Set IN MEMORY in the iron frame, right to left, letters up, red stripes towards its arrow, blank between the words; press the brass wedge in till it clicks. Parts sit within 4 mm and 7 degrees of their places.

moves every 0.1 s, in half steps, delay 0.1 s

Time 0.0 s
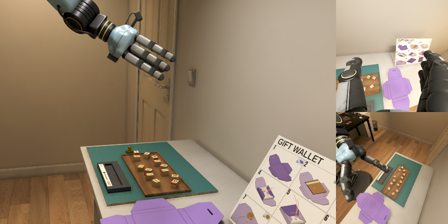C514 R495528515587550499508486401152t500408676i530590678m500590678r470590678e363420462

hold
Ri500503499r500503499
Ri500513494r500513494
Ri500521490r500521490
Ri500528482r500528482
Ri500521485r500521485
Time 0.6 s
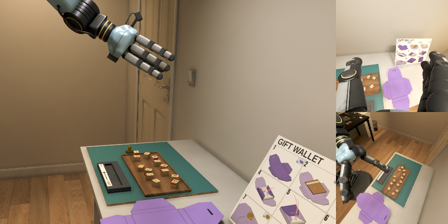C514 R495528515587550499507486401152t500408676i530611668m500590678r470611668e363420462

Ri500512490r500512490
hold
Ri500508494r500508494
Ri500507494r500507494
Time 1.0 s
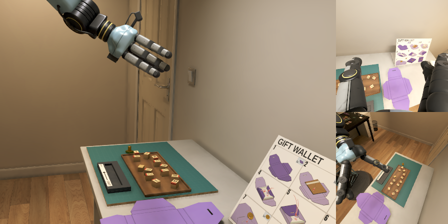C514 R495528515587550499507486401152t500407676i530619662m500590678r470619662e363420462

Ri500505496r500505496
R502502500i500503497r500503497
R504508500498502500500
R508514501496502498500
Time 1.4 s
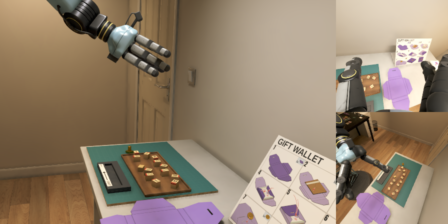C514 R495529515586550499507485401152t500407676i530622659m500590678r470622659e364420463

R510520501494502499500i500504497r500504497
R512524501494502499500
R516530500492504499500i500503497r500503497
R518536500492504499500e536510537
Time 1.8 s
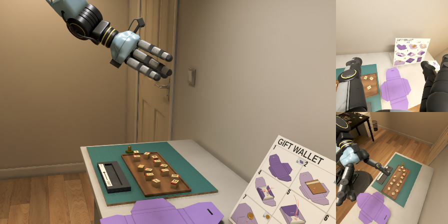C514 R498534515587549495505481402152t500407676i530625657m500590678r470625657e368421470

R518542500492504501500e542512536
R520548496492504501500e548514540
R522552500490504501500e552516543
R522556500490502501500e554520541
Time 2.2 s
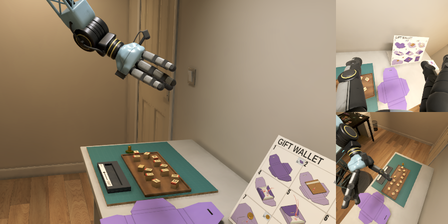C514 R502543515586549489502474403152t500407676i530625657m500590678r470625657e377424479

R520558496492502501500e556522539
R518562494494504501500e558524535
R516562496496504502500e559526531
R516560496496502502500e557526525
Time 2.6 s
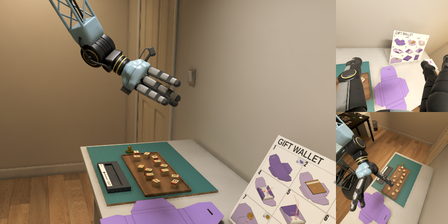C514 R506556514586549484500470405152t500407676i530625657m500590678r470625657e389429486

R514556495496502502500e554524521
R512552495496502502500e550524517
R510548497498502502500e545522512
R508542495e539520508
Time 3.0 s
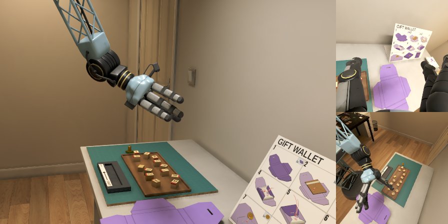C514 R509567513585550482499467405152t500407676i530625657m500590678r470625657e400434490

R506534495500500502500e531516505
R502524498e522510504
R502516498e516506502
Re508504501
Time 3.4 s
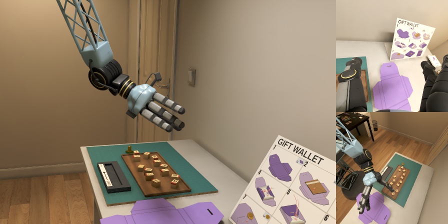C514 R509573512584551482499467406152t500407676i530625657m500590678r470625657e406437491

hold
hold
R498500500
hold
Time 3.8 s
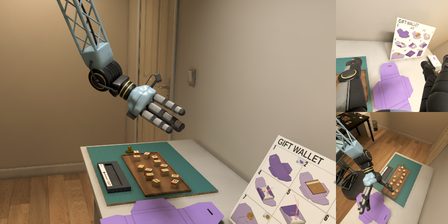C514 R509573512584551482499467405152t500407676i530625657m500590678r470625657e406437491

R498500502500500504500t500503500m500497500
R497500506503498506500t500507500m500493500
R493500511507492513500t500510500m500490500
R488504517514484521500t500511500m500490500
R484506526521478530500t500510499m500490499
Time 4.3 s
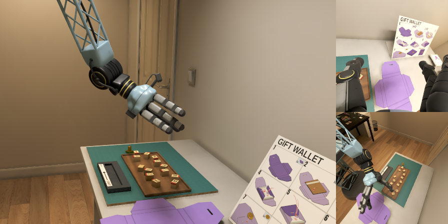C514 R508574514581557487505471405143t500415676i530625657m500582679r470625657e403434487

R479510534526474538500t500508499m500490499
R478510540526470542500t500507500m500489500
R472514545528468544500t500506500m500489500
R471518549528468544500t500507500m500489500
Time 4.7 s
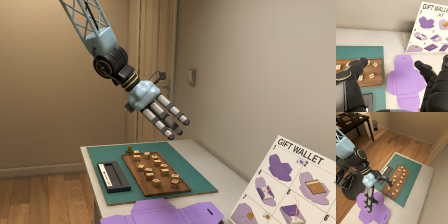C514 R503577522564576512528492404121t500425676i530625657m500569678r470625657e400431477

R461530558526470544500t500507500m500488500
R447544575526470542500t500508500m500488500
R434556585521478532500t500508499m500488500
R431560581512488517500t500509500m500488500
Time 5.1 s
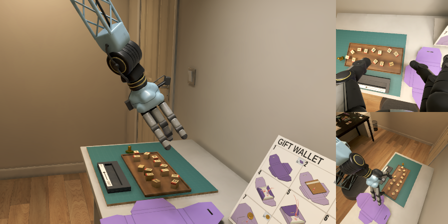C514 R493584536535586537545519413099t500433676i530625657m500555678r470625657e410434472

R431562573500498504500t500509500m500488500
R436558562493506495500t500509500m500495500e556534497
R441554554491512487500t500510500m500495500e553536511
R440554550488516481500t500510500m500497500
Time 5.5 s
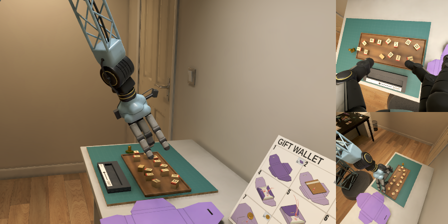C514 R479597551534587536544519412079t500442676i530625657m500544678r470625657e421441473

R439552554486516479500t500509500
R446548547486516479500t500510500
R459540534488514481500t500501500i500499501m500496500r500499501
R472528521493510487500t500500499i500500501m500499500r500500501
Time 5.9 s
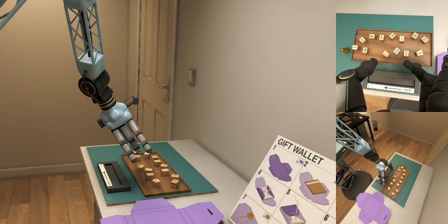C514 R468607560549584523536505407066t500452676i530625657m500541678r470625657e427449488

R483516514495506492500t500502500
R492506505t500501500m500500499
Rt500504500i500497502m500496499r500497502
Rt500502500i500500499m500501500r500500499
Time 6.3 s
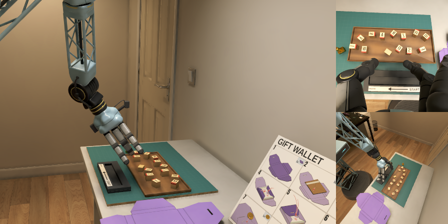C514 R465610562554582519533500405063t500453676i530624658m500540678r470624658e428452493

Rt500501500m500500501
R500500502500498500500t500502500m500499501
R501502510498492500500t500505500m500494500
R502506520498480500500t500509500m500491500
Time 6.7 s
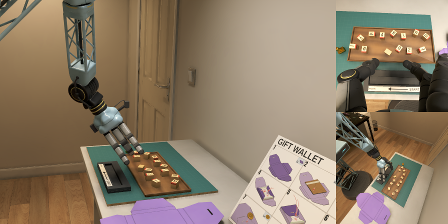C514 R465610563554582519534500406061t500455676i530619662m500539678r470619662e428452493

R505510536496464502500t500511500m500495500
R509516551496448502500t500512500m500495500
R511520569494430503500t500501500
R512526581492418503500t500502499i500503497m500493499r500503498
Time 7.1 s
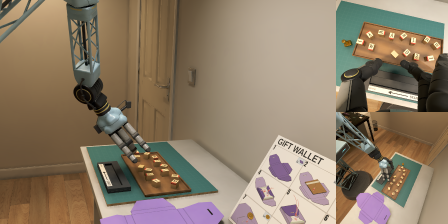C514 R466613572546583531560498420043t500466676i530619662m500532678r470619662e432455493

R512524587492412501500t500502500i500505495m500498500r500505495
R513526589492412499500t500502500m500498500
R515526589494412497500t500504499i500504497m500497499r500501499
R512524587494416497500t500501500i500506494m500501500r500502498
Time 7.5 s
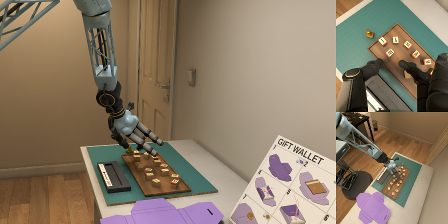C514 R468618590521586546595494470038t500467676i530619662m500528678r470623658e437463499

R511520573494428497500i500506495m500499500
R508516560496442498500t500502500i500501499m500497500r500497503
R506510540500462498500t500501500i500502498m500501500r500501499
R506506522500478498500
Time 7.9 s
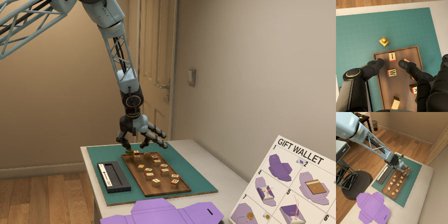C514 R470623605499588547598491518034t500468675i530623658m500526678r470623658e441472506

R501502510t500501500
hold
R500500500502500500500
hold
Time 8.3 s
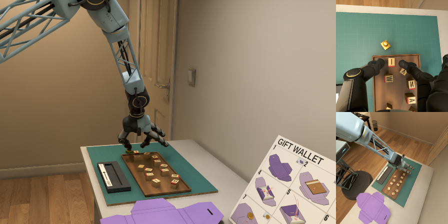C514 R470623607496588547597491525036t500469675i530624657m500528678r470624657e442473507

hold
R500512504t500501500m500499500
R503524506t500504500m500496500
R502530504
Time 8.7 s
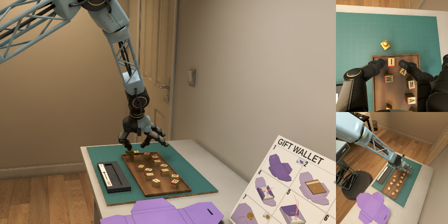C514 R470625607496588548596491525035t500470675i530624657m500528678r470624657e443475507

R500526500t500504500m500496500
R500518498t500504500m500496500
R500512500t500504500m500496500
R500506500t500504500m500496500
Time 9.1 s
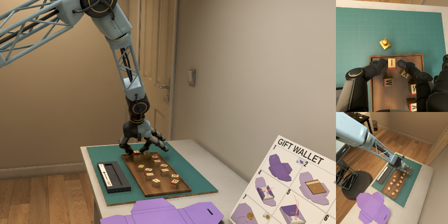C514 R470630607496588548596491525026t500474675i530624657m500523678r470624657e445478508

R498498500t500504500m500496500
R500476498500502500500t500504500m500496500
R499458494500504500500t500504500m500496500
R496454478500512500500t500504500m500496500
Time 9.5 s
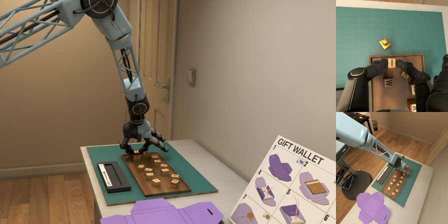C514 R470627607497588548597491524017t500478675i530624657m500519678r470624657e443475507

R492464461500524500500t500504500m500496500
R485478431500540500500t500504500m500496500
R479486408500556500500t500504500m500496500
R475494384500570500500t500504500m500496500
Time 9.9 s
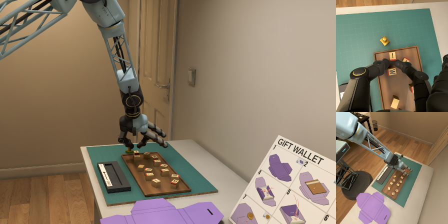C514 R468621597507588548600491502008t500483675i530624657m500514678r470624657e437464500

R475500368498580502500t500504500m500496500
R473502360498586502500t500504500m500496500
R473502360498588500500t500504500m500496500
R473504362498586500500t500504500m500496500e480476484
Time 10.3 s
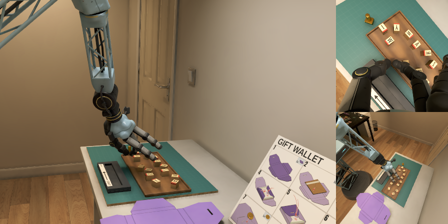C514 R463620569532588536584492447000t500487675i530625657m500510678r470624657e432455492

R475508368498582500500t500504500
R481510387498572500500t500502499i500498502m500495498r500498502
R483510411498558500500t500503499i500495505m500494498r500495504
R488510441498540500500i500493506r500494505
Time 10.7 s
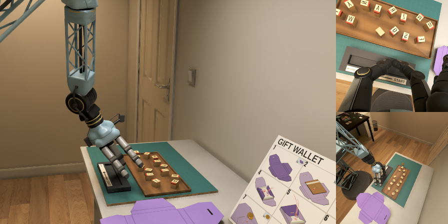C514 R459621543546588514544492410000t500489676i530624657m500509678r470624657e431453489

R494508462498524500500i500492506r500493506
R498506482498512500500i500495504r500495504
Ri500494504r500494505
R500500502i500495504r500494505
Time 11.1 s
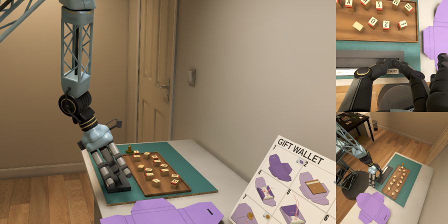C514 R458622536548588506529491405000t500488676i530616664m500508678r470617663e431453490

Rr500495504
R500500502500498500500t500502499m500496498
R501498512500492500500t500497500i500502498m500502499r500501498
R505496528500484500500t500487500i500509493m500513500r500509493
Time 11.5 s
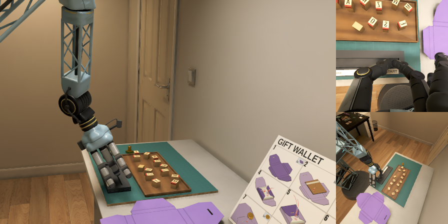C514 R458622536548588507530491405000t500488676i530612667m500508678r470611668e431453490

R509496553500466500500t500481500i500513490m500520500r500513490
R513498577500450500500
R520498607500432500500r500506495
R522498630500418500500i500502498
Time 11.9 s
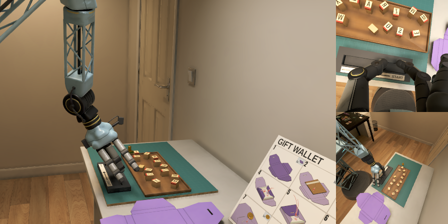C514 R460622549544588519555490417030t500472676i530624658m500526678r470624658e432454492

R526496644500410500500
R528498648502408500500
R530500648502408502500
R530502642502410502500
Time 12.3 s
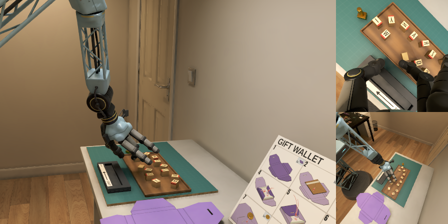C514 R465622580524588541594490466036t500469676i530625657m500528678r470625657e435460498

R526504622502422500500
R521506596502438500500
R514506567502458500500
R508506541502474500500
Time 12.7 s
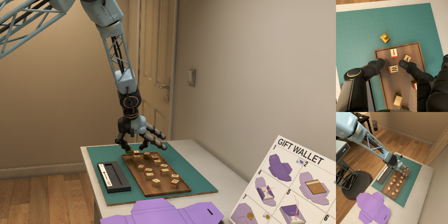C514 R469623603500588547598491517036t500469676i530625657m500528678r470625657e440471506

R504502520
hold
R500498502502500500500
hold
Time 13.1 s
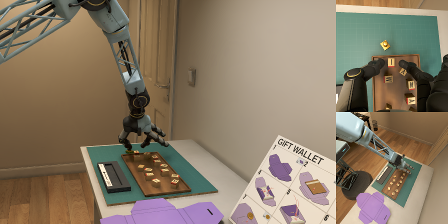C514 R470623607496588547596491525036t500469676i530625657m500528678r470625657e442473507

R500502500t500502500m500498500
R498512500500502500500t500505500m500495500
R496524500
R498530500500502500500t500505500m500495500
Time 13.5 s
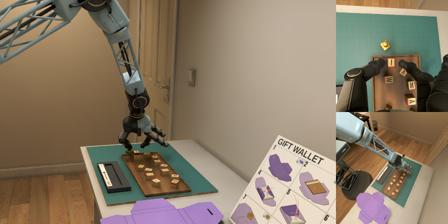C514 R470625607497588548597491524031t500471676i530625657m500526678r470625657e443475507

R500526498t500505500m500495500
R500518498t500505500m500495500
R500512500t500505500m500495500
R500506500t500505500m500495500
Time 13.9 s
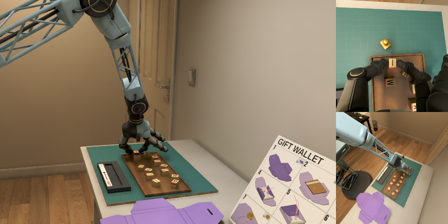C514 R469630607497588548597491523020t500477676i530625657m500520678r470625657e445478508

R500502500t500502500m500495500
Rt500502499i500499501m500496498r500499500
Ri500494505m500495498r500496503
R500496500i500493506r500495504
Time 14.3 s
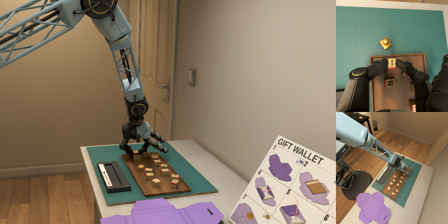C514 R469630607497588548597491523017t500478676i530624657m500518679r470623659e445478508

R500476498i500493506r500497502
R499456494500504500500i500492506
R496454478500512500500t500503499r500502499
R490464461500524500500
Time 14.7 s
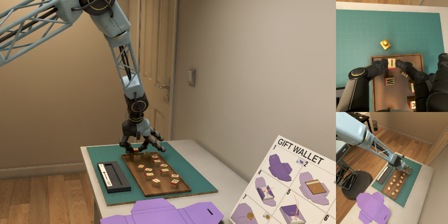C514 R469625607498588548597490521017t500478676i530615665m500518678r470613667e441472506

R488478433500540500500i500497502
R481486407500556500500
R477494382500570502500
R475498368500580502500i500498501r500499501
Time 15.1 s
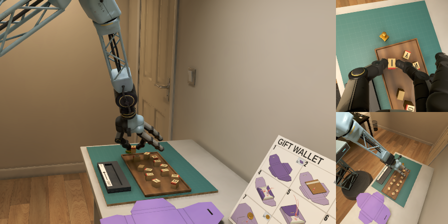C514 R467620591514588546599491489017t500478676i530612667m500518678r470617664e436461498

R475502360498586500500e476460464
R473502360498586500500e476468476
R475504362498586500500e477474488
R476506370498582500500e482482498
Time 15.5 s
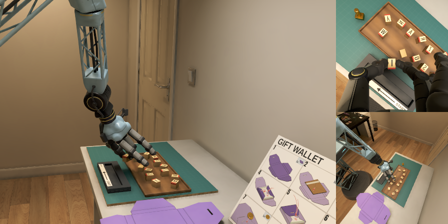C514 R462620562537588531575492434017t500478676i530610668m500518678r470616665e432454490

R481510387498570500500e488492503
R485512411498556500500e495498507
R490512439498540500500e499502506
R493508465498526500500e501504506
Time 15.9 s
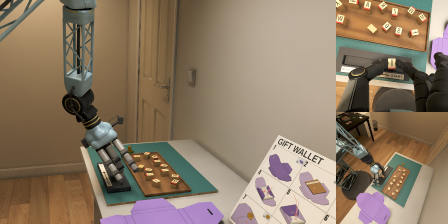C514 R459622539547588511537492407017t500478676i530610668m500518678r470616665e431453490

R496504482
R499502494498504500500
hold
hold
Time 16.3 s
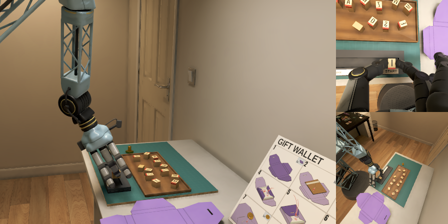C514 R458622536548588506529491405017t500478676i530610668m500518678r470616665e431453490

R502502504
R503506506500498500500
R503510506
R500514502
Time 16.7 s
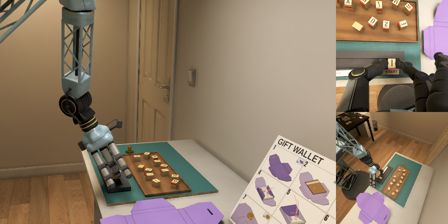C514 R458623536548588506530491405017t500478676i530610668m500518678r470616665e432455491

R500514500
R500516500
R500514500
R500512500
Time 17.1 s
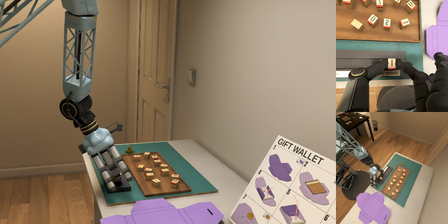C514 R458627537547588507530491405017t500478676i530610668m500518678r470616665e435458492

R500512500
R500512500
R500508500
hold
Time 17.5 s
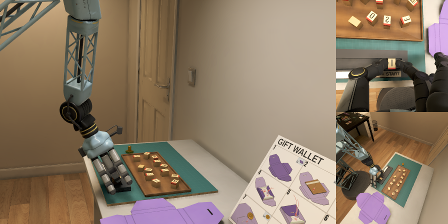C514 R458629537548588507530491405017t500478676i530610668m500518678r470616665e437460493

hold
R500500500t500502500m500497499r500501499
R500502500t500501500m500499500r500501500
Rt500499500m500501500
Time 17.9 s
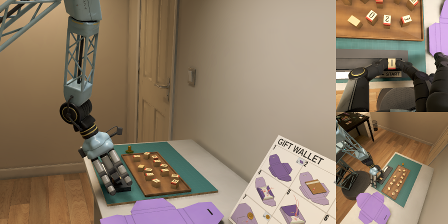C514 R458629537548588507530491405017t500478676i530610668m500518678r470615665e437460493

Rr500501500
Rt500499500m500501500
Rt500498500m500501500
R500498500t500496500m500503500
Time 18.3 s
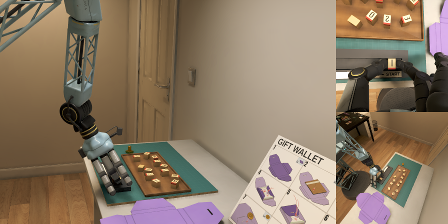C514 R458629537548588507530491405019t500477676i530610668m500520678r470616665e437460493

R500494500t500493500i500505497m500507500r500504497
R500480500t500493500i500509493m500508500r500506495
R502468504500496500500t500495500i500511492r500508493
R507466515500486500500i500509493r500505496
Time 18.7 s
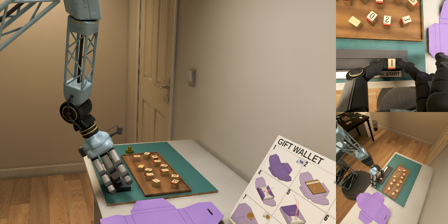C514 R459627537548588507530491405032t500471676i530616664m500526678r470617664e434456492

R517472531500474500500i500507495r500505496
R531484553500456500500r500505496
R545490572500440500500i500502498r500505495
R555496591500424500500
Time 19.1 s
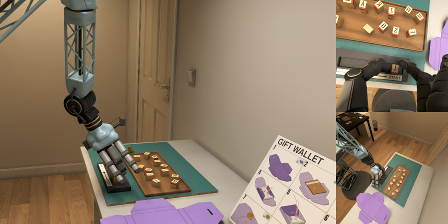C514 R463622546545588518552491415035t500469676i530624657m500528679r470622660e432454489

R562498605500414500500
R567498610500410500500
R569498610502408500500
R567500608502410502500
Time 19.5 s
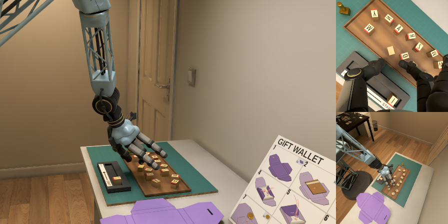C514 R475621568526588539591490461036t500469676i530624657m500528679r470624657e439460489

R564504604502416502500
R555508593502426500500
R547510576502438500500
R535508553502456500500
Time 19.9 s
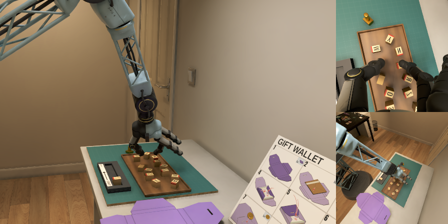C514 R487622589500588547598491517036t500469676i530624657m500528679r470625657e450474492

R521506534502474500500
R508502517502488500500
R503500506
hold
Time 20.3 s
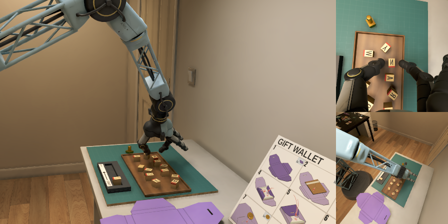C514 R490623595491588547593491534036t500469676i530624657m500528679r470625657e453480493

hold
R500512500500502500500t500502500m500498500
R502524500t500505500m500494500
R500530502500502500500
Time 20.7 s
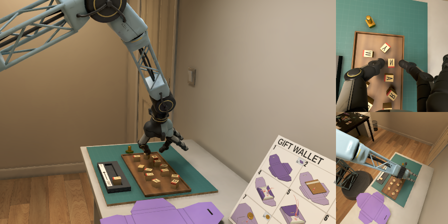C514 R491625595492588547594491534034t500470676i530624657m500528679r470625657e454482494

R500526500t500505500m500494500
R500518500t500505500m500494500
R500512500t500505500m500494500
R500508500t500505500m500494500
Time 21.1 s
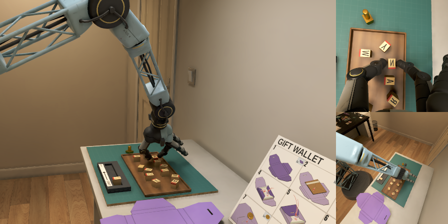C514 R491630595492588547594491533021t500476676i530624657m500520679r470625657e455485495

Rt500505500m500494500
Rt500501499m500496498r500500501
Rt500502499i500495504m500494497r500496504
R500496500i500494505r500494505
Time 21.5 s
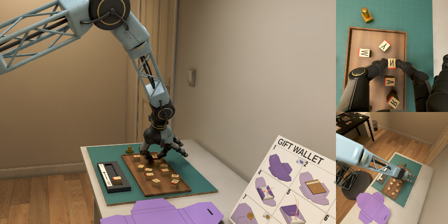C514 R491631595492588547594491533017t500478676i530624657m500518679r470625657e456485495

R500476498t500503499i500493505r500493506
R498456496500504500500i500494505m500496499r500493506
R489452487500514500500i500495504r500492506
R475462474500526500500i500496503r500495504
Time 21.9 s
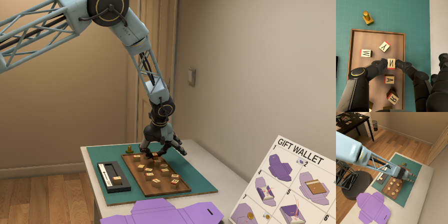C514 R491625595493588547595491531016t500477676i530617663m500517678r470618663e452479493

R460478456500542500500i500495504r500499501
R448486439500560500500i500496503r500499501
R435494426500576500500r500500499
R426498417500586500500r500502498
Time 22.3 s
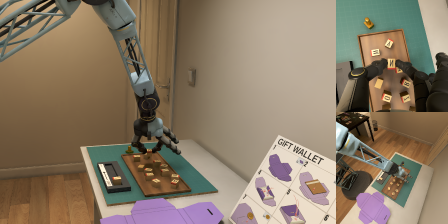C514 R482620584510588547599491496017t500477676i530612667m500517678r470614666e442464491

R421502413500590500500i500499501r500501499e432442523
R421502411498590500500r500497502e435454534
R423504413498590502500e438464544
R426506419498586500500e442476550
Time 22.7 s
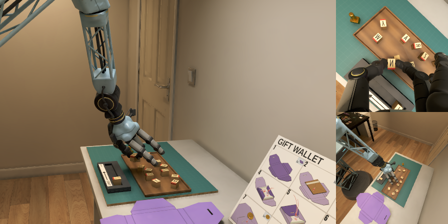C514 R467620566536588532577492437017t500477676i530611668m500517678r470613666e430454495

R437510430496574500500e456490548
R450512442496562500500
R466510461498544500500
R478508478498526500500
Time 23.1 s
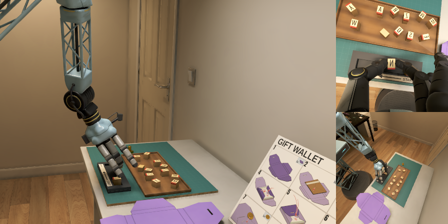C514 R455622551547588510536491407017t500477676i530611668m500517678r470611668e424453502

R489506491498512500500
hold
hold
hold
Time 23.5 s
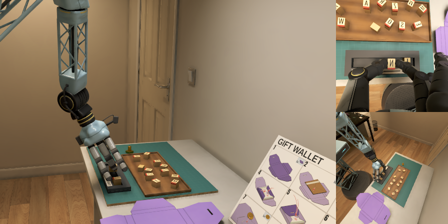C514 R453622549548588506529491405016t500477676i530611668m500517678r470611668e423453504

R502508500500496502500
R504518502500494502500
R506520499500496500500
R502518500
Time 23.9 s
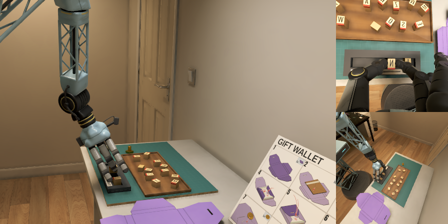C514 R454625549547588507531491406016t500477676i530611668m500517678r470611668e425455505

R500512500
R500512500
R500512500
R500512500
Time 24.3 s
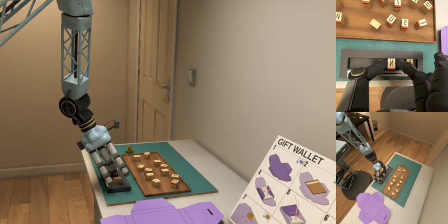C514 R454628549547588507531491406016t500477676i530611668m500517678r470611668e428458506

hold
hold
hold
R500502500m500497499
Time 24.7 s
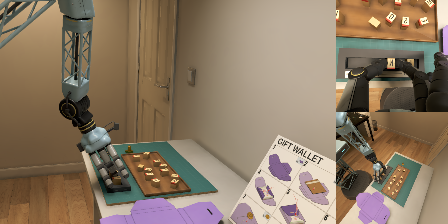C514 R454629549547588507532491406016t500477676i530611668m500517678r470611668e428459506

R500504500t500501500m500499500
Rt500499500m500501500
hold
Rt500498500m500501500
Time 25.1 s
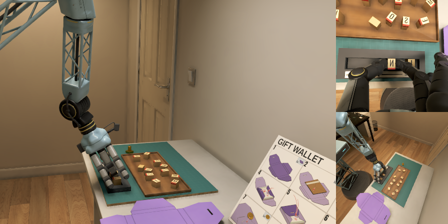C514 R454629549547588507531491406018t500477676i530611668m500518679r470611668e429459506

Rm500501500
R500498498t500497500m500503500
R500494500t500494500i500504497m500508500r500505497
R500480500t500493500i500509493m500509500r500509493
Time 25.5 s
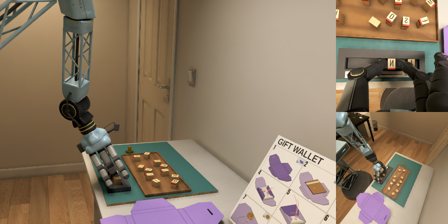C514 R454629549547588507531491406022t500475676i530611668m500520679r470611668e428459506

R504468504500494500500t500495500i500511492r500511492
R517464514500478502500i500509493r500509493
R535472527499460506500i500506495r500506495
R559484545499438510500i500503497m500500499
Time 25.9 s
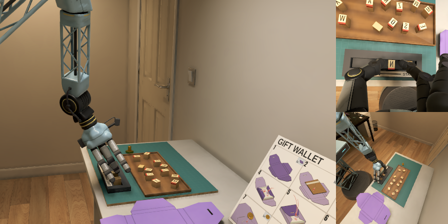C514 R456623551546588512541491409036t500469676i530622660m500528679r470623659e425453501

R572492559497418510500i500502498r500502498
R580500563497412510500
R577504565495412511500i500501499
R563506552495428509500
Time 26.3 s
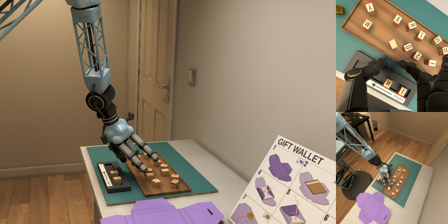C514 R470622564526592530584494446035t500469676i530624657m500528678r470622659e428455500

R544504536497450506500
R524504518498474502500r500503497
R511500505500490500500
R500500502
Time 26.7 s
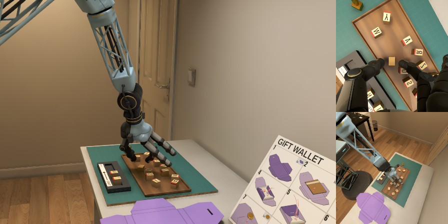C514 R478623571512593533597496476035t500469676i530624657m500528678r470622659e430459504

hold
Rt500501499r500503498
R500508500t500505499m500497500
R498522500t500506500m500496501
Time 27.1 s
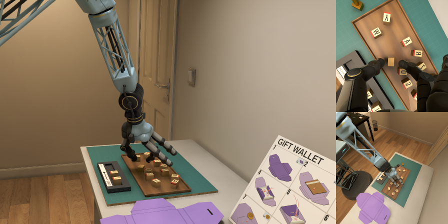C514 R478623571512593534597496476035t500470676i530624657m500528678r470623659e431459504

R500530500m500496500
R500532500t500504500m500495500
R500524500t500505500m500494500
R500518500t500505500
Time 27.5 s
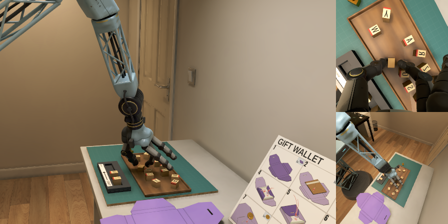C514 R478630571512593534597496476025t500475676i530625657m500523678r470624657e435464504

R502508500t500505500m500495500
Rt500505500m500495500
Rt500501499m500498499
Rt500502499i500496504m500495498r500496504
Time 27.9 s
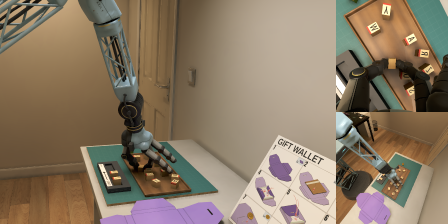C514 R478631571512593534597496476017t500479676i530625657m500519679r470625657e436464503

Ri500493506r500493506
R498484500t500504499i500493506m500494498r500493506
R498460500500502500500i500495504r500495504
R485448495500514500500i500495504r500495504
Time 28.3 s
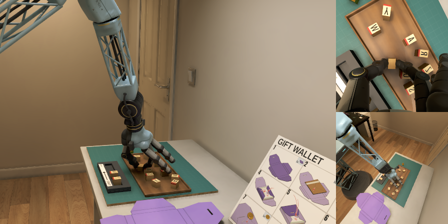C514 R478628571513593534597496475016t500479676i530618663m500519678r470618663e433462503

R465456489500532500500i500495504r500495504
R449472487500546500500
R444486485500554500500
R442496483500556500500
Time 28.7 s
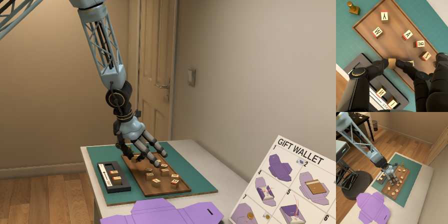C514 R469621568522593529585496448016t500479676i530613666m500519678r470613666e420453507

R440502484498556500500
R440504484498556500500e423488558
R438508486498558500500e425494557
R440512482498558500500e427498557
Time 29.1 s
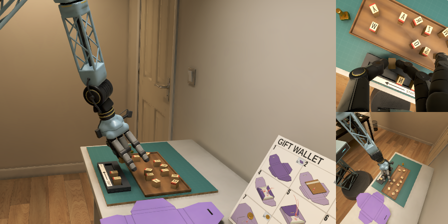C514 R457621564531593518557496418016t500479676i530613667m500519678r470613666e407450517

R449510489500548500500e438502550
R459510492498536500500e461504534
R477506494498522500500
hold
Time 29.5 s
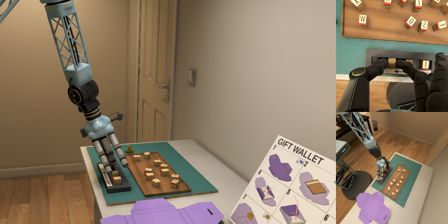C514 R449623562535593508533496406016t500479676i530613667m500519678r470613667e398450524

hold
hold
R502510500
R504520500
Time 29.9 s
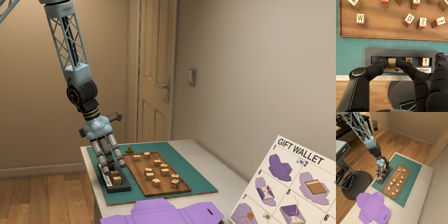C514 R449623562535593508532496405016t500479676i530613667m500519678r470613667e398451524

R504522500
R502518500
R500512500
R500512500
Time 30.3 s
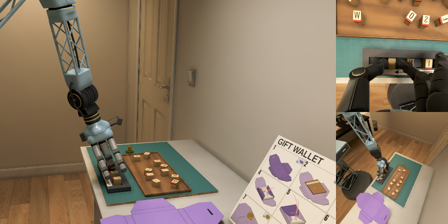C514 R449627562535593508532496405016t500479676i530613667m500519678r470613667e400454527

R500512500
R500512500
hold
R500502500
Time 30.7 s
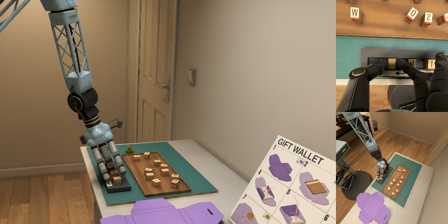C514 R450630562535593508532496405016t500479676i530613667m500519678r470613667e402455528

hold
hold
R500502500t500502499m500497499
Rt500499500m500499500
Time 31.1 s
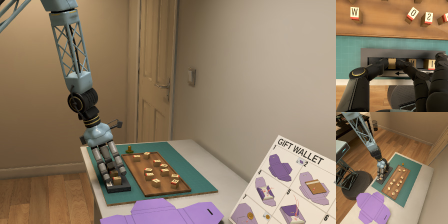C514 R449630562535593508532496405016t500479676i530613667m500519678r470613667e402455528

Rm500501500
Rt500499500m500501500
Rt500499500m500501500
Rt500498500m500502500
Rt500495500i500501499m500505500r500501499
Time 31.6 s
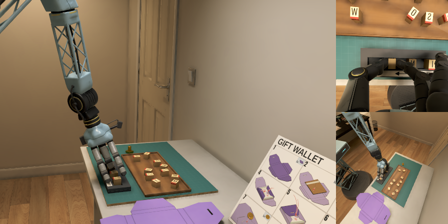C514 R450630562535593508532496405020t500477676i530613667m500520678r470613667e402456528

R500494498t500492500i500506495m500508500r500506495
R502478500i500509493r500509493
R504464500i500509493r500509493
R512462497502494498500i500506495r500506495
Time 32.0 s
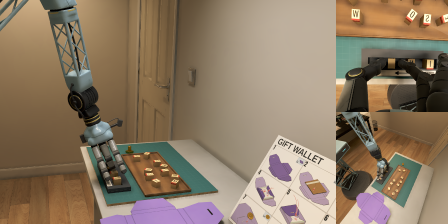C514 R450626562535593508532496405034t500470676i530621660m500528678r470621660e399453526

R525472492502486498500i500503497r500503497
R537484490502480498500
R541492490502478498500i500503497r500503497e545496462
R541496490504478496500i500505496r500505496e556498454
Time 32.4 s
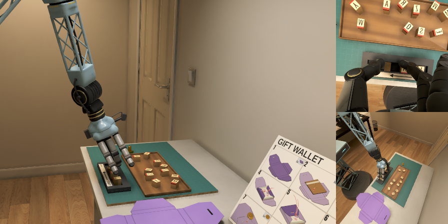C514 R456622560535593513544496410035t500470676i530621660m500528678r470621660e403450520

R541496490504478496500e565500444
R541498490504478498500i500504497r500503497e572504437
R543498490504480498500i500501499e570506435
R543500490506478497500e568508435
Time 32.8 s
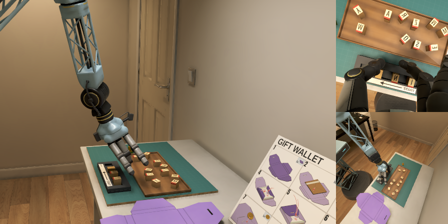C514 R465622559535591521558497418036t500469676i530626656m500528678r470625657e416451509

R541500488506478497500e564510436
R545500488506476497500e566514429
R549500487506474497500i500502498e567516423
R551500487506474497500e567520419
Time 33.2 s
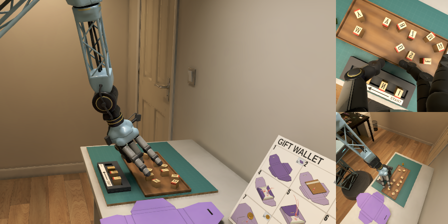C514 R474622557532590530571498430036t500469676i530623659m500528678r470625657e429453496

R551500487506474497500e564524418
R553500487506472497500e564528412
R557500487506470497500
R559502486508470499500
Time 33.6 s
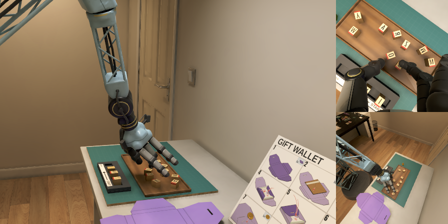C514 R485622555527588539584499445036t500469676i530623659m500528678r470625657e441458479

R561502486508470499500
R565502484508466499500
R569502483508462499500
R573504483510462499500e555568402
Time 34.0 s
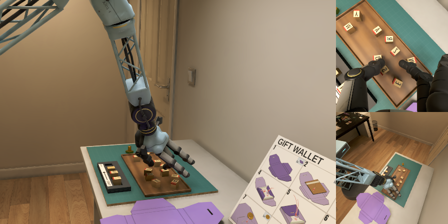C514 R498622552517586548595500467036t500469676i530623659m500528678r470625657e453468459

R569508483510466501500e550572417
R559508488508470501500e542568432
R541508492506478499500e530552453
R524504496504488500500e517532472
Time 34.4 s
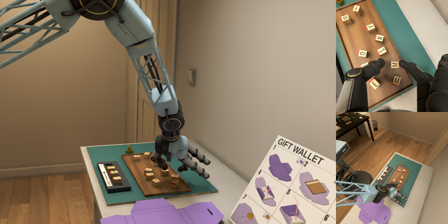C514 R511623550505583555599501489036t500469676i530623659m500528678r470625657e461481446

R510502499
hold
R500500500500500500500
R498500500
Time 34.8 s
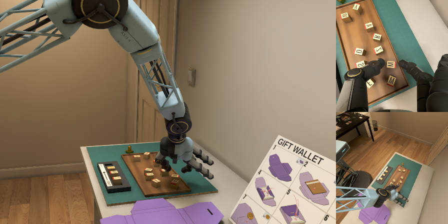C514 R512623549504583556600501491036t500469676i530623659m500528678r470625657e462483444

R498504500
R498514498500502500500
R498522496
R498524498500502500500
R498522500
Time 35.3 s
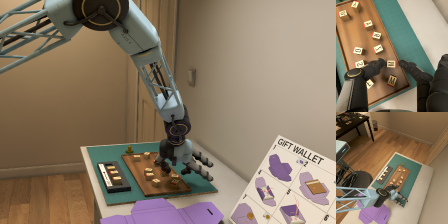C514 R511627549504583556599501490036t500469676i530623659m500528678r470625657e463485444

R498516500
R500512500
hold
hold
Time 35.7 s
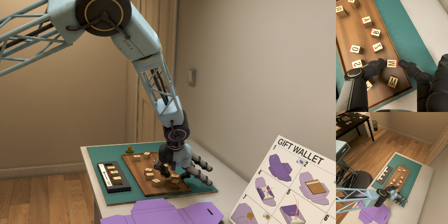C514 R511630549505583556599501490035t500469676i530623659m500528678r470625657e464487445

hold
Rt500503500i500502498m500497500
Rt500506500m500495500
hold
Rt500506500m500495500
Rt500506500m500495500
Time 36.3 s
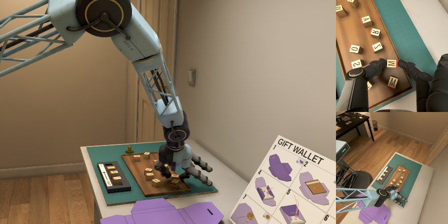C514 R511630549505583556599501490027t500474676i530622659m500524678r470625657e464487445

Rt500502499m500498499
Rt500503499i500500499m500495498r500496504
Ri500498502r500493506
R500494500t500504499i500497502m500493498r500493506
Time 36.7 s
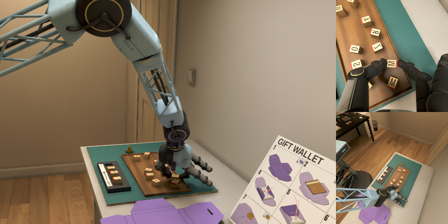C514 R511630549505583556599501490025t500476676i530620661m500524678r470624658e464487445

R498472500i500498501
R494456501500504500500r500495504
R486456503500514500500
R475468508500528500500
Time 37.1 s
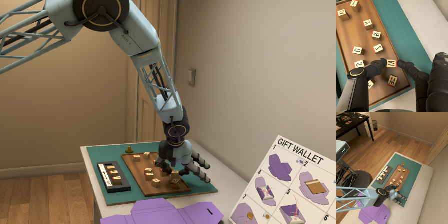C514 R511624549506583556599501487024t500476676i530613667m500523678r470617664e461481445

R457480514500546500500
R445490517500558500500
R441496518500562500500
R443500517500562500500
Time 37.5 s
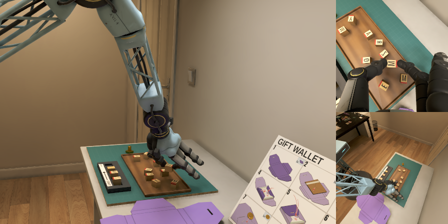C514 R502620552524583551589502455024t500476676i530612668m500523678r470614666e453468457

R443500517498564500500i500505496r500499501
R444500519498562500500
R444500521498562500500r500499500
R446500519498562500500r500502498
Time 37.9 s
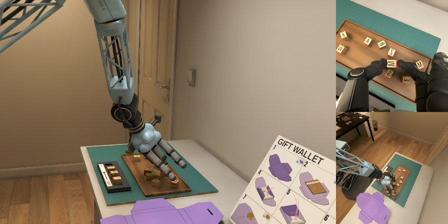C514 R491620555543583535561502420024t500476676i530612667m500523678r470614666e443461479

R444500519498564500500
R444500523498566498500r500498501e455500599
R444502523498566498500e468512585
R440504524498570500500e494528565
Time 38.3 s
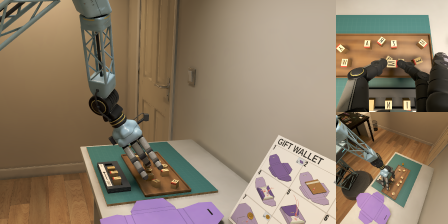C514 R480620558555583512519502402024t500476676i530612667m500523678r470614665e435460498

R438502526498574502500e502536560
R436502526498578502500e497540569
R432502529498584500500e491542575
R427502531498588500500e495548573
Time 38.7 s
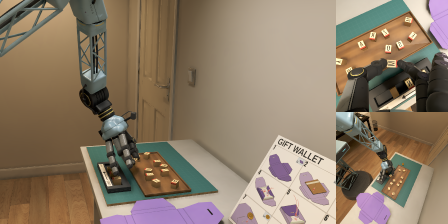C514 R467620562553583482466502406024t500476676i530612667m500523678r470611667e434467511

R430504529498590502500
R436506528500584502500
R446508523500572500500
R458510518500556500500
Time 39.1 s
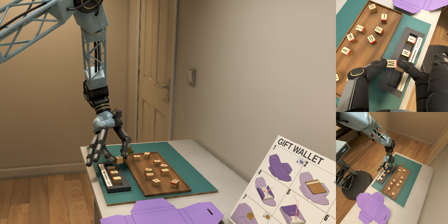C514 R453620567533583455418502443024t500476676i530612667m500523678r470611667e434477522

R473508513500538502500
R485506507500522502500
R494502503500510502500
hold
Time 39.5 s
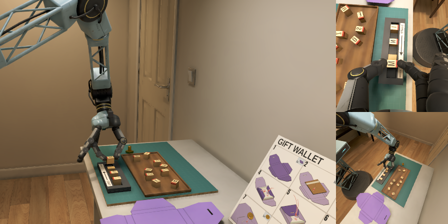C514 R447622569521583448406502465024t500476676i530612667m500523678r470611667e435480524

hold
R502510498500502500500
R504518498500506500500
R504522498
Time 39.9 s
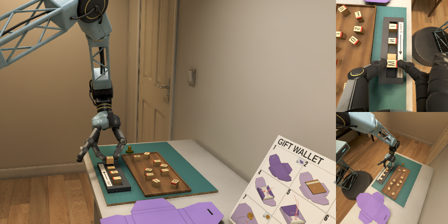C514 R447623568520583448406501466024t500476676i530612667m500523678r470611667e436482525

R502518500
R498514500
R498510500
R500510500
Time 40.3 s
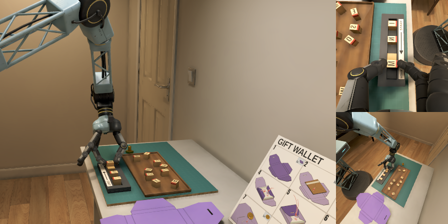C514 R448627568519583448405501468024t500476676i530612667m500523678r470611667e436484526

R500510500
hold
hold
hold
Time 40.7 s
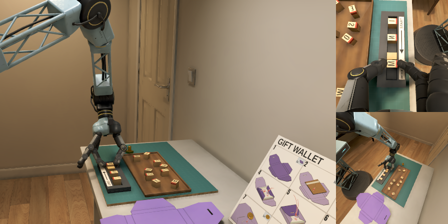C514 R448628569519583448405501468024t500476676i530612667m500523678r470611667e436485526

R503500494
R505498487
R508498479
R509498473
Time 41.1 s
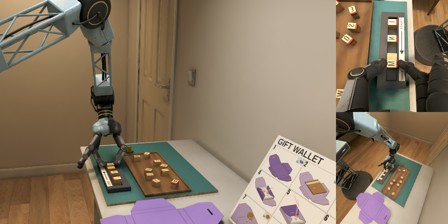C514 R448628567519583448405501468024t500476676i530612667m500523678r470611667e437484525

R511500471
R511500471
R511500469
R511500469
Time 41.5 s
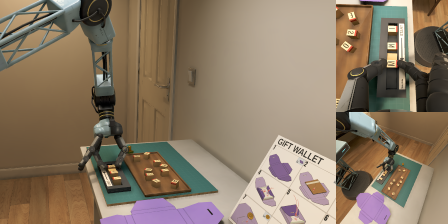C514 R450628561519583448405501468024t500476676i530612667m500523678r470611667e438482521

R511498469
R511500469
R511500469
R511500469
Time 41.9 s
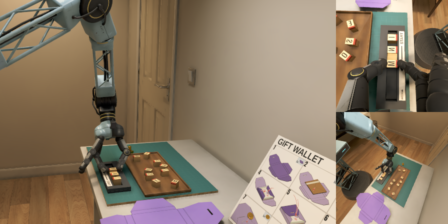C514 R453628554519583448405501468024t500476676i530612667m500523678r470611667e439479518

R511500471
R509500473
R508498477
R506498483
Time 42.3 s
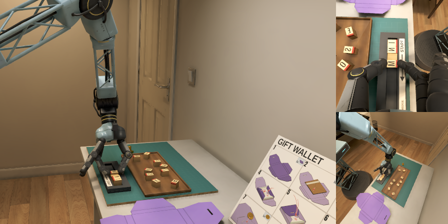C514 R455628548519583448405501468024t500476676i530612667m500523678r470611667e440477515

hold
hold
hold
R500502498t500502499i500502498m500497499
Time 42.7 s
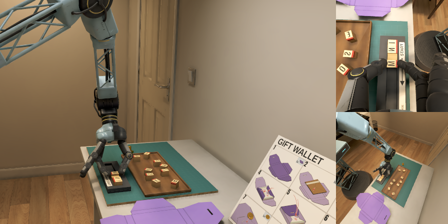C514 R456628547519583448405501468024t500476676i530612667m500523678r470611667e440477514

Rt500501500i500501500m500499500
Rt500499500m500501500
Rt500499500
Rt500498500i500501500m500501500
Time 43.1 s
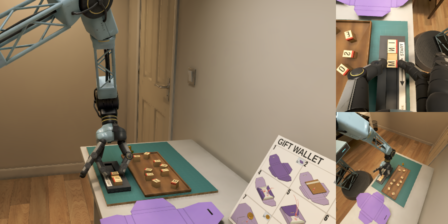C514 R456628547519583448405501468026t500475676i530612668m500524678r470611667e440477514

Rt500498500i500498502m500501500
Rt500495500i500499501m500505500r500501499
R500496500i500506495m500504500r500507495
R502482500i500509493r500510493
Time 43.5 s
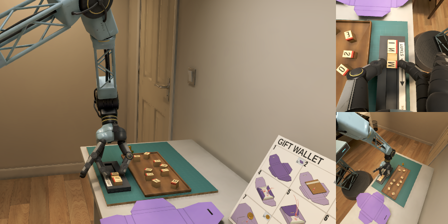C514 R456628547519583448405501468032t500472676i530612668m500527678r470612667e440477514

R506470499500498500500i500506495r500510492
R527470493500494502500i500505496r500507494
R553476487498486504500i500506495
R592486479499478506500i500506494
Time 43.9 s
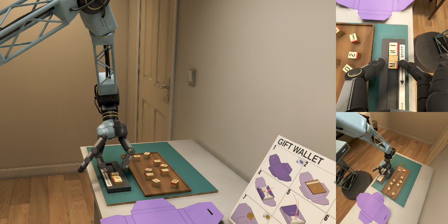C514 R459623546520583448406500465036t500470676i530619662m500529678r470622659e440474510

R620494472499470508500r500502499
R628504470499468510500e541518448
R618508471499470508500i500505496e540522454
R586508480499478506500i500505496
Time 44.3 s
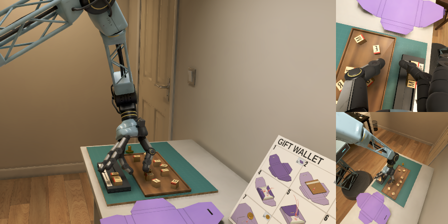C514 R483622541524584452416493447036t500469676i530620662m500529678r470625657e448477500

R553504489498484502500
R522502496i500503497
R508500499
hold
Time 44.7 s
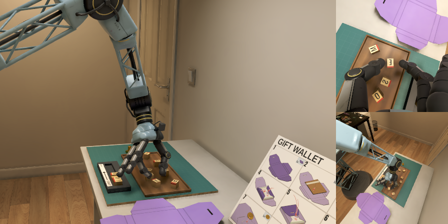C514 R493623539526584453421491439036t500469676i530624658m500529678r470625657e450478498

R500500500
R498502500t500503500m500497500
R500512500t500506500m500494500
R500522500500498500500
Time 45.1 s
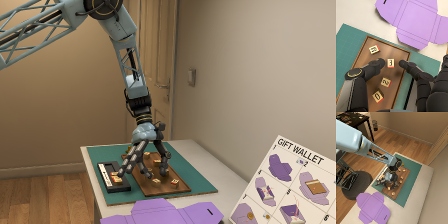C514 R493624539527584453421491439032t500471676i530625657m500527678r470625657e450479498

R500526500t500506500m500494500
R498524500t500506500m500494500
R500518500t500506500m500494500
R500512500t500506500m500494500
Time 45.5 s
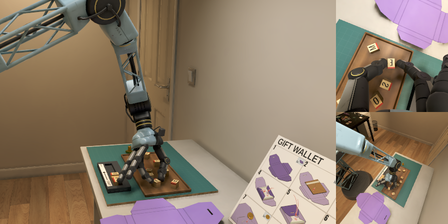C514 R493629539527584453422491439018t500478676i530625657m500520679r470625657e452482500

Rt500506500m500499500
Rt500503499i500498502m500495498r500498501
Ri500493506m500493497r500495504
Rr500493506
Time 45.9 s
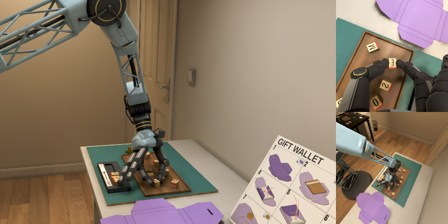C514 R493630539527584453422491438016t500480677i530623658m500520679r470622659e452482500

R500498500i500493506m500494498r500493505
R498478502i500494505r500493506
R494458503500496500500t500503498i500495504r500493505
R477454510500482500500i500498502
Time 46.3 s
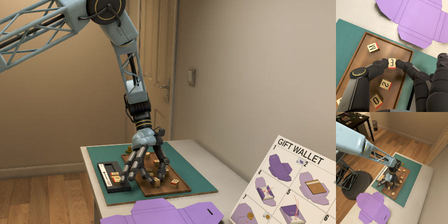C514 R493625539528584454422491438016t500479676i530615665m500519678r470615665e450479499

R456466518500466500500
R425478533500444500500
R400486544500424500500t500503499i500501499r500499501
R378496550500408500500e445446515
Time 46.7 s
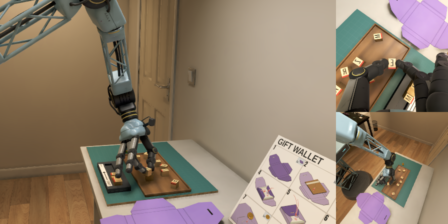C514 R479620546543584468451491413016t500479676i530615665m500519678r470611667e441468500

R372502552500402500500e451456515
R384506547500410500500i500499501e463468512
R401508542500424502500e475482508
R432508529500448502500e488492503
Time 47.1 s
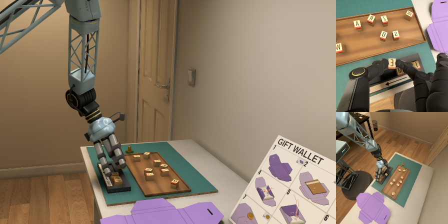C514 R455621556554584500514491401016t500479676i530615665m500519678r470611668e433461503

R459506516500468502500i500501499
R485502507500484500500
hold
hold
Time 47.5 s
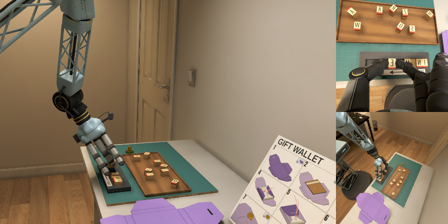C514 R450622559553584508529491405016t500479676i530613667m500519678r470611668e432460503

hold
hold
R500510498
R502520498
R502522500
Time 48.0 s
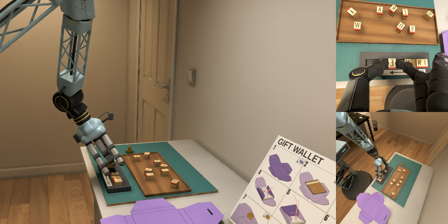C514 R450623559553584508529491405016t500479676i530613667m500519678r470611668e433462504

R502516500
R500512498500498500500
R500512498
R500512500
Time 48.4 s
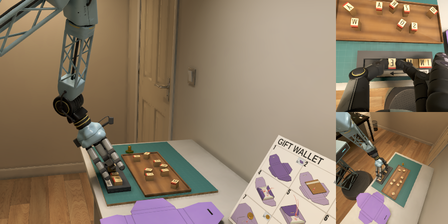C514 R450627559553584508530491405016t500479676i530613667m500519678r470611668e435465505

R500512500
R500508500
hold
hold
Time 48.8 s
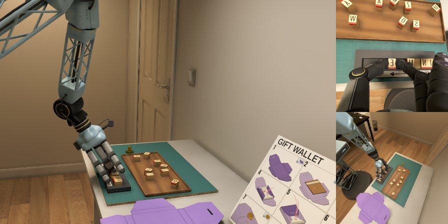C514 R450629559553584508530491405016t500479676i530613667m500519678r470611668e436466506

Rt500502500i500503498m500496499
R500502500t500501500i500501499m500499500
Rt500499500i500501500m500501500
Ri500499501
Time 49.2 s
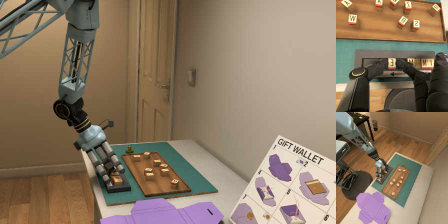C514 R450629559553584508530491405017t500479676i530614666m500520679r470611668e436467506

Rt500499500m500501500
Rt500498500m500501500
Rt500497500m500503500
R500494500t500493500i500504497m500507500r500505497
R500480500t500490500i500508494m500509500r500509493
R502468498500498500500t500490500m500510500r500510492
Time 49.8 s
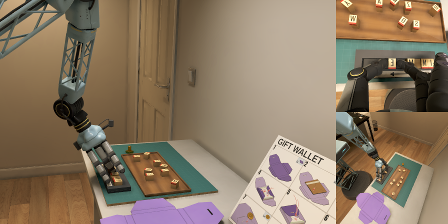C514 R450627559553584508530491405030t500473676i530616665m500526679r470615665e435465506

R511468493500488500500i500506495r500509493
R523476488500474500500i500505496r500506495
R543484484502458500500i500505496r500504497
R554490479502444500500i500505496r500502498
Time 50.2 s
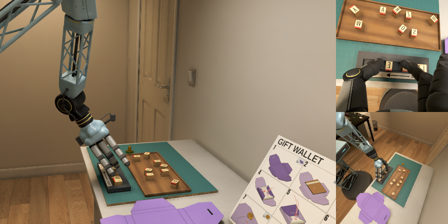C514 R455622557551584518546491411043t500466676i530622660m500533679r470624658e434459497

R558494474502438500500
R558498474502438500500
R556500475502440500500r500503497
R556500475502440500500r500505496
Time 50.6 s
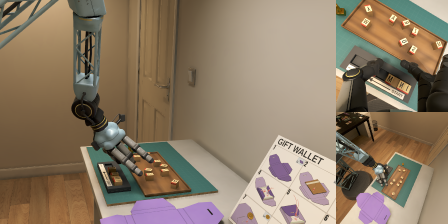C514 R466621553539584538579491439044t500466676i530624657m500533679r470621660e441458477

R556500477502440500500
R558500478502440500500r500503497
R560502478502440500500
R562502476502438502500
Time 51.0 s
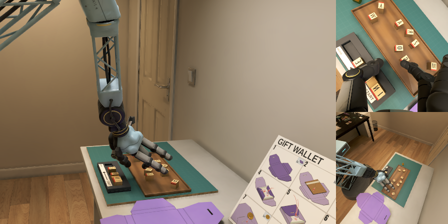C514 R477622549519584551597491478044t500466676i530625657m500533679r470625657e449464455

R566500476502434502500
R568500477502432502500
R568500479504432502500e548596411
R568500479504432502500e544596440
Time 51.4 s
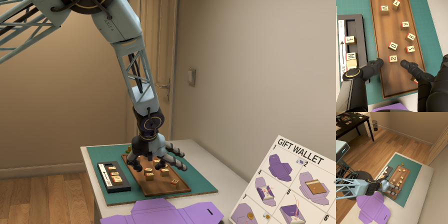C514 R490622544493584554596492526044t500466676i530625657m500533679r470625657e459481434

R570500479502432502500e541582484
R571502481500430502500e539566532
R569504485502430502500e537554567
R561506488502436500500
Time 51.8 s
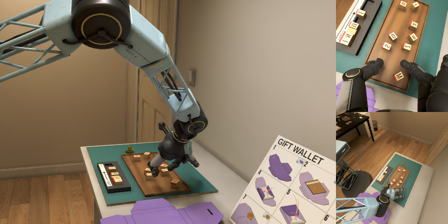C514 R504622540466583545572492569044t500466676i530625657m500533679r470625657e467495437

R551508489500446500500
R535508493498462500500
R520506498498476500500
R506502501
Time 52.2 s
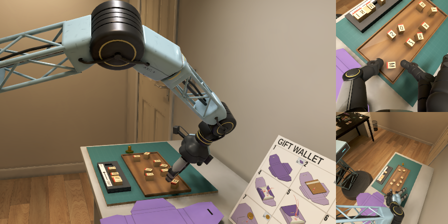C514 R512623538454582533548491587044t500466676i530625657m500533679r470625657e472506446

R502500500500498500500
hold
hold
hold
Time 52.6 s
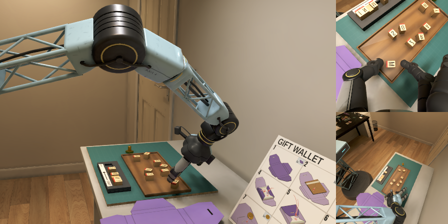C514 R512624538453582533547491588044t500466676i530625657m500533679r470625657e472506446

R500502500t500501500m500498500
R500512500500498500500t500504500m500495500
R500522502500496500500t500506500m500494500
R500526502500496500500m500494500
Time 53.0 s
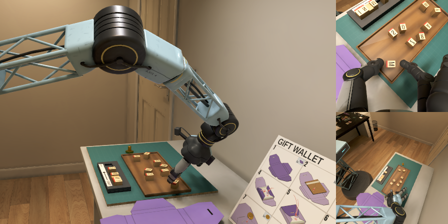C514 R512626538453582532546491589038t500468676i530625657m500529679r470625657e473508447

R500524502t500505500m500494500
R500518500t500505500m500494500
R500512500t500505500m500494500
Rt500505500m500494500
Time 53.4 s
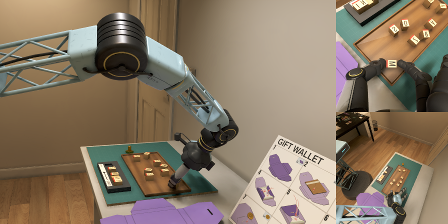C514 R512630538453582532545491589026t500474676i530625657m500523679r470625657e474511448

Rt500501500m500497499
Rt500503499i500497503m500494498r500496504
Ri500494505m500494497r500493506
R498498500t500505499i500494505m500493498r500493506
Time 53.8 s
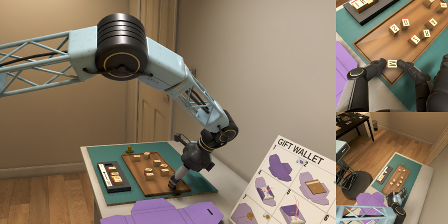C514 R512630538453582532545491589024t500474676i530622659m500522679r470622659e474511448

R498478500i500495504
R496458502500502500500i500495504r500495504
R483454508500506500500i500494504r500495504
R463464514500512500500
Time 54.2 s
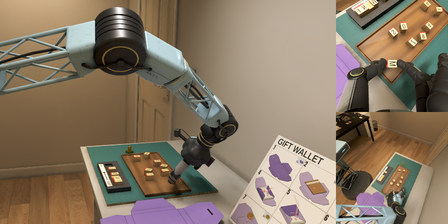C514 R511624539453582533547491588024t500475676i530616664m500522679r470616664e472505447

R440478524500522500500
R417486532500532500500i500497502
R395494540500538500500
R382498545500542500500
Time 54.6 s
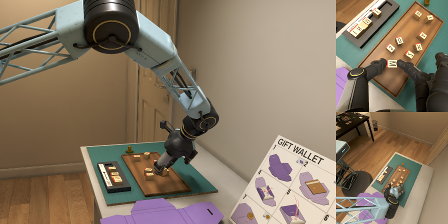C514 R495620545461583541564492577024t500475676i530611667m500522679r470613666e466492443

R376498548502546500500
R374498548502546500500
R374500548500546500500
R380504548500544500500
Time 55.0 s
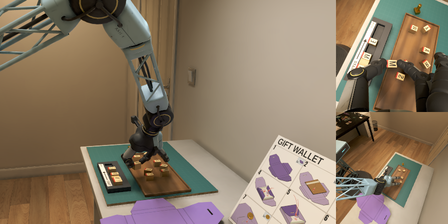C514 R469620555477583551585491552024t500475676i530610668m500522679r470613666e459477446

R396506542502538500500
R417508532502530502500
R442506522500520502500
R465506515500512500500
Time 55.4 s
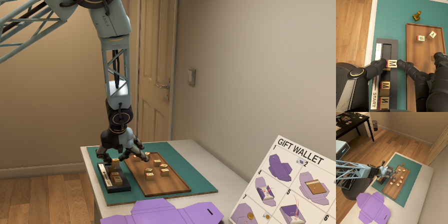C514 R451622562489582556595492531024t500475676i530610668m500522679r470613666e455472454

R485502507
hold
R500500500
hold
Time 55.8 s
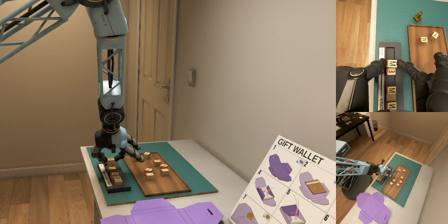C514 R449622563491582556595491528024t500475676i530610668m500522679r470613666e455472455

R500500500
hold
R500504500
R502512500500496500500
R502518500
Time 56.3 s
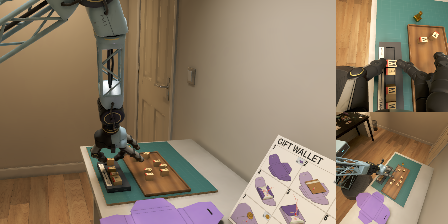C514 R449623563491582556595491529024t500475676i530610668m500522679r470613666e456473455

R502520500
R498516500
R498512500
R500508500
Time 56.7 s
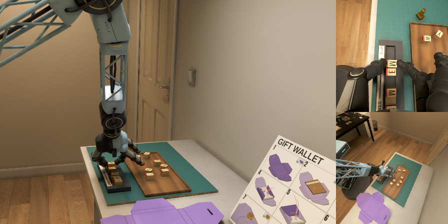C514 R449626563490582556595491530024t500475676i530610668m500522679r470613666e458476456

R500504500
hold
hold
R501502494
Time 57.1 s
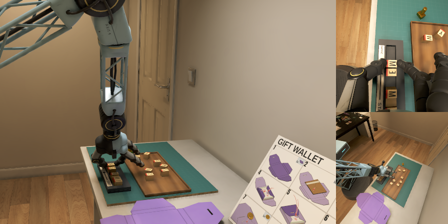C514 R449627563490582556595491530024t500475676i530610668m500522679r470613666e459476456

R503502488
R506500479
R509500473
R511500471
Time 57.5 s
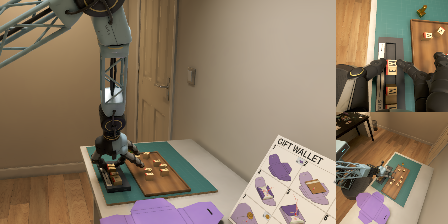C514 R450627560490582556595491530024t500475676i530610668m500522679r470613666e459477452

R511500471
R508500477
R505500485
R503500494
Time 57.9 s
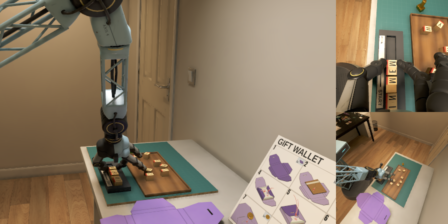C514 R452628555490582556595491530024t500475676i530610668m500522679r470613666e459477447

hold
hold
Rt500502499m500497499
R500502498t500501500m500499500
Rt500499500m500501500
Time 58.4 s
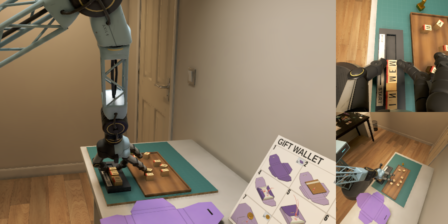C514 R453628555490582556595491530024t500474676i530610668m500522679r470613666e459477447

Rt500499500
Rt500498500m500501500
Rt500498500m500501500
R500500500t500493500i500501499m500505499r500501499
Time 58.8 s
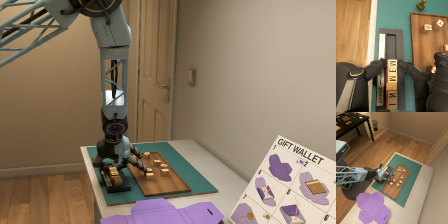C514 R453628554490582556595491530027t500474676i530610668m500524679r470613666e459477447

R500496500t500489500i500507495m500508499r500506495
R500484502t500487499i500511492m500508499r500508493
R504474504500502500500t500493500i500511492r500509493
R523472506498510502500t500499500i500508494m500502500r500506495
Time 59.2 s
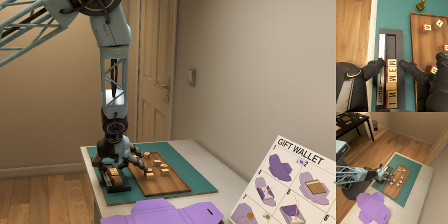C514 R453626554490582556595491530044t500464676i530618663m500531678r470619662e457474447

R547478510498522504500t500502500i500505496r500504497
R580488514497538506500r500501499
R600496519497550508500t500502500r500503497
R609502524499552510500r500502498
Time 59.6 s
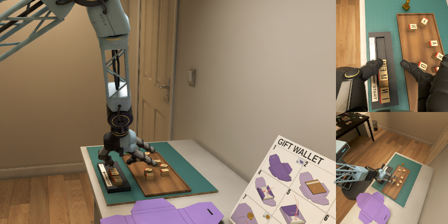C514 R465622557498583555599496510045t500464676i530624657m500532678r470623659e455471452

R600506521499548508500
R576508513499538506500r500503497
R545504510500524502500
R520502504500512500500
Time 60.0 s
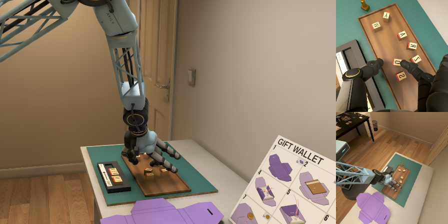C514 R484623561509584554598502480044t500466676i530625657m500532678r470622659e455472458

hold
hold
R500500500
Rt500502500m500498500r500502498
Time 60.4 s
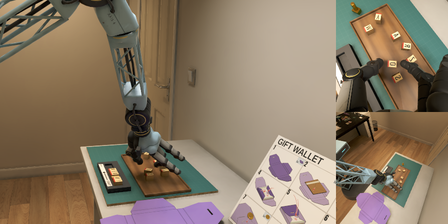C514 R485623561511584553597502477043t500466676i530625657m500532678r470622659e455471459

R502512500500498500500t500505500m500495500
R500522500t500505500m500495500
R500528498500498500500t500505500m500495500r500503497
R500524498t500505500m500495500
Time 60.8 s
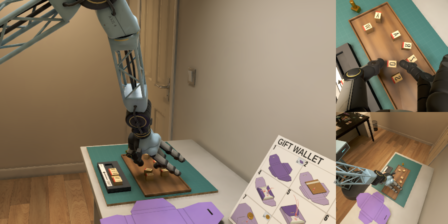C514 R486626561511584553597502478035t500470676i530625657m500528678r470621660e457475459

R500518500t500505500m500495500
R500512500t500505500m500495500
R500506500t500505500m500495500
Rt500501500m500499500
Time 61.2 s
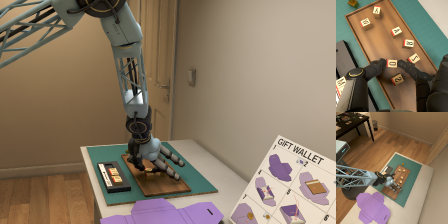C514 R486630561510584553598502478026t500474676i530625657m500523678r470621660e459477459

Rt500503499i500498501m500495498r500502498
Ri500496503r500499500
R500496500t500504499i500495504m500494498r500498501
R498478500i500492506r500499501
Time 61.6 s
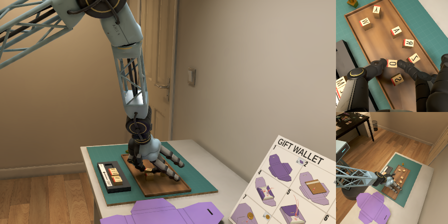C514 R486630561510584553598502478024t500475676i530621660m500523678r470617664e459477459

R492458501500496500500r500501499
R474454500500488500500i500493505r500502498
R452464499500476500500i500495504
R419482498500460500500i500496503r500498502
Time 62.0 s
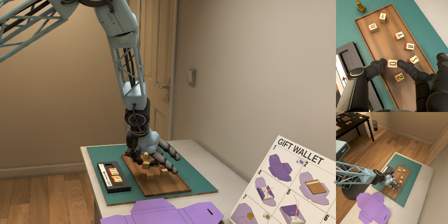C514 R480622561506584554599502486024t500475676i530613666m500523678r470616664e454470457

R393492498500448500500r500495503
R385502499500444500500
R394508500500448502500r500498501
R422510499500460502500r500498501
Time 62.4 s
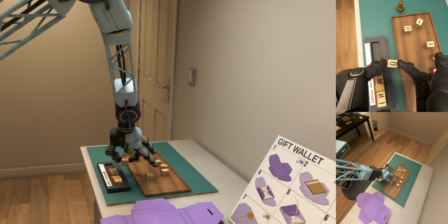C514 R458621560486584553597501524024t500475676i530611667m500523678r470612667e454470455

R452506499500474502500
R476502500
hold
R498500500
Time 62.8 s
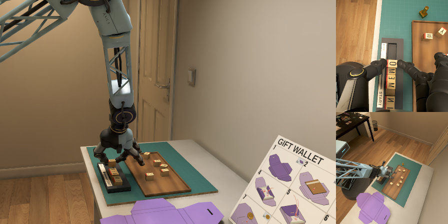C514 R451622560480584551594501534024t500475676i530611668m500523678r470610668e455471456

hold
R500502500
R500510498500498500500
R500518498
R500520498
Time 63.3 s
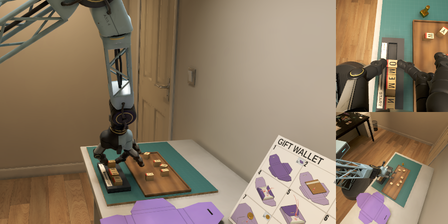C514 R451624560479584551594502535024t500475676i530611668m500523678r470610668e456473456

R500516500
R500512500
R500510500
R500510500
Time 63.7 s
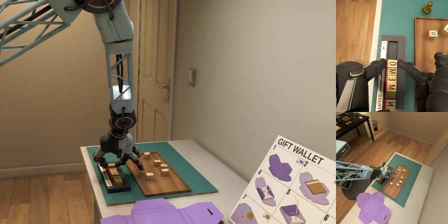C514 R451627560479584551594502535024t500475676i530611668m500523678r470610668e458475456

R500510498
R502506496
hold
hold
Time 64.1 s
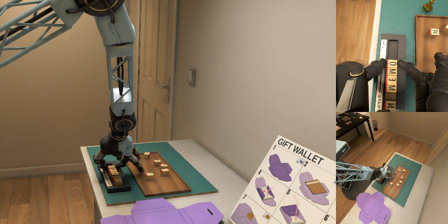C514 R451628559479584551594502535024t500475676i530611668m500523678r470610668e458476456

R500500498
hold
hold
Rt500503499m500496499
R500502498t500501500m500499500
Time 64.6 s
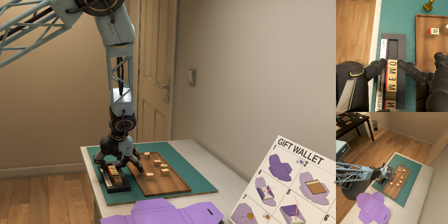C514 R451628559479584551594502535024t500475676i530611668m500523678r470610668e458476456

Rt500499500m500501500
hold
Rt500498500m500501500
R500500500m500501500
Rt500496500m500503500
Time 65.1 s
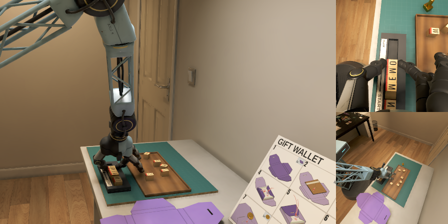C514 R451628559479584551594502535027t500474676i530611668m500524678r470610668e458476456

R500496500t500492500i500504497m500507500r500505497
R500482502t500489499i500509494m500510499r500509494
R504470504500502500500t500493500i500511492m500507500r500511492
R523468508500510500500t500497500i500509493m500503500r500509493
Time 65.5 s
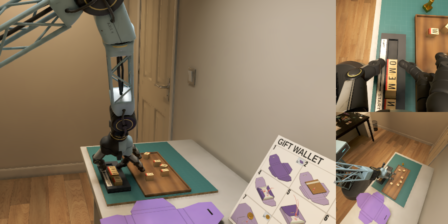C514 R451626559480584551594502535042t500466676i530617663m500531678r470616664e457474456

R548476514502518500500i500505496r500506495
R580486522502532500500t500501500i500503497m500499500
R609492530502544500500i500503497r500502498
R630498536502552500500
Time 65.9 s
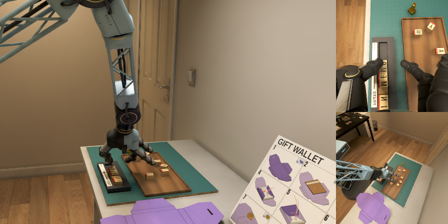C514 R464622563489583554598502518045t500465676i530623659m500533678r470624658e456472457

R638502539504556500500
R628506536504552500500
R608508532504544498500
R575508523502530496500
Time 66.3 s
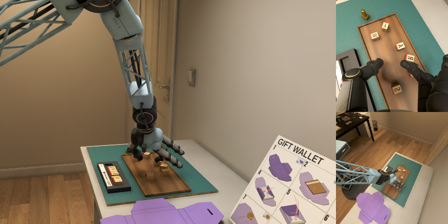C514 R491623570508582556598503482044t500465676i530624657m500533678r470625657e457476465

R546506514500520498500
R520502504500510498500
hold
hold
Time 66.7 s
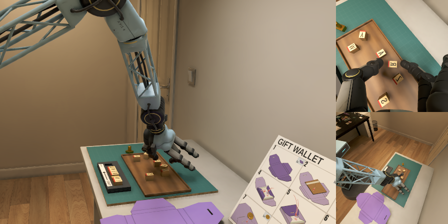C514 R500623573516582555595502470044t500465676i530624657m500533678r470625657e458476469

R500500500
R500502502t500502500m500498500
R500512500t500505500m500495500
R500524500500502500500t500505500m500495500
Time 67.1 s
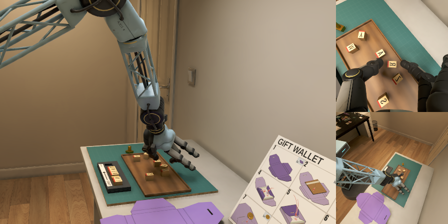C514 R500624573516582555595501470043t500466676i530624657m500532678r470625657e458477469

R502528500t500505500m500495500
R502524500t500505500m500495500
R500518498t500505500m500495500
R498512498t500505500m500495500
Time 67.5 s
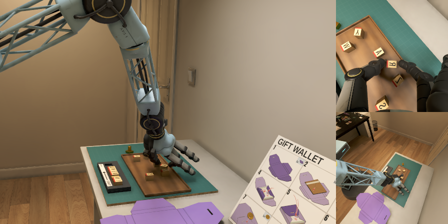C514 R500629573517582555595502469031t500472676i530624657m500526678r470625657e461482469

R500506500t500505500m500495500
Rt500505500m500499500
Rt500502499i500498501m500496498r500498501
Rt500502499i500494505m500495498r500494505
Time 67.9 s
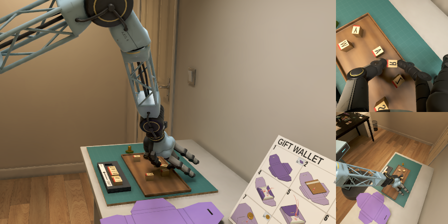C514 R500630573517582555595501469025t500475676i530624657m500524679r470624657e461482468

R498496500t500503499i500493506m500492498r500493506
R498476500m500494499
R494456499500498500500i500494505r500493505
R476454496500490500500i500493505r500493505
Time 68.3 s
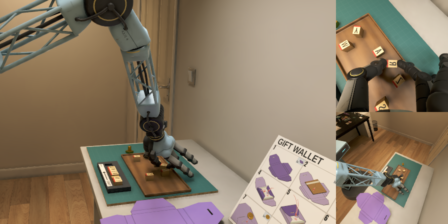C514 R500627573517582555595502469024t500475676i530618663m500523678r470618663e459478468

R451466491500480500500
R418478486500468500500
R390486480500458500500
R365496479500448502500
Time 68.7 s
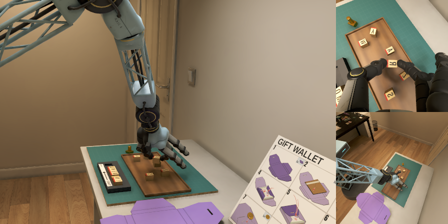C514 R487621571508582557599501486024t500475676i530612667m500523678r470612667e456473461

R355504478500444502500
R365508479500448502500
R388508483500454502500
R422508487500468502500
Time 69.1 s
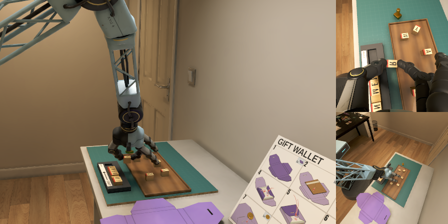C514 R458621566487582556597501522024t500475676i530612667m500523678r470611667e457474456

R451506493500480502500
R478502498500490502500
R492500499
hold
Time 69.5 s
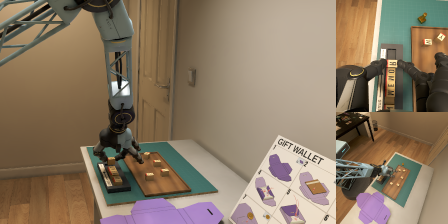C514 R449622565479582554594501535024t500475676i530612667m500523678r470611667e457474456

R500500500
R500502502
R498510500500504500500
R498518500500506500500
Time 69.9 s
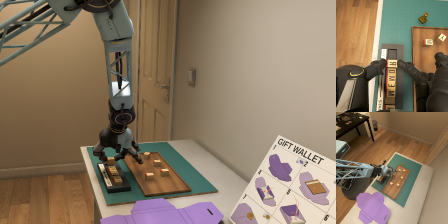C514 R449622565479582554594501535024t500475676i530612667m500523678r470611667e457475456

R498520500
R500518500
R500514500
R500510498
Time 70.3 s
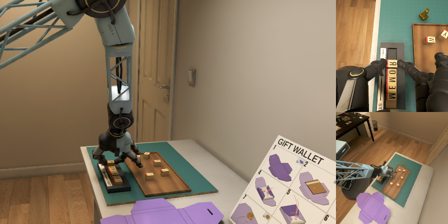C514 R449626565480582554595502532024t500475676i530612667m500523678r470611667e459478456

R500508500
R500508498
hold
R502502496
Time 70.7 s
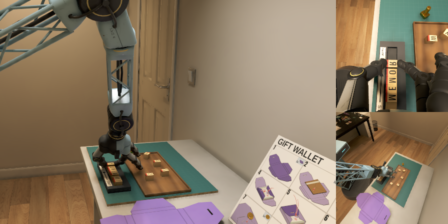C514 R449628564480582554595502532024t500475676i530612667m500523678r470611667e460479456

hold
hold
hold
R500502498t500503499i500499501m500496499r500499501
Rt500501500i500499500m500499500r500499500
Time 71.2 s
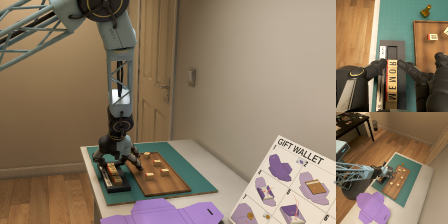C514 R449628564480582554595502532024t500475676i530612667m500523678r470611667e460479456

Rt500499500i500500499m500501500r500500499
Ri500501499r500501500
Rt500499500m500501500
Rt500498500i500501500m500501500
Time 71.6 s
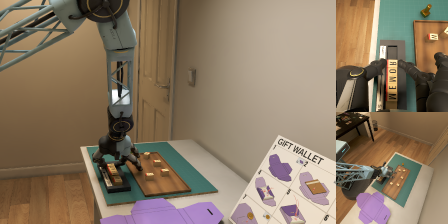C514 R449628564480582554595502532027t500474676i530611667m500524679r470612667e460479456

Rt500496500m500503500
R500496500t500492500i500504498m500507500r500503497
R500482502t500491499i500508494m500511499r500506495
R500470504500504500500t500494499i500509493m500507499r500508493
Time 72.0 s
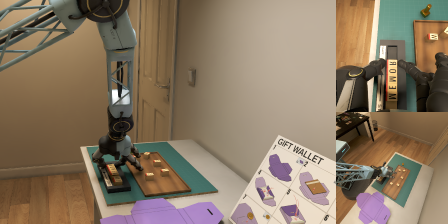C514 R449628564480582554595502532035t500470676i530615665m500528679r470613667e460478456

R503470508500512500500t500497500i500508494m500503500r500509492
R509476515500524498500r500507494
R517484527500542498500i500503497m500499500r500505496
R522490536500558498500r500503498
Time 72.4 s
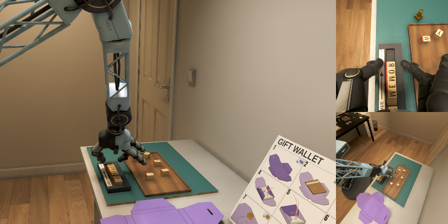C514 R451622566488582556598501520045t500465676i530623658m500533678r470622658e456473458

R528496546500572496500i500502498
R533500553500582496500i500503497
R531500553500582496500i500503497
R531500549499578494500i500505496
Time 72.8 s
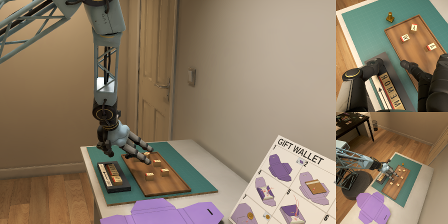C514 R458622576518582554595500468044t500465676i530621661m500532678r470625657e452470474

R531498549497576494500i500503497
R531500551496574496500
R531500551496574496500i500505496
R531500553496574496500i500503497e468528608
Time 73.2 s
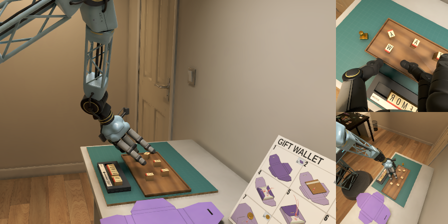C514 R465622585545582535565497424044t500465676i530620661m500532678r470625657e444470497

R533498555496576496500e477542601
R536500557496578496500i500504496e483554596
R535502555496578498500i500503497
R535506555496576498500i500503497
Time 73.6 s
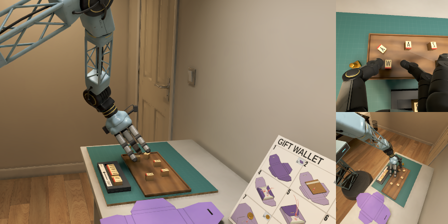C514 R473621596557582505516494401044t500465676i530620661m500532678r470625657e441481517

R535506549496568498500i500503497
R530510543496558500500i500503497
R523508530498542500500i500503497
R514506519500526498500i500503497
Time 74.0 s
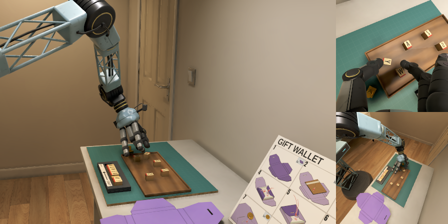C514 R479623605552582476470491405044t500465676i530618663m500532678r470625657e440496530

R507502507500512498500i500503497
Ri500504496
hold
Ri500506495
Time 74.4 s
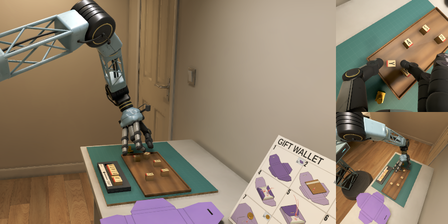C514 R480624606550582471462491408044t500465676i530615665m500532678r470625657e440498532

R500500500t500502500i500509492m500499500
R502510500500502500500t500505500i500509492m500496500
R502520498t500506500m500495500
R500526498t500506500
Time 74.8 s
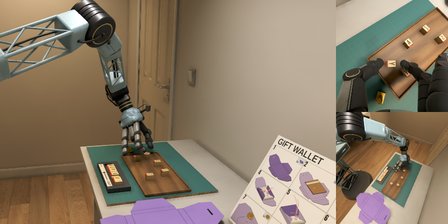C514 R480625606550582471461491408040t500467676i530619662m500531678r470625657e440500533

R500526500t500506500m500495500
R500520500t500506500m500495500
R500514500t500505500
Rt500505500m500495500
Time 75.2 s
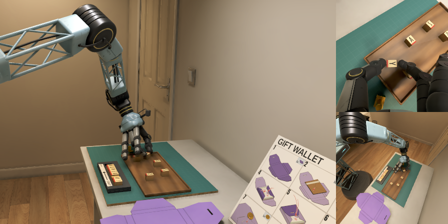C514 R481630606550582471461491408028t500474676i530620661m500525678r470625657e440503534

Rt500501500m500499500
R500500500t500503499i500503497m500496499r500498502
Ri500501499r500495504
Rt500504499i500499501m500494499r500494505
R500482498i500499501r500495504
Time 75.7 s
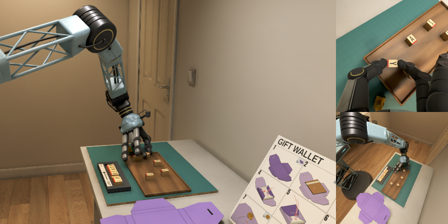C514 R480630606550582471461491408025t500476676i530618663m500524678r470621660e440503534

R500460498500498500500r500493505
R493452493500490500500i500499500m500495498r500493505
R487462485500480500500
R480476476500462500500r500496503
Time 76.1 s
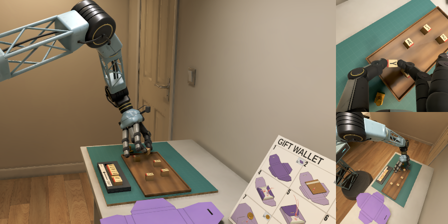C514 R480623605551582474466491406024t500476676i530616664m500524678r470614665e439495530

R471484469500448500500i500495503
R464492457500434500500
R459496452500424500500e505424423
R457500446500420500500e508432417
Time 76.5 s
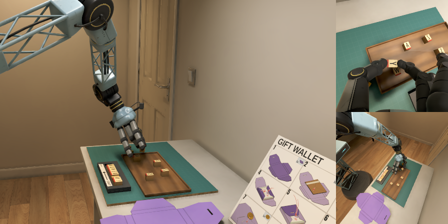C514 R474620599558581496506491401024t500476676i530612666m500524678r470611667e439479518

R459500446500420500500e510440415
R459500450500420502500e514450412
R461500451500422502500e521464406
R463502449500422502500e531476399
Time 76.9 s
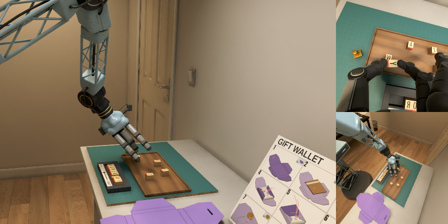C514 R464620589551581529560491420024t500476676i530611667m500524678r470611668e442469500

R465502451500422502500e536488392
R467498453500420502500e539496386
R467500453500420502500e541508384
R467502453502418502500e541518384
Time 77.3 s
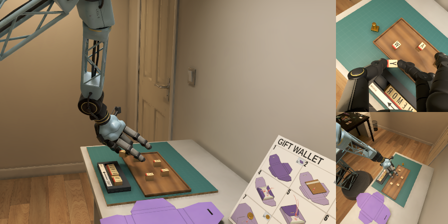C514 R456620579527582551593491465024t500476676i530611667m500524678r470611668e449467478

R470506457502422502500e538528396
R476506464500432502500e532530417
R486508475500450502500e527528443
R491506487502468502500
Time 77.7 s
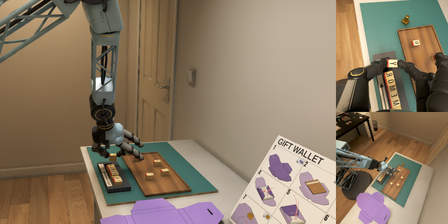C514 R448621571498582557598491517024t500476676i530611667m500524678r470611668e455471461

R497504494502482500500
hold
hold
R502500500500500502500
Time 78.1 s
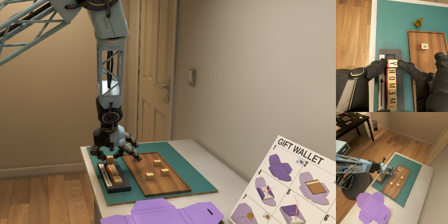C514 R447622569491581557596491528024t500476676i530611667m500524678r470611668e456473459

hold
hold
R498508500
R498518500500498500500
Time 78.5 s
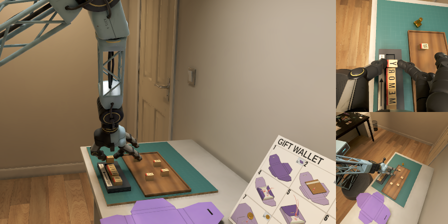C514 R447622569490581557596492528024t500476676i530611667m500524678r470611668e457474459

R500520500
R500518500
R500514500
R500512500
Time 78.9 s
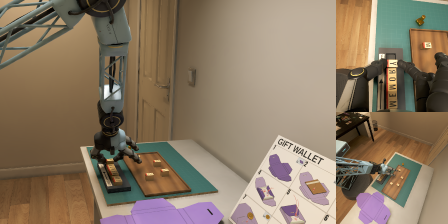C514 R447626569490581557595492529024t500476676i530611667m500524678r470611668e459478459

R502506498
R502502496
hold
hold
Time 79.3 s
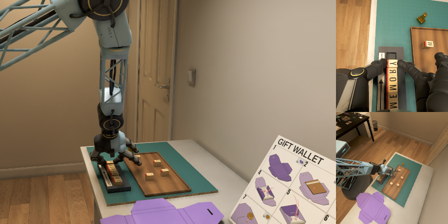C514 R447627568490581557595492529024t500476676i530611667m500524678r470611668e460478459

hold
Rt500502499m500498499
R502502498t500499500m500499500
Rm500501500
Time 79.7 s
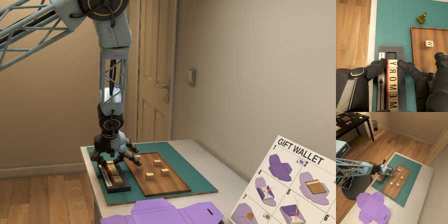C514 R447627568490581557595492529025t500476676i530611667m500524678r470611668e460479459

Rt500499500
Rt500499500m500501500
Rt500498500m500502500
R498498500t500496500m500504500
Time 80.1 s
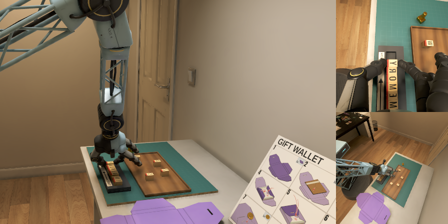C514 R448628568490581557595492529027t500474676i530611667m500525678r470611668e460479459

R498494500t500495500m500503500
R498484502i500504498m500501500r500504497
R500474504500502500500i500508494r500509494
R501474506500512500500i500510493r500511492
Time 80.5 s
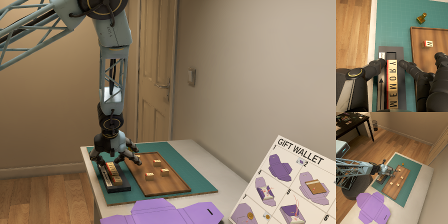C514 R447626569490581557595492529035t500470676i530614666m500528678r470612667e458476459

R499480510498524500500t500500499i500508493r500509493
R500488518498542500500i500506495r500505495
R501492528498558498500t500501500r500503497e468468569
R499496532498568498500i500505496r500503497e465470592
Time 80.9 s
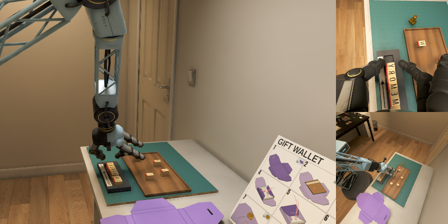C514 R448622571503582557599492507034t500470676i530620661m500528678r470621660e453470466

R499498536498574500500r500503497e460474608
R501500536498578500500e457482615
R504500538496578498500i500501499r500503497e453490617
R502498540496578498500r500503497e453498615
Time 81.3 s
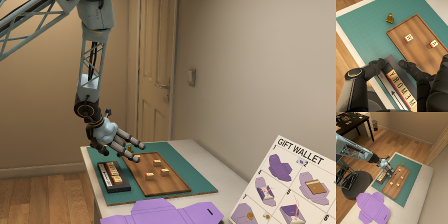C514 R449622578530583547589493455034t500470676i530625657m500528678r470620662e445467488

R502498540496578500500r500503497
R504500540498580500500
R506500544498582500500r500503497
R506500546498584502500r500503497
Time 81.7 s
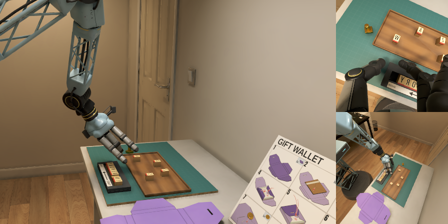C514 R450621586550584523551492415034t500471676i530625657m500528678r470618663e437470509

R507500548498586502500r500503497e486554584
R509500549498592502500
R511502551498596504500r500505496
R513502551498596504500r500506495
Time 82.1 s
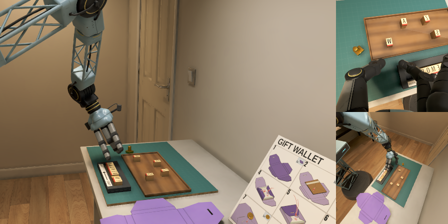C514 R452621595552585488490492401034t500471676i530625657m500528678r470615665e435482525

R515502547500592502500
R516502545500590502500r500505496
R518500544502590502500r500505496
R520500542502590502500r500505496
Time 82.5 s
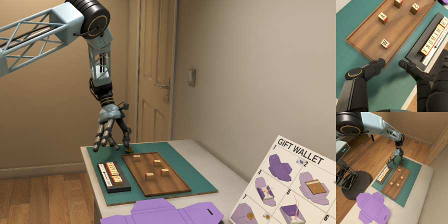C514 R455621604531586459430491429034t500471676i530625657m500528678r470620661e435499537

R520500542502590502500r500504496
R520500540502594500500
R522502540504596500500r500502498
R522502538504594500500
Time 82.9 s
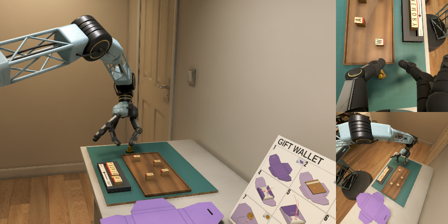C514 R458621613498586450401491489034t500471676i530625657m500528678r470624657e436517544

R521500534504590500500
R519500530502580500500
R514502525502566500500e524540480
R510502517502548500500e526526477
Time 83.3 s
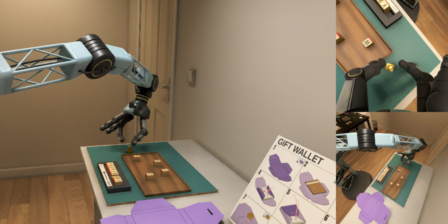C514 R461621620470587462413491549034t500471676i530625657m500528678r470625657e439529544

R509500509502530500500e518510480
R504498504502516500500
R500502502
hold
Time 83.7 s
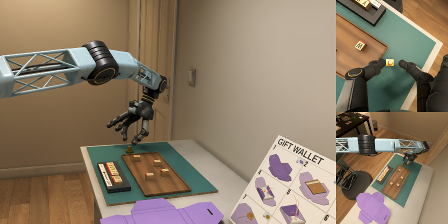C514 R461621622463588469425491565034t500471676i530625657m500528678r470625657e442530541

hold
R500502498
R502512498500496500500
R502526500500494500500
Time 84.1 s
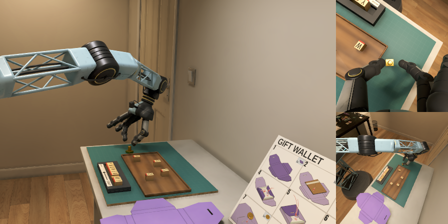C514 R462622622463588469424491564034t500471676i530625657m500528678r470625657e442531541

R500532500500494500500
R500530500
R500520500
R500514500
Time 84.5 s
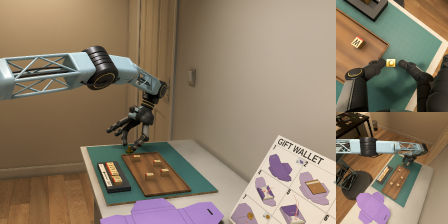C514 R462628622464588468422490562034t500471676i530625657m500528678r470625657e441535543

R500506500
hold
hold
Rt500504500m500496500
Rt500506500m500495500
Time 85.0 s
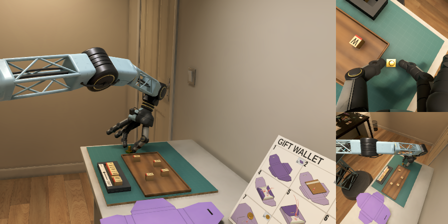C514 R462629622464588468422491562033t500471676i530625657m500527678r470625657e441536543

R500500500m500495500
Rt500506500m500495500
Rt500506500m500495500
Rt500506500m500495500
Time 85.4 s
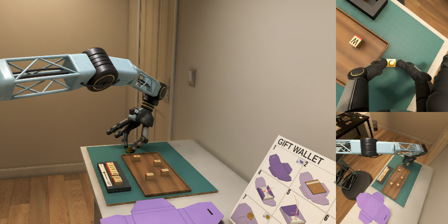C514 R462629622464588468422491562020t500478676i530625657m500521678r470625657e441536543

Rt500506500m500495500
Rt500506500m500495500
Rt500500499m500495500
Rt500502499m500497499r500499501
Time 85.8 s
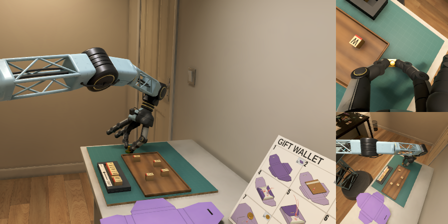C514 R462629622464588468422491562012t500482677i530625657m500517679r470625657e441536543

Rt500505498i500496503m500492497r500495504
Rt500507497i500493506m500491496r500493506
R500486498i500493506r500493506
R500462498t500507498i500492506r500492506
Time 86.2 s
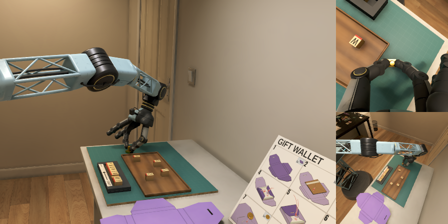C514 R462629622464588468422491562010t500482676i530619662m500516678r470619662e441535543

R497448490500494500500i500492506r500492506
R492454477500486500500i500492506r500492506
R484468457500474500500i500492505r500492505
R474480436500460500500i500492505r500492505
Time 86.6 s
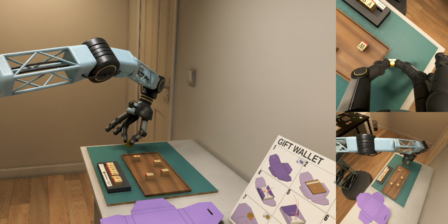C514 R460620618467588465416491554010t500483676i530610668m500516678r470610668e444524538

R466488419500450500500i500492505r500492505
R463494409500444500500i500492505r500492505
R463498405498440500500i500493504r500492504
R460500401498438500500i500496502r500495502
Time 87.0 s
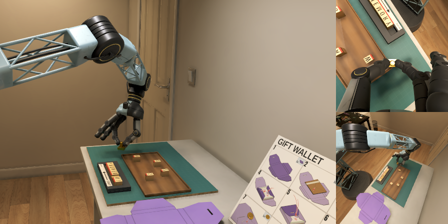C514 R453619599484588455402491517010t500483676i530601674m500516678r470601674e448506527

R459502403498440500500
R463502411500446500500i500499500r500497501
R471504426500456502500
R479506452498470502500i500498501r500497501
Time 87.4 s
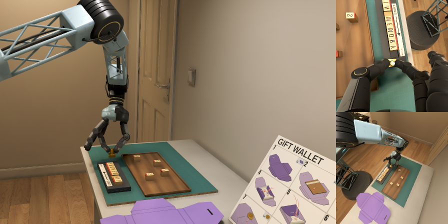C514 R446620581503588453403491478010t500483676i530598675m500516678r470596675e448492518

R489504471498482500500i500497501
R495502488498492500500
hold
hold
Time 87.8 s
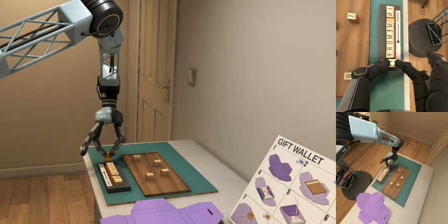C514 R445620577506588453405491470010t500483676i530595676m500516678r470594676e448490516

hold
R500508498
R501516494
R502518496
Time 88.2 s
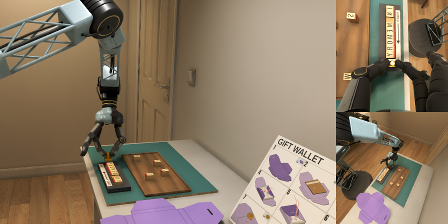C514 R445622576506588452405491471010t500483676i530595676m500516678r470594676e448491517

R500514498
R498512500
R500512500
R500510500
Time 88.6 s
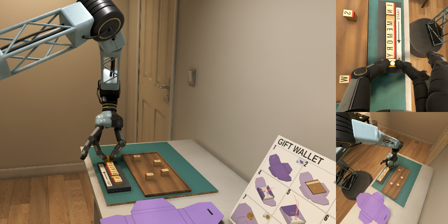C514 R445625576506588452405491471010t500483676i530595676m500516678r470594676e448493517

R500508500
R500508500
R498508500
hold
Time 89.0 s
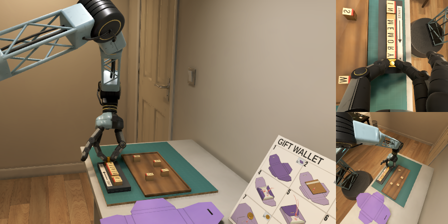C514 R445626576506588452405491471010t500482676i530595676m500516678r470594676e449494518

hold
R498506498
hold
Rt500510496i500502499m500488496r500503499
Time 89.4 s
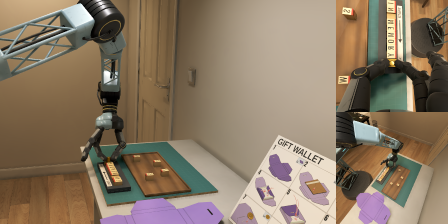C514 R445626576506588452405491471010t500482676i530595676m500515677r470594676e449494518

Rt500520491i500506497m500474488r500507497
R498508498t500531484m500459476
R498512498t500533481i500502499m500455471r500501499
R498514498i500498501r500497501
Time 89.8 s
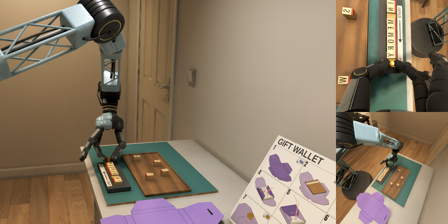C514 R445626576506588452405491471008t500483675i530600674m500514677r470600674e449494518

R498518498i500496502r500496502
R496524498t500532483i500496502r500497502
R496530498
R496534498
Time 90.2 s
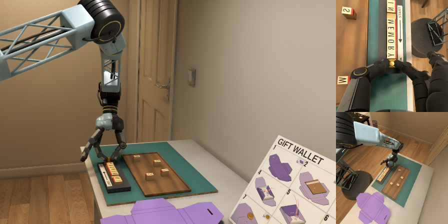C514 R445627576506587452405490471007t500483675i530596676m500514675r470596676e449495518

R496536498
R494534499
R494532499t500535481i500499501m500459476r500499500
hold
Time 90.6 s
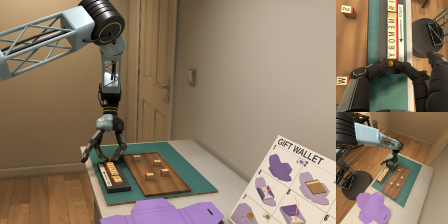C514 R446628576506587452405490470008t500481676i530595676m500512673r470594676e449496519

hold
R494522499
R494512499
R494506499502500498500
R494500499
R494496499
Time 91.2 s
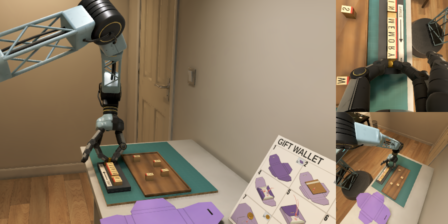C514 R445627576506588452405490470007t500481676i530595677m500512674r470594676e449495518

R496496498
R498498500
Rt500533482m500456472
hold
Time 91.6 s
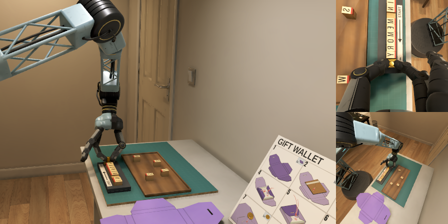C514 R445626576507588452405491470007t500483675i530595677m500514676r470594676e448494518

hold
R500504498
R500506498
Rt500532483
hold
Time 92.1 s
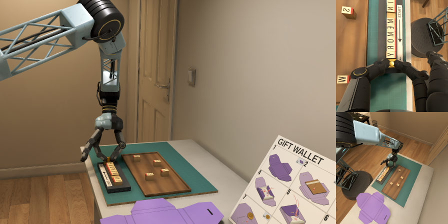C514 R445626576506588452405491470007t500483675i530595677m500514676r470594676e448494518

hold
R500508498
R500512498
R500514498
R500518498
R500526498t500533482m500456473
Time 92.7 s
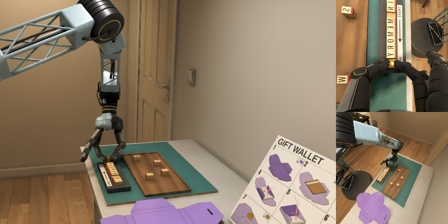C514 R445627576506588452405490470007t500483675i530595677m500513676r470594676e448494518

R500532498
R500538498e510524503
R498544498
R498548498m500458475
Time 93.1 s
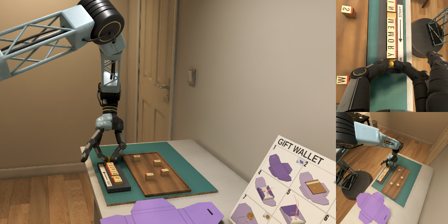C514 R445627576506587452405490470007t500482676i530595677m500512674r470595676e450496518

R496546498
hold
hold
R496532498
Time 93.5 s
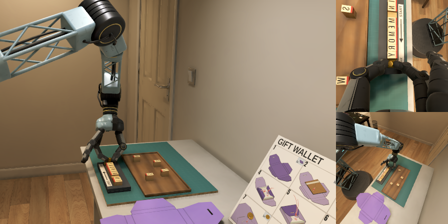C514 R446628576506587452405490470008t500481676i530595677m500512673r470594676e449497519

R496520498
R496508498
R496500498
R496496498
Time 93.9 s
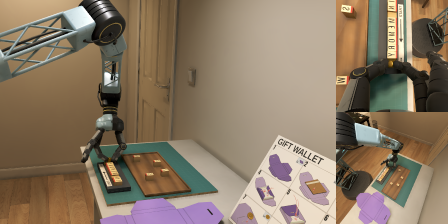C514 R445627576506588452405490470007t500481676i530595677m500512673r470594676e449495518

R496494498
hold
Rm500456473
R500500500
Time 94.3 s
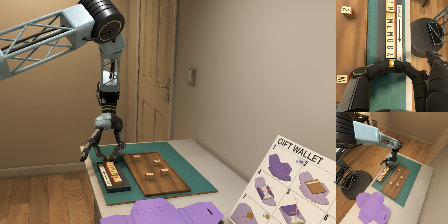C514 R445626576506588452405491470007t500483675i530595677m500514675r470594676e449494518

Rt500532483m500455472
hold
R500498500
R500496500
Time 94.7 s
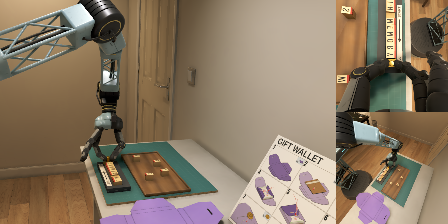C514 R445626576506588452405491470007t500483675i530595677m500514676r470594676e449494518

Rm500455470
hold
hold
R500494500
R500488500
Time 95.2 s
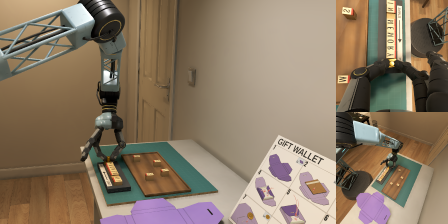C514 R445626576507588452405491470007t500483675i530595677m500514676r470594676e449494517

R500482500
R500480498
R500480500t500531484m500454469
R500484500
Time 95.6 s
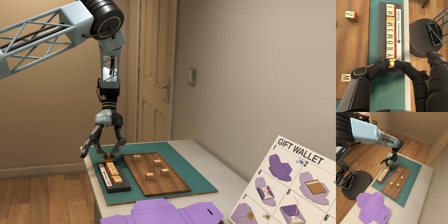C514 R445622576507588453405491470007t500483675i530595677m500514676r470595676e448491516

R502490500
hold
hold
hold
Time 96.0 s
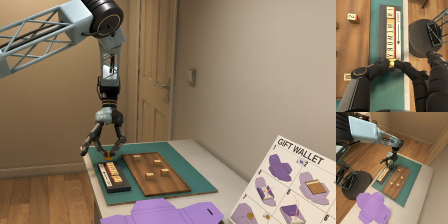C514 R445620576507588452405491470007t500483675i530595677m500514676r470594676e448490516

R500508500500506500500
R500516498500512500500
R500518498
R500516498m500453468
R498514500
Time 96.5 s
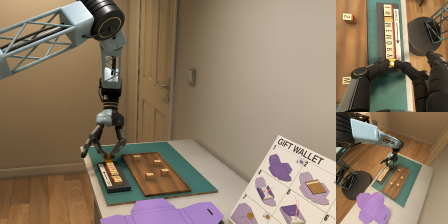C514 R445623576504588452404491475007t500483675i530595677m500514676r470595676e449493517

R500512500
R500510500
R500508500
R500506500
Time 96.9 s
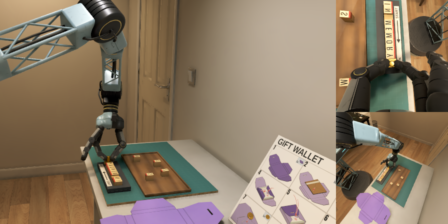C514 R445626576504588452404491475007t500483675i530595677m500514676r470595676e449494517

R500504500t500530485m500453467
hold
hold
R500506500
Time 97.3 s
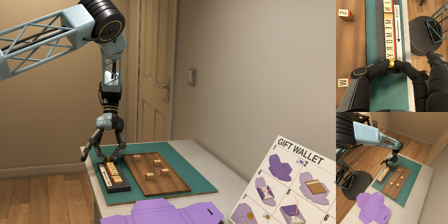C514 R445626576504588452404491475007t500483676i530595677m500513676r470595676e449494517

R500508500
R500510500
R500512500
R500518500
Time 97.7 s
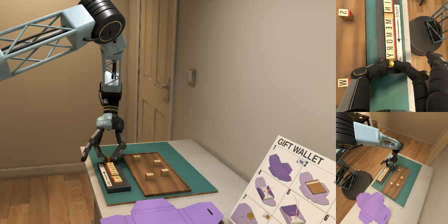C514 R445627576504588452404491475007t500482676i530595677m500513675r470595676e449495518

R498522500
R498528498t500534481m500458475
R496530498
R496532498
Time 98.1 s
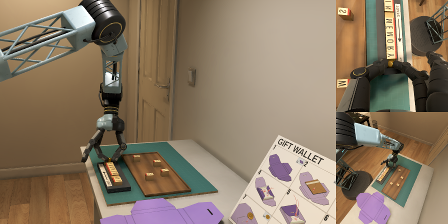C514 R445628576504588452404490475008t500480677i530595677m500511673r470595676e449496518

R496534498
hold
R496534498
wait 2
R496526498
R496516498
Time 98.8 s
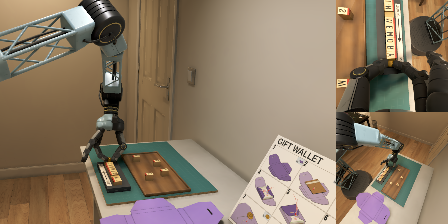C514 R445628576504587452404490475008t500480676i530595677m500511673r470595676e449496518

R496510498
R496506498
R496504498
R496502498
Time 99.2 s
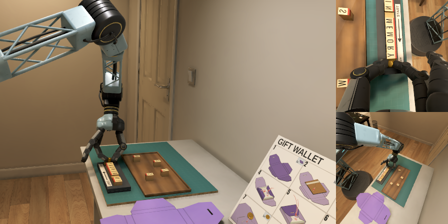C514 R445627576504588452404490475007t500480676i530595677m500511674r470595676e449495518

hold
hold
hold
R498500500
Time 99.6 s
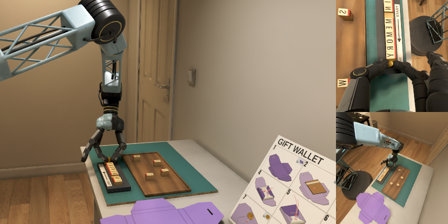C514 R445627576504588452404491475007t500481676i530595677m500511674r470595676e449495518

R500494500
R502492500
R504494500t500533483m500456472
R502496502m500455470
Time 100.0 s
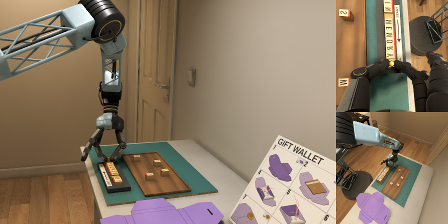C514 R445626576504588452404491475007t500483675i530595677m500514676r470595676e449494517

hold
hold
hold
R502500498500506500500
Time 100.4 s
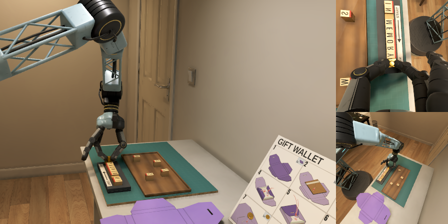C514 R446626576504588452404491475007t500483675i530595677m500514676r470595676e449494517

R502500498500508500500
R502504498500506500500t500531484m500454469
R500506500
R500508500
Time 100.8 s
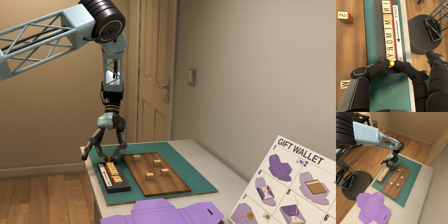C514 R446626576502588452403491479007t500483675i530595677m500514676r470595676e449495517

R500508500
R500506498
hold
hold
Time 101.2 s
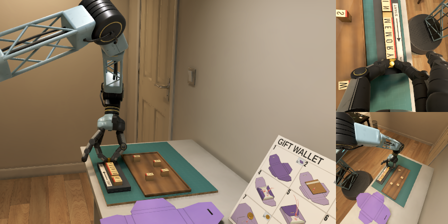C514 R445627576502588452403491479007t500483675i530595677m500514676r470595676e449495518

Rm500453468
hold
R502502500
R500504500
R500506498
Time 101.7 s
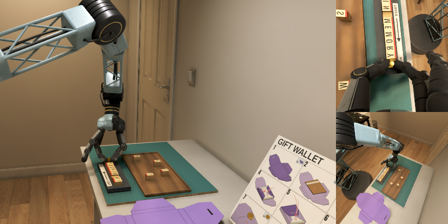C514 R446628576502588452403491479007t500483675i530595677m500514676r470595676e450495518

R500510498
R500514498t500530485m500454468
R500520498
R498526496
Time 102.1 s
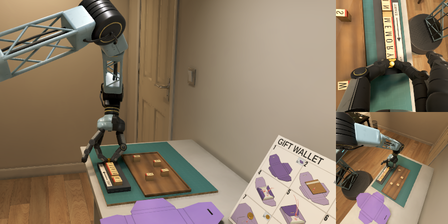C514 R445628576502588452403491479007t500483675i530595677m500514676r470595676e449496518

R498532496t500532482m500456472
R498536496
R498538496
hold
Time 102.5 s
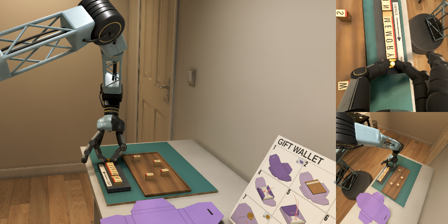C514 R446628576504588452402493479007t500485674i530595677m500515676r470595676e449496519

hold
R498526496
R498514496e511514491
R498506496e511510489
R500500496e505502493
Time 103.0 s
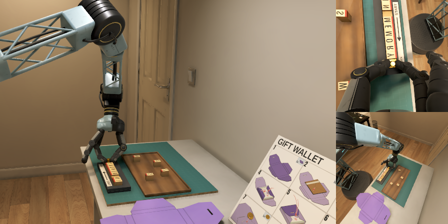C514 R446628576503588452402492479007t500485674i530595677m500515676r470595676e450496517

R500496498
R500494498
hold
hold
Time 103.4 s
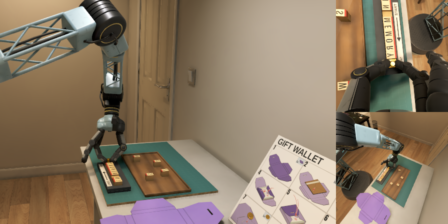C514 R445628576502588452403491479007t500484674i530595677m500515676r470595676e450496517

R500498498t500516493m500475489
R500500498t500501500m500499500
Rt500499500m500500501
R500502498m500500499
Rt500500499m500500499
Rt500499500m500500499
Rt500495500i500502499m500504500r500502499
R500494500t500488501i500515491m500509500r500515492
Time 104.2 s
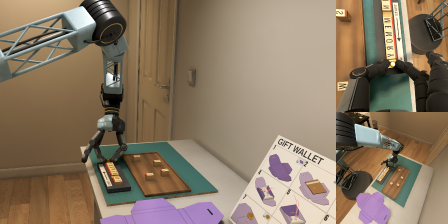C514 R446628576502588452403491479013t500482674i530595677m500519677r470595676e450496517

R500462500t500481501i500517491m500514501r500520489
R500428500t500481501i500517490m500514501r500520488
R498414496500498500500t500485501i500516489m500513501r500517488
R495424490498492500500t500488500i500512490m500512500r500511491
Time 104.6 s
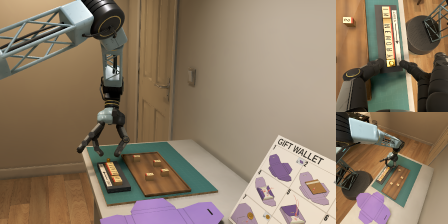C514 R445616576503588452403491478047t500463676i530614666m500533678r470616664e448488514

R488440483494482499500t500489500i500511491m500512500r500508494
R482450476490472497500i500505496
R477462470485464495500i500505496r500502498
R479474468485462493500
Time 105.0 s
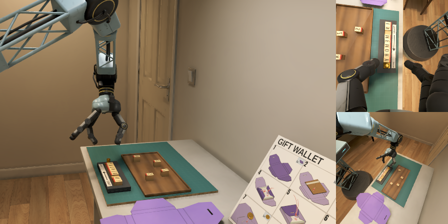C514 R442605571513585449408491461067t500454676i530623659m500545678r470624657e443479512

R483484473489472495500
R488492483494482497500
R495496492i500502498
hold
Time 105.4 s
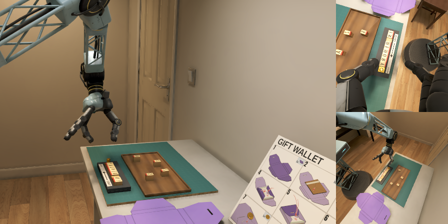C514 R440603567524582447415491448069t500453676i530623659m500545678r470624657e439475513

R500500500500500500500
Re506506499
hold
hold
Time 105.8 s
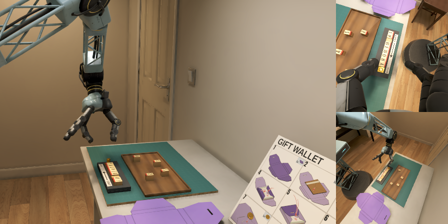C514 R440603567524582447415491448069t500453676i530623659m500545678r470624657e440475513

hold
Ri500503497
hold
hold
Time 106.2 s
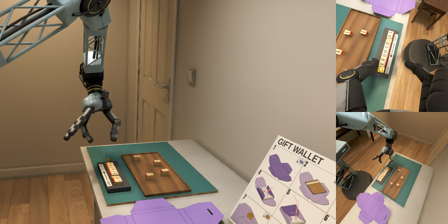C514 R440603567524582447415491448069t500453676i530623659m500545678r470624657e440475513

hold
hold
hold
hold
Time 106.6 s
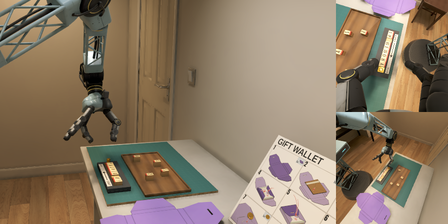C514 R440603567524582447415491448069t500453676i530622659m500545678r470624657e440475513

done
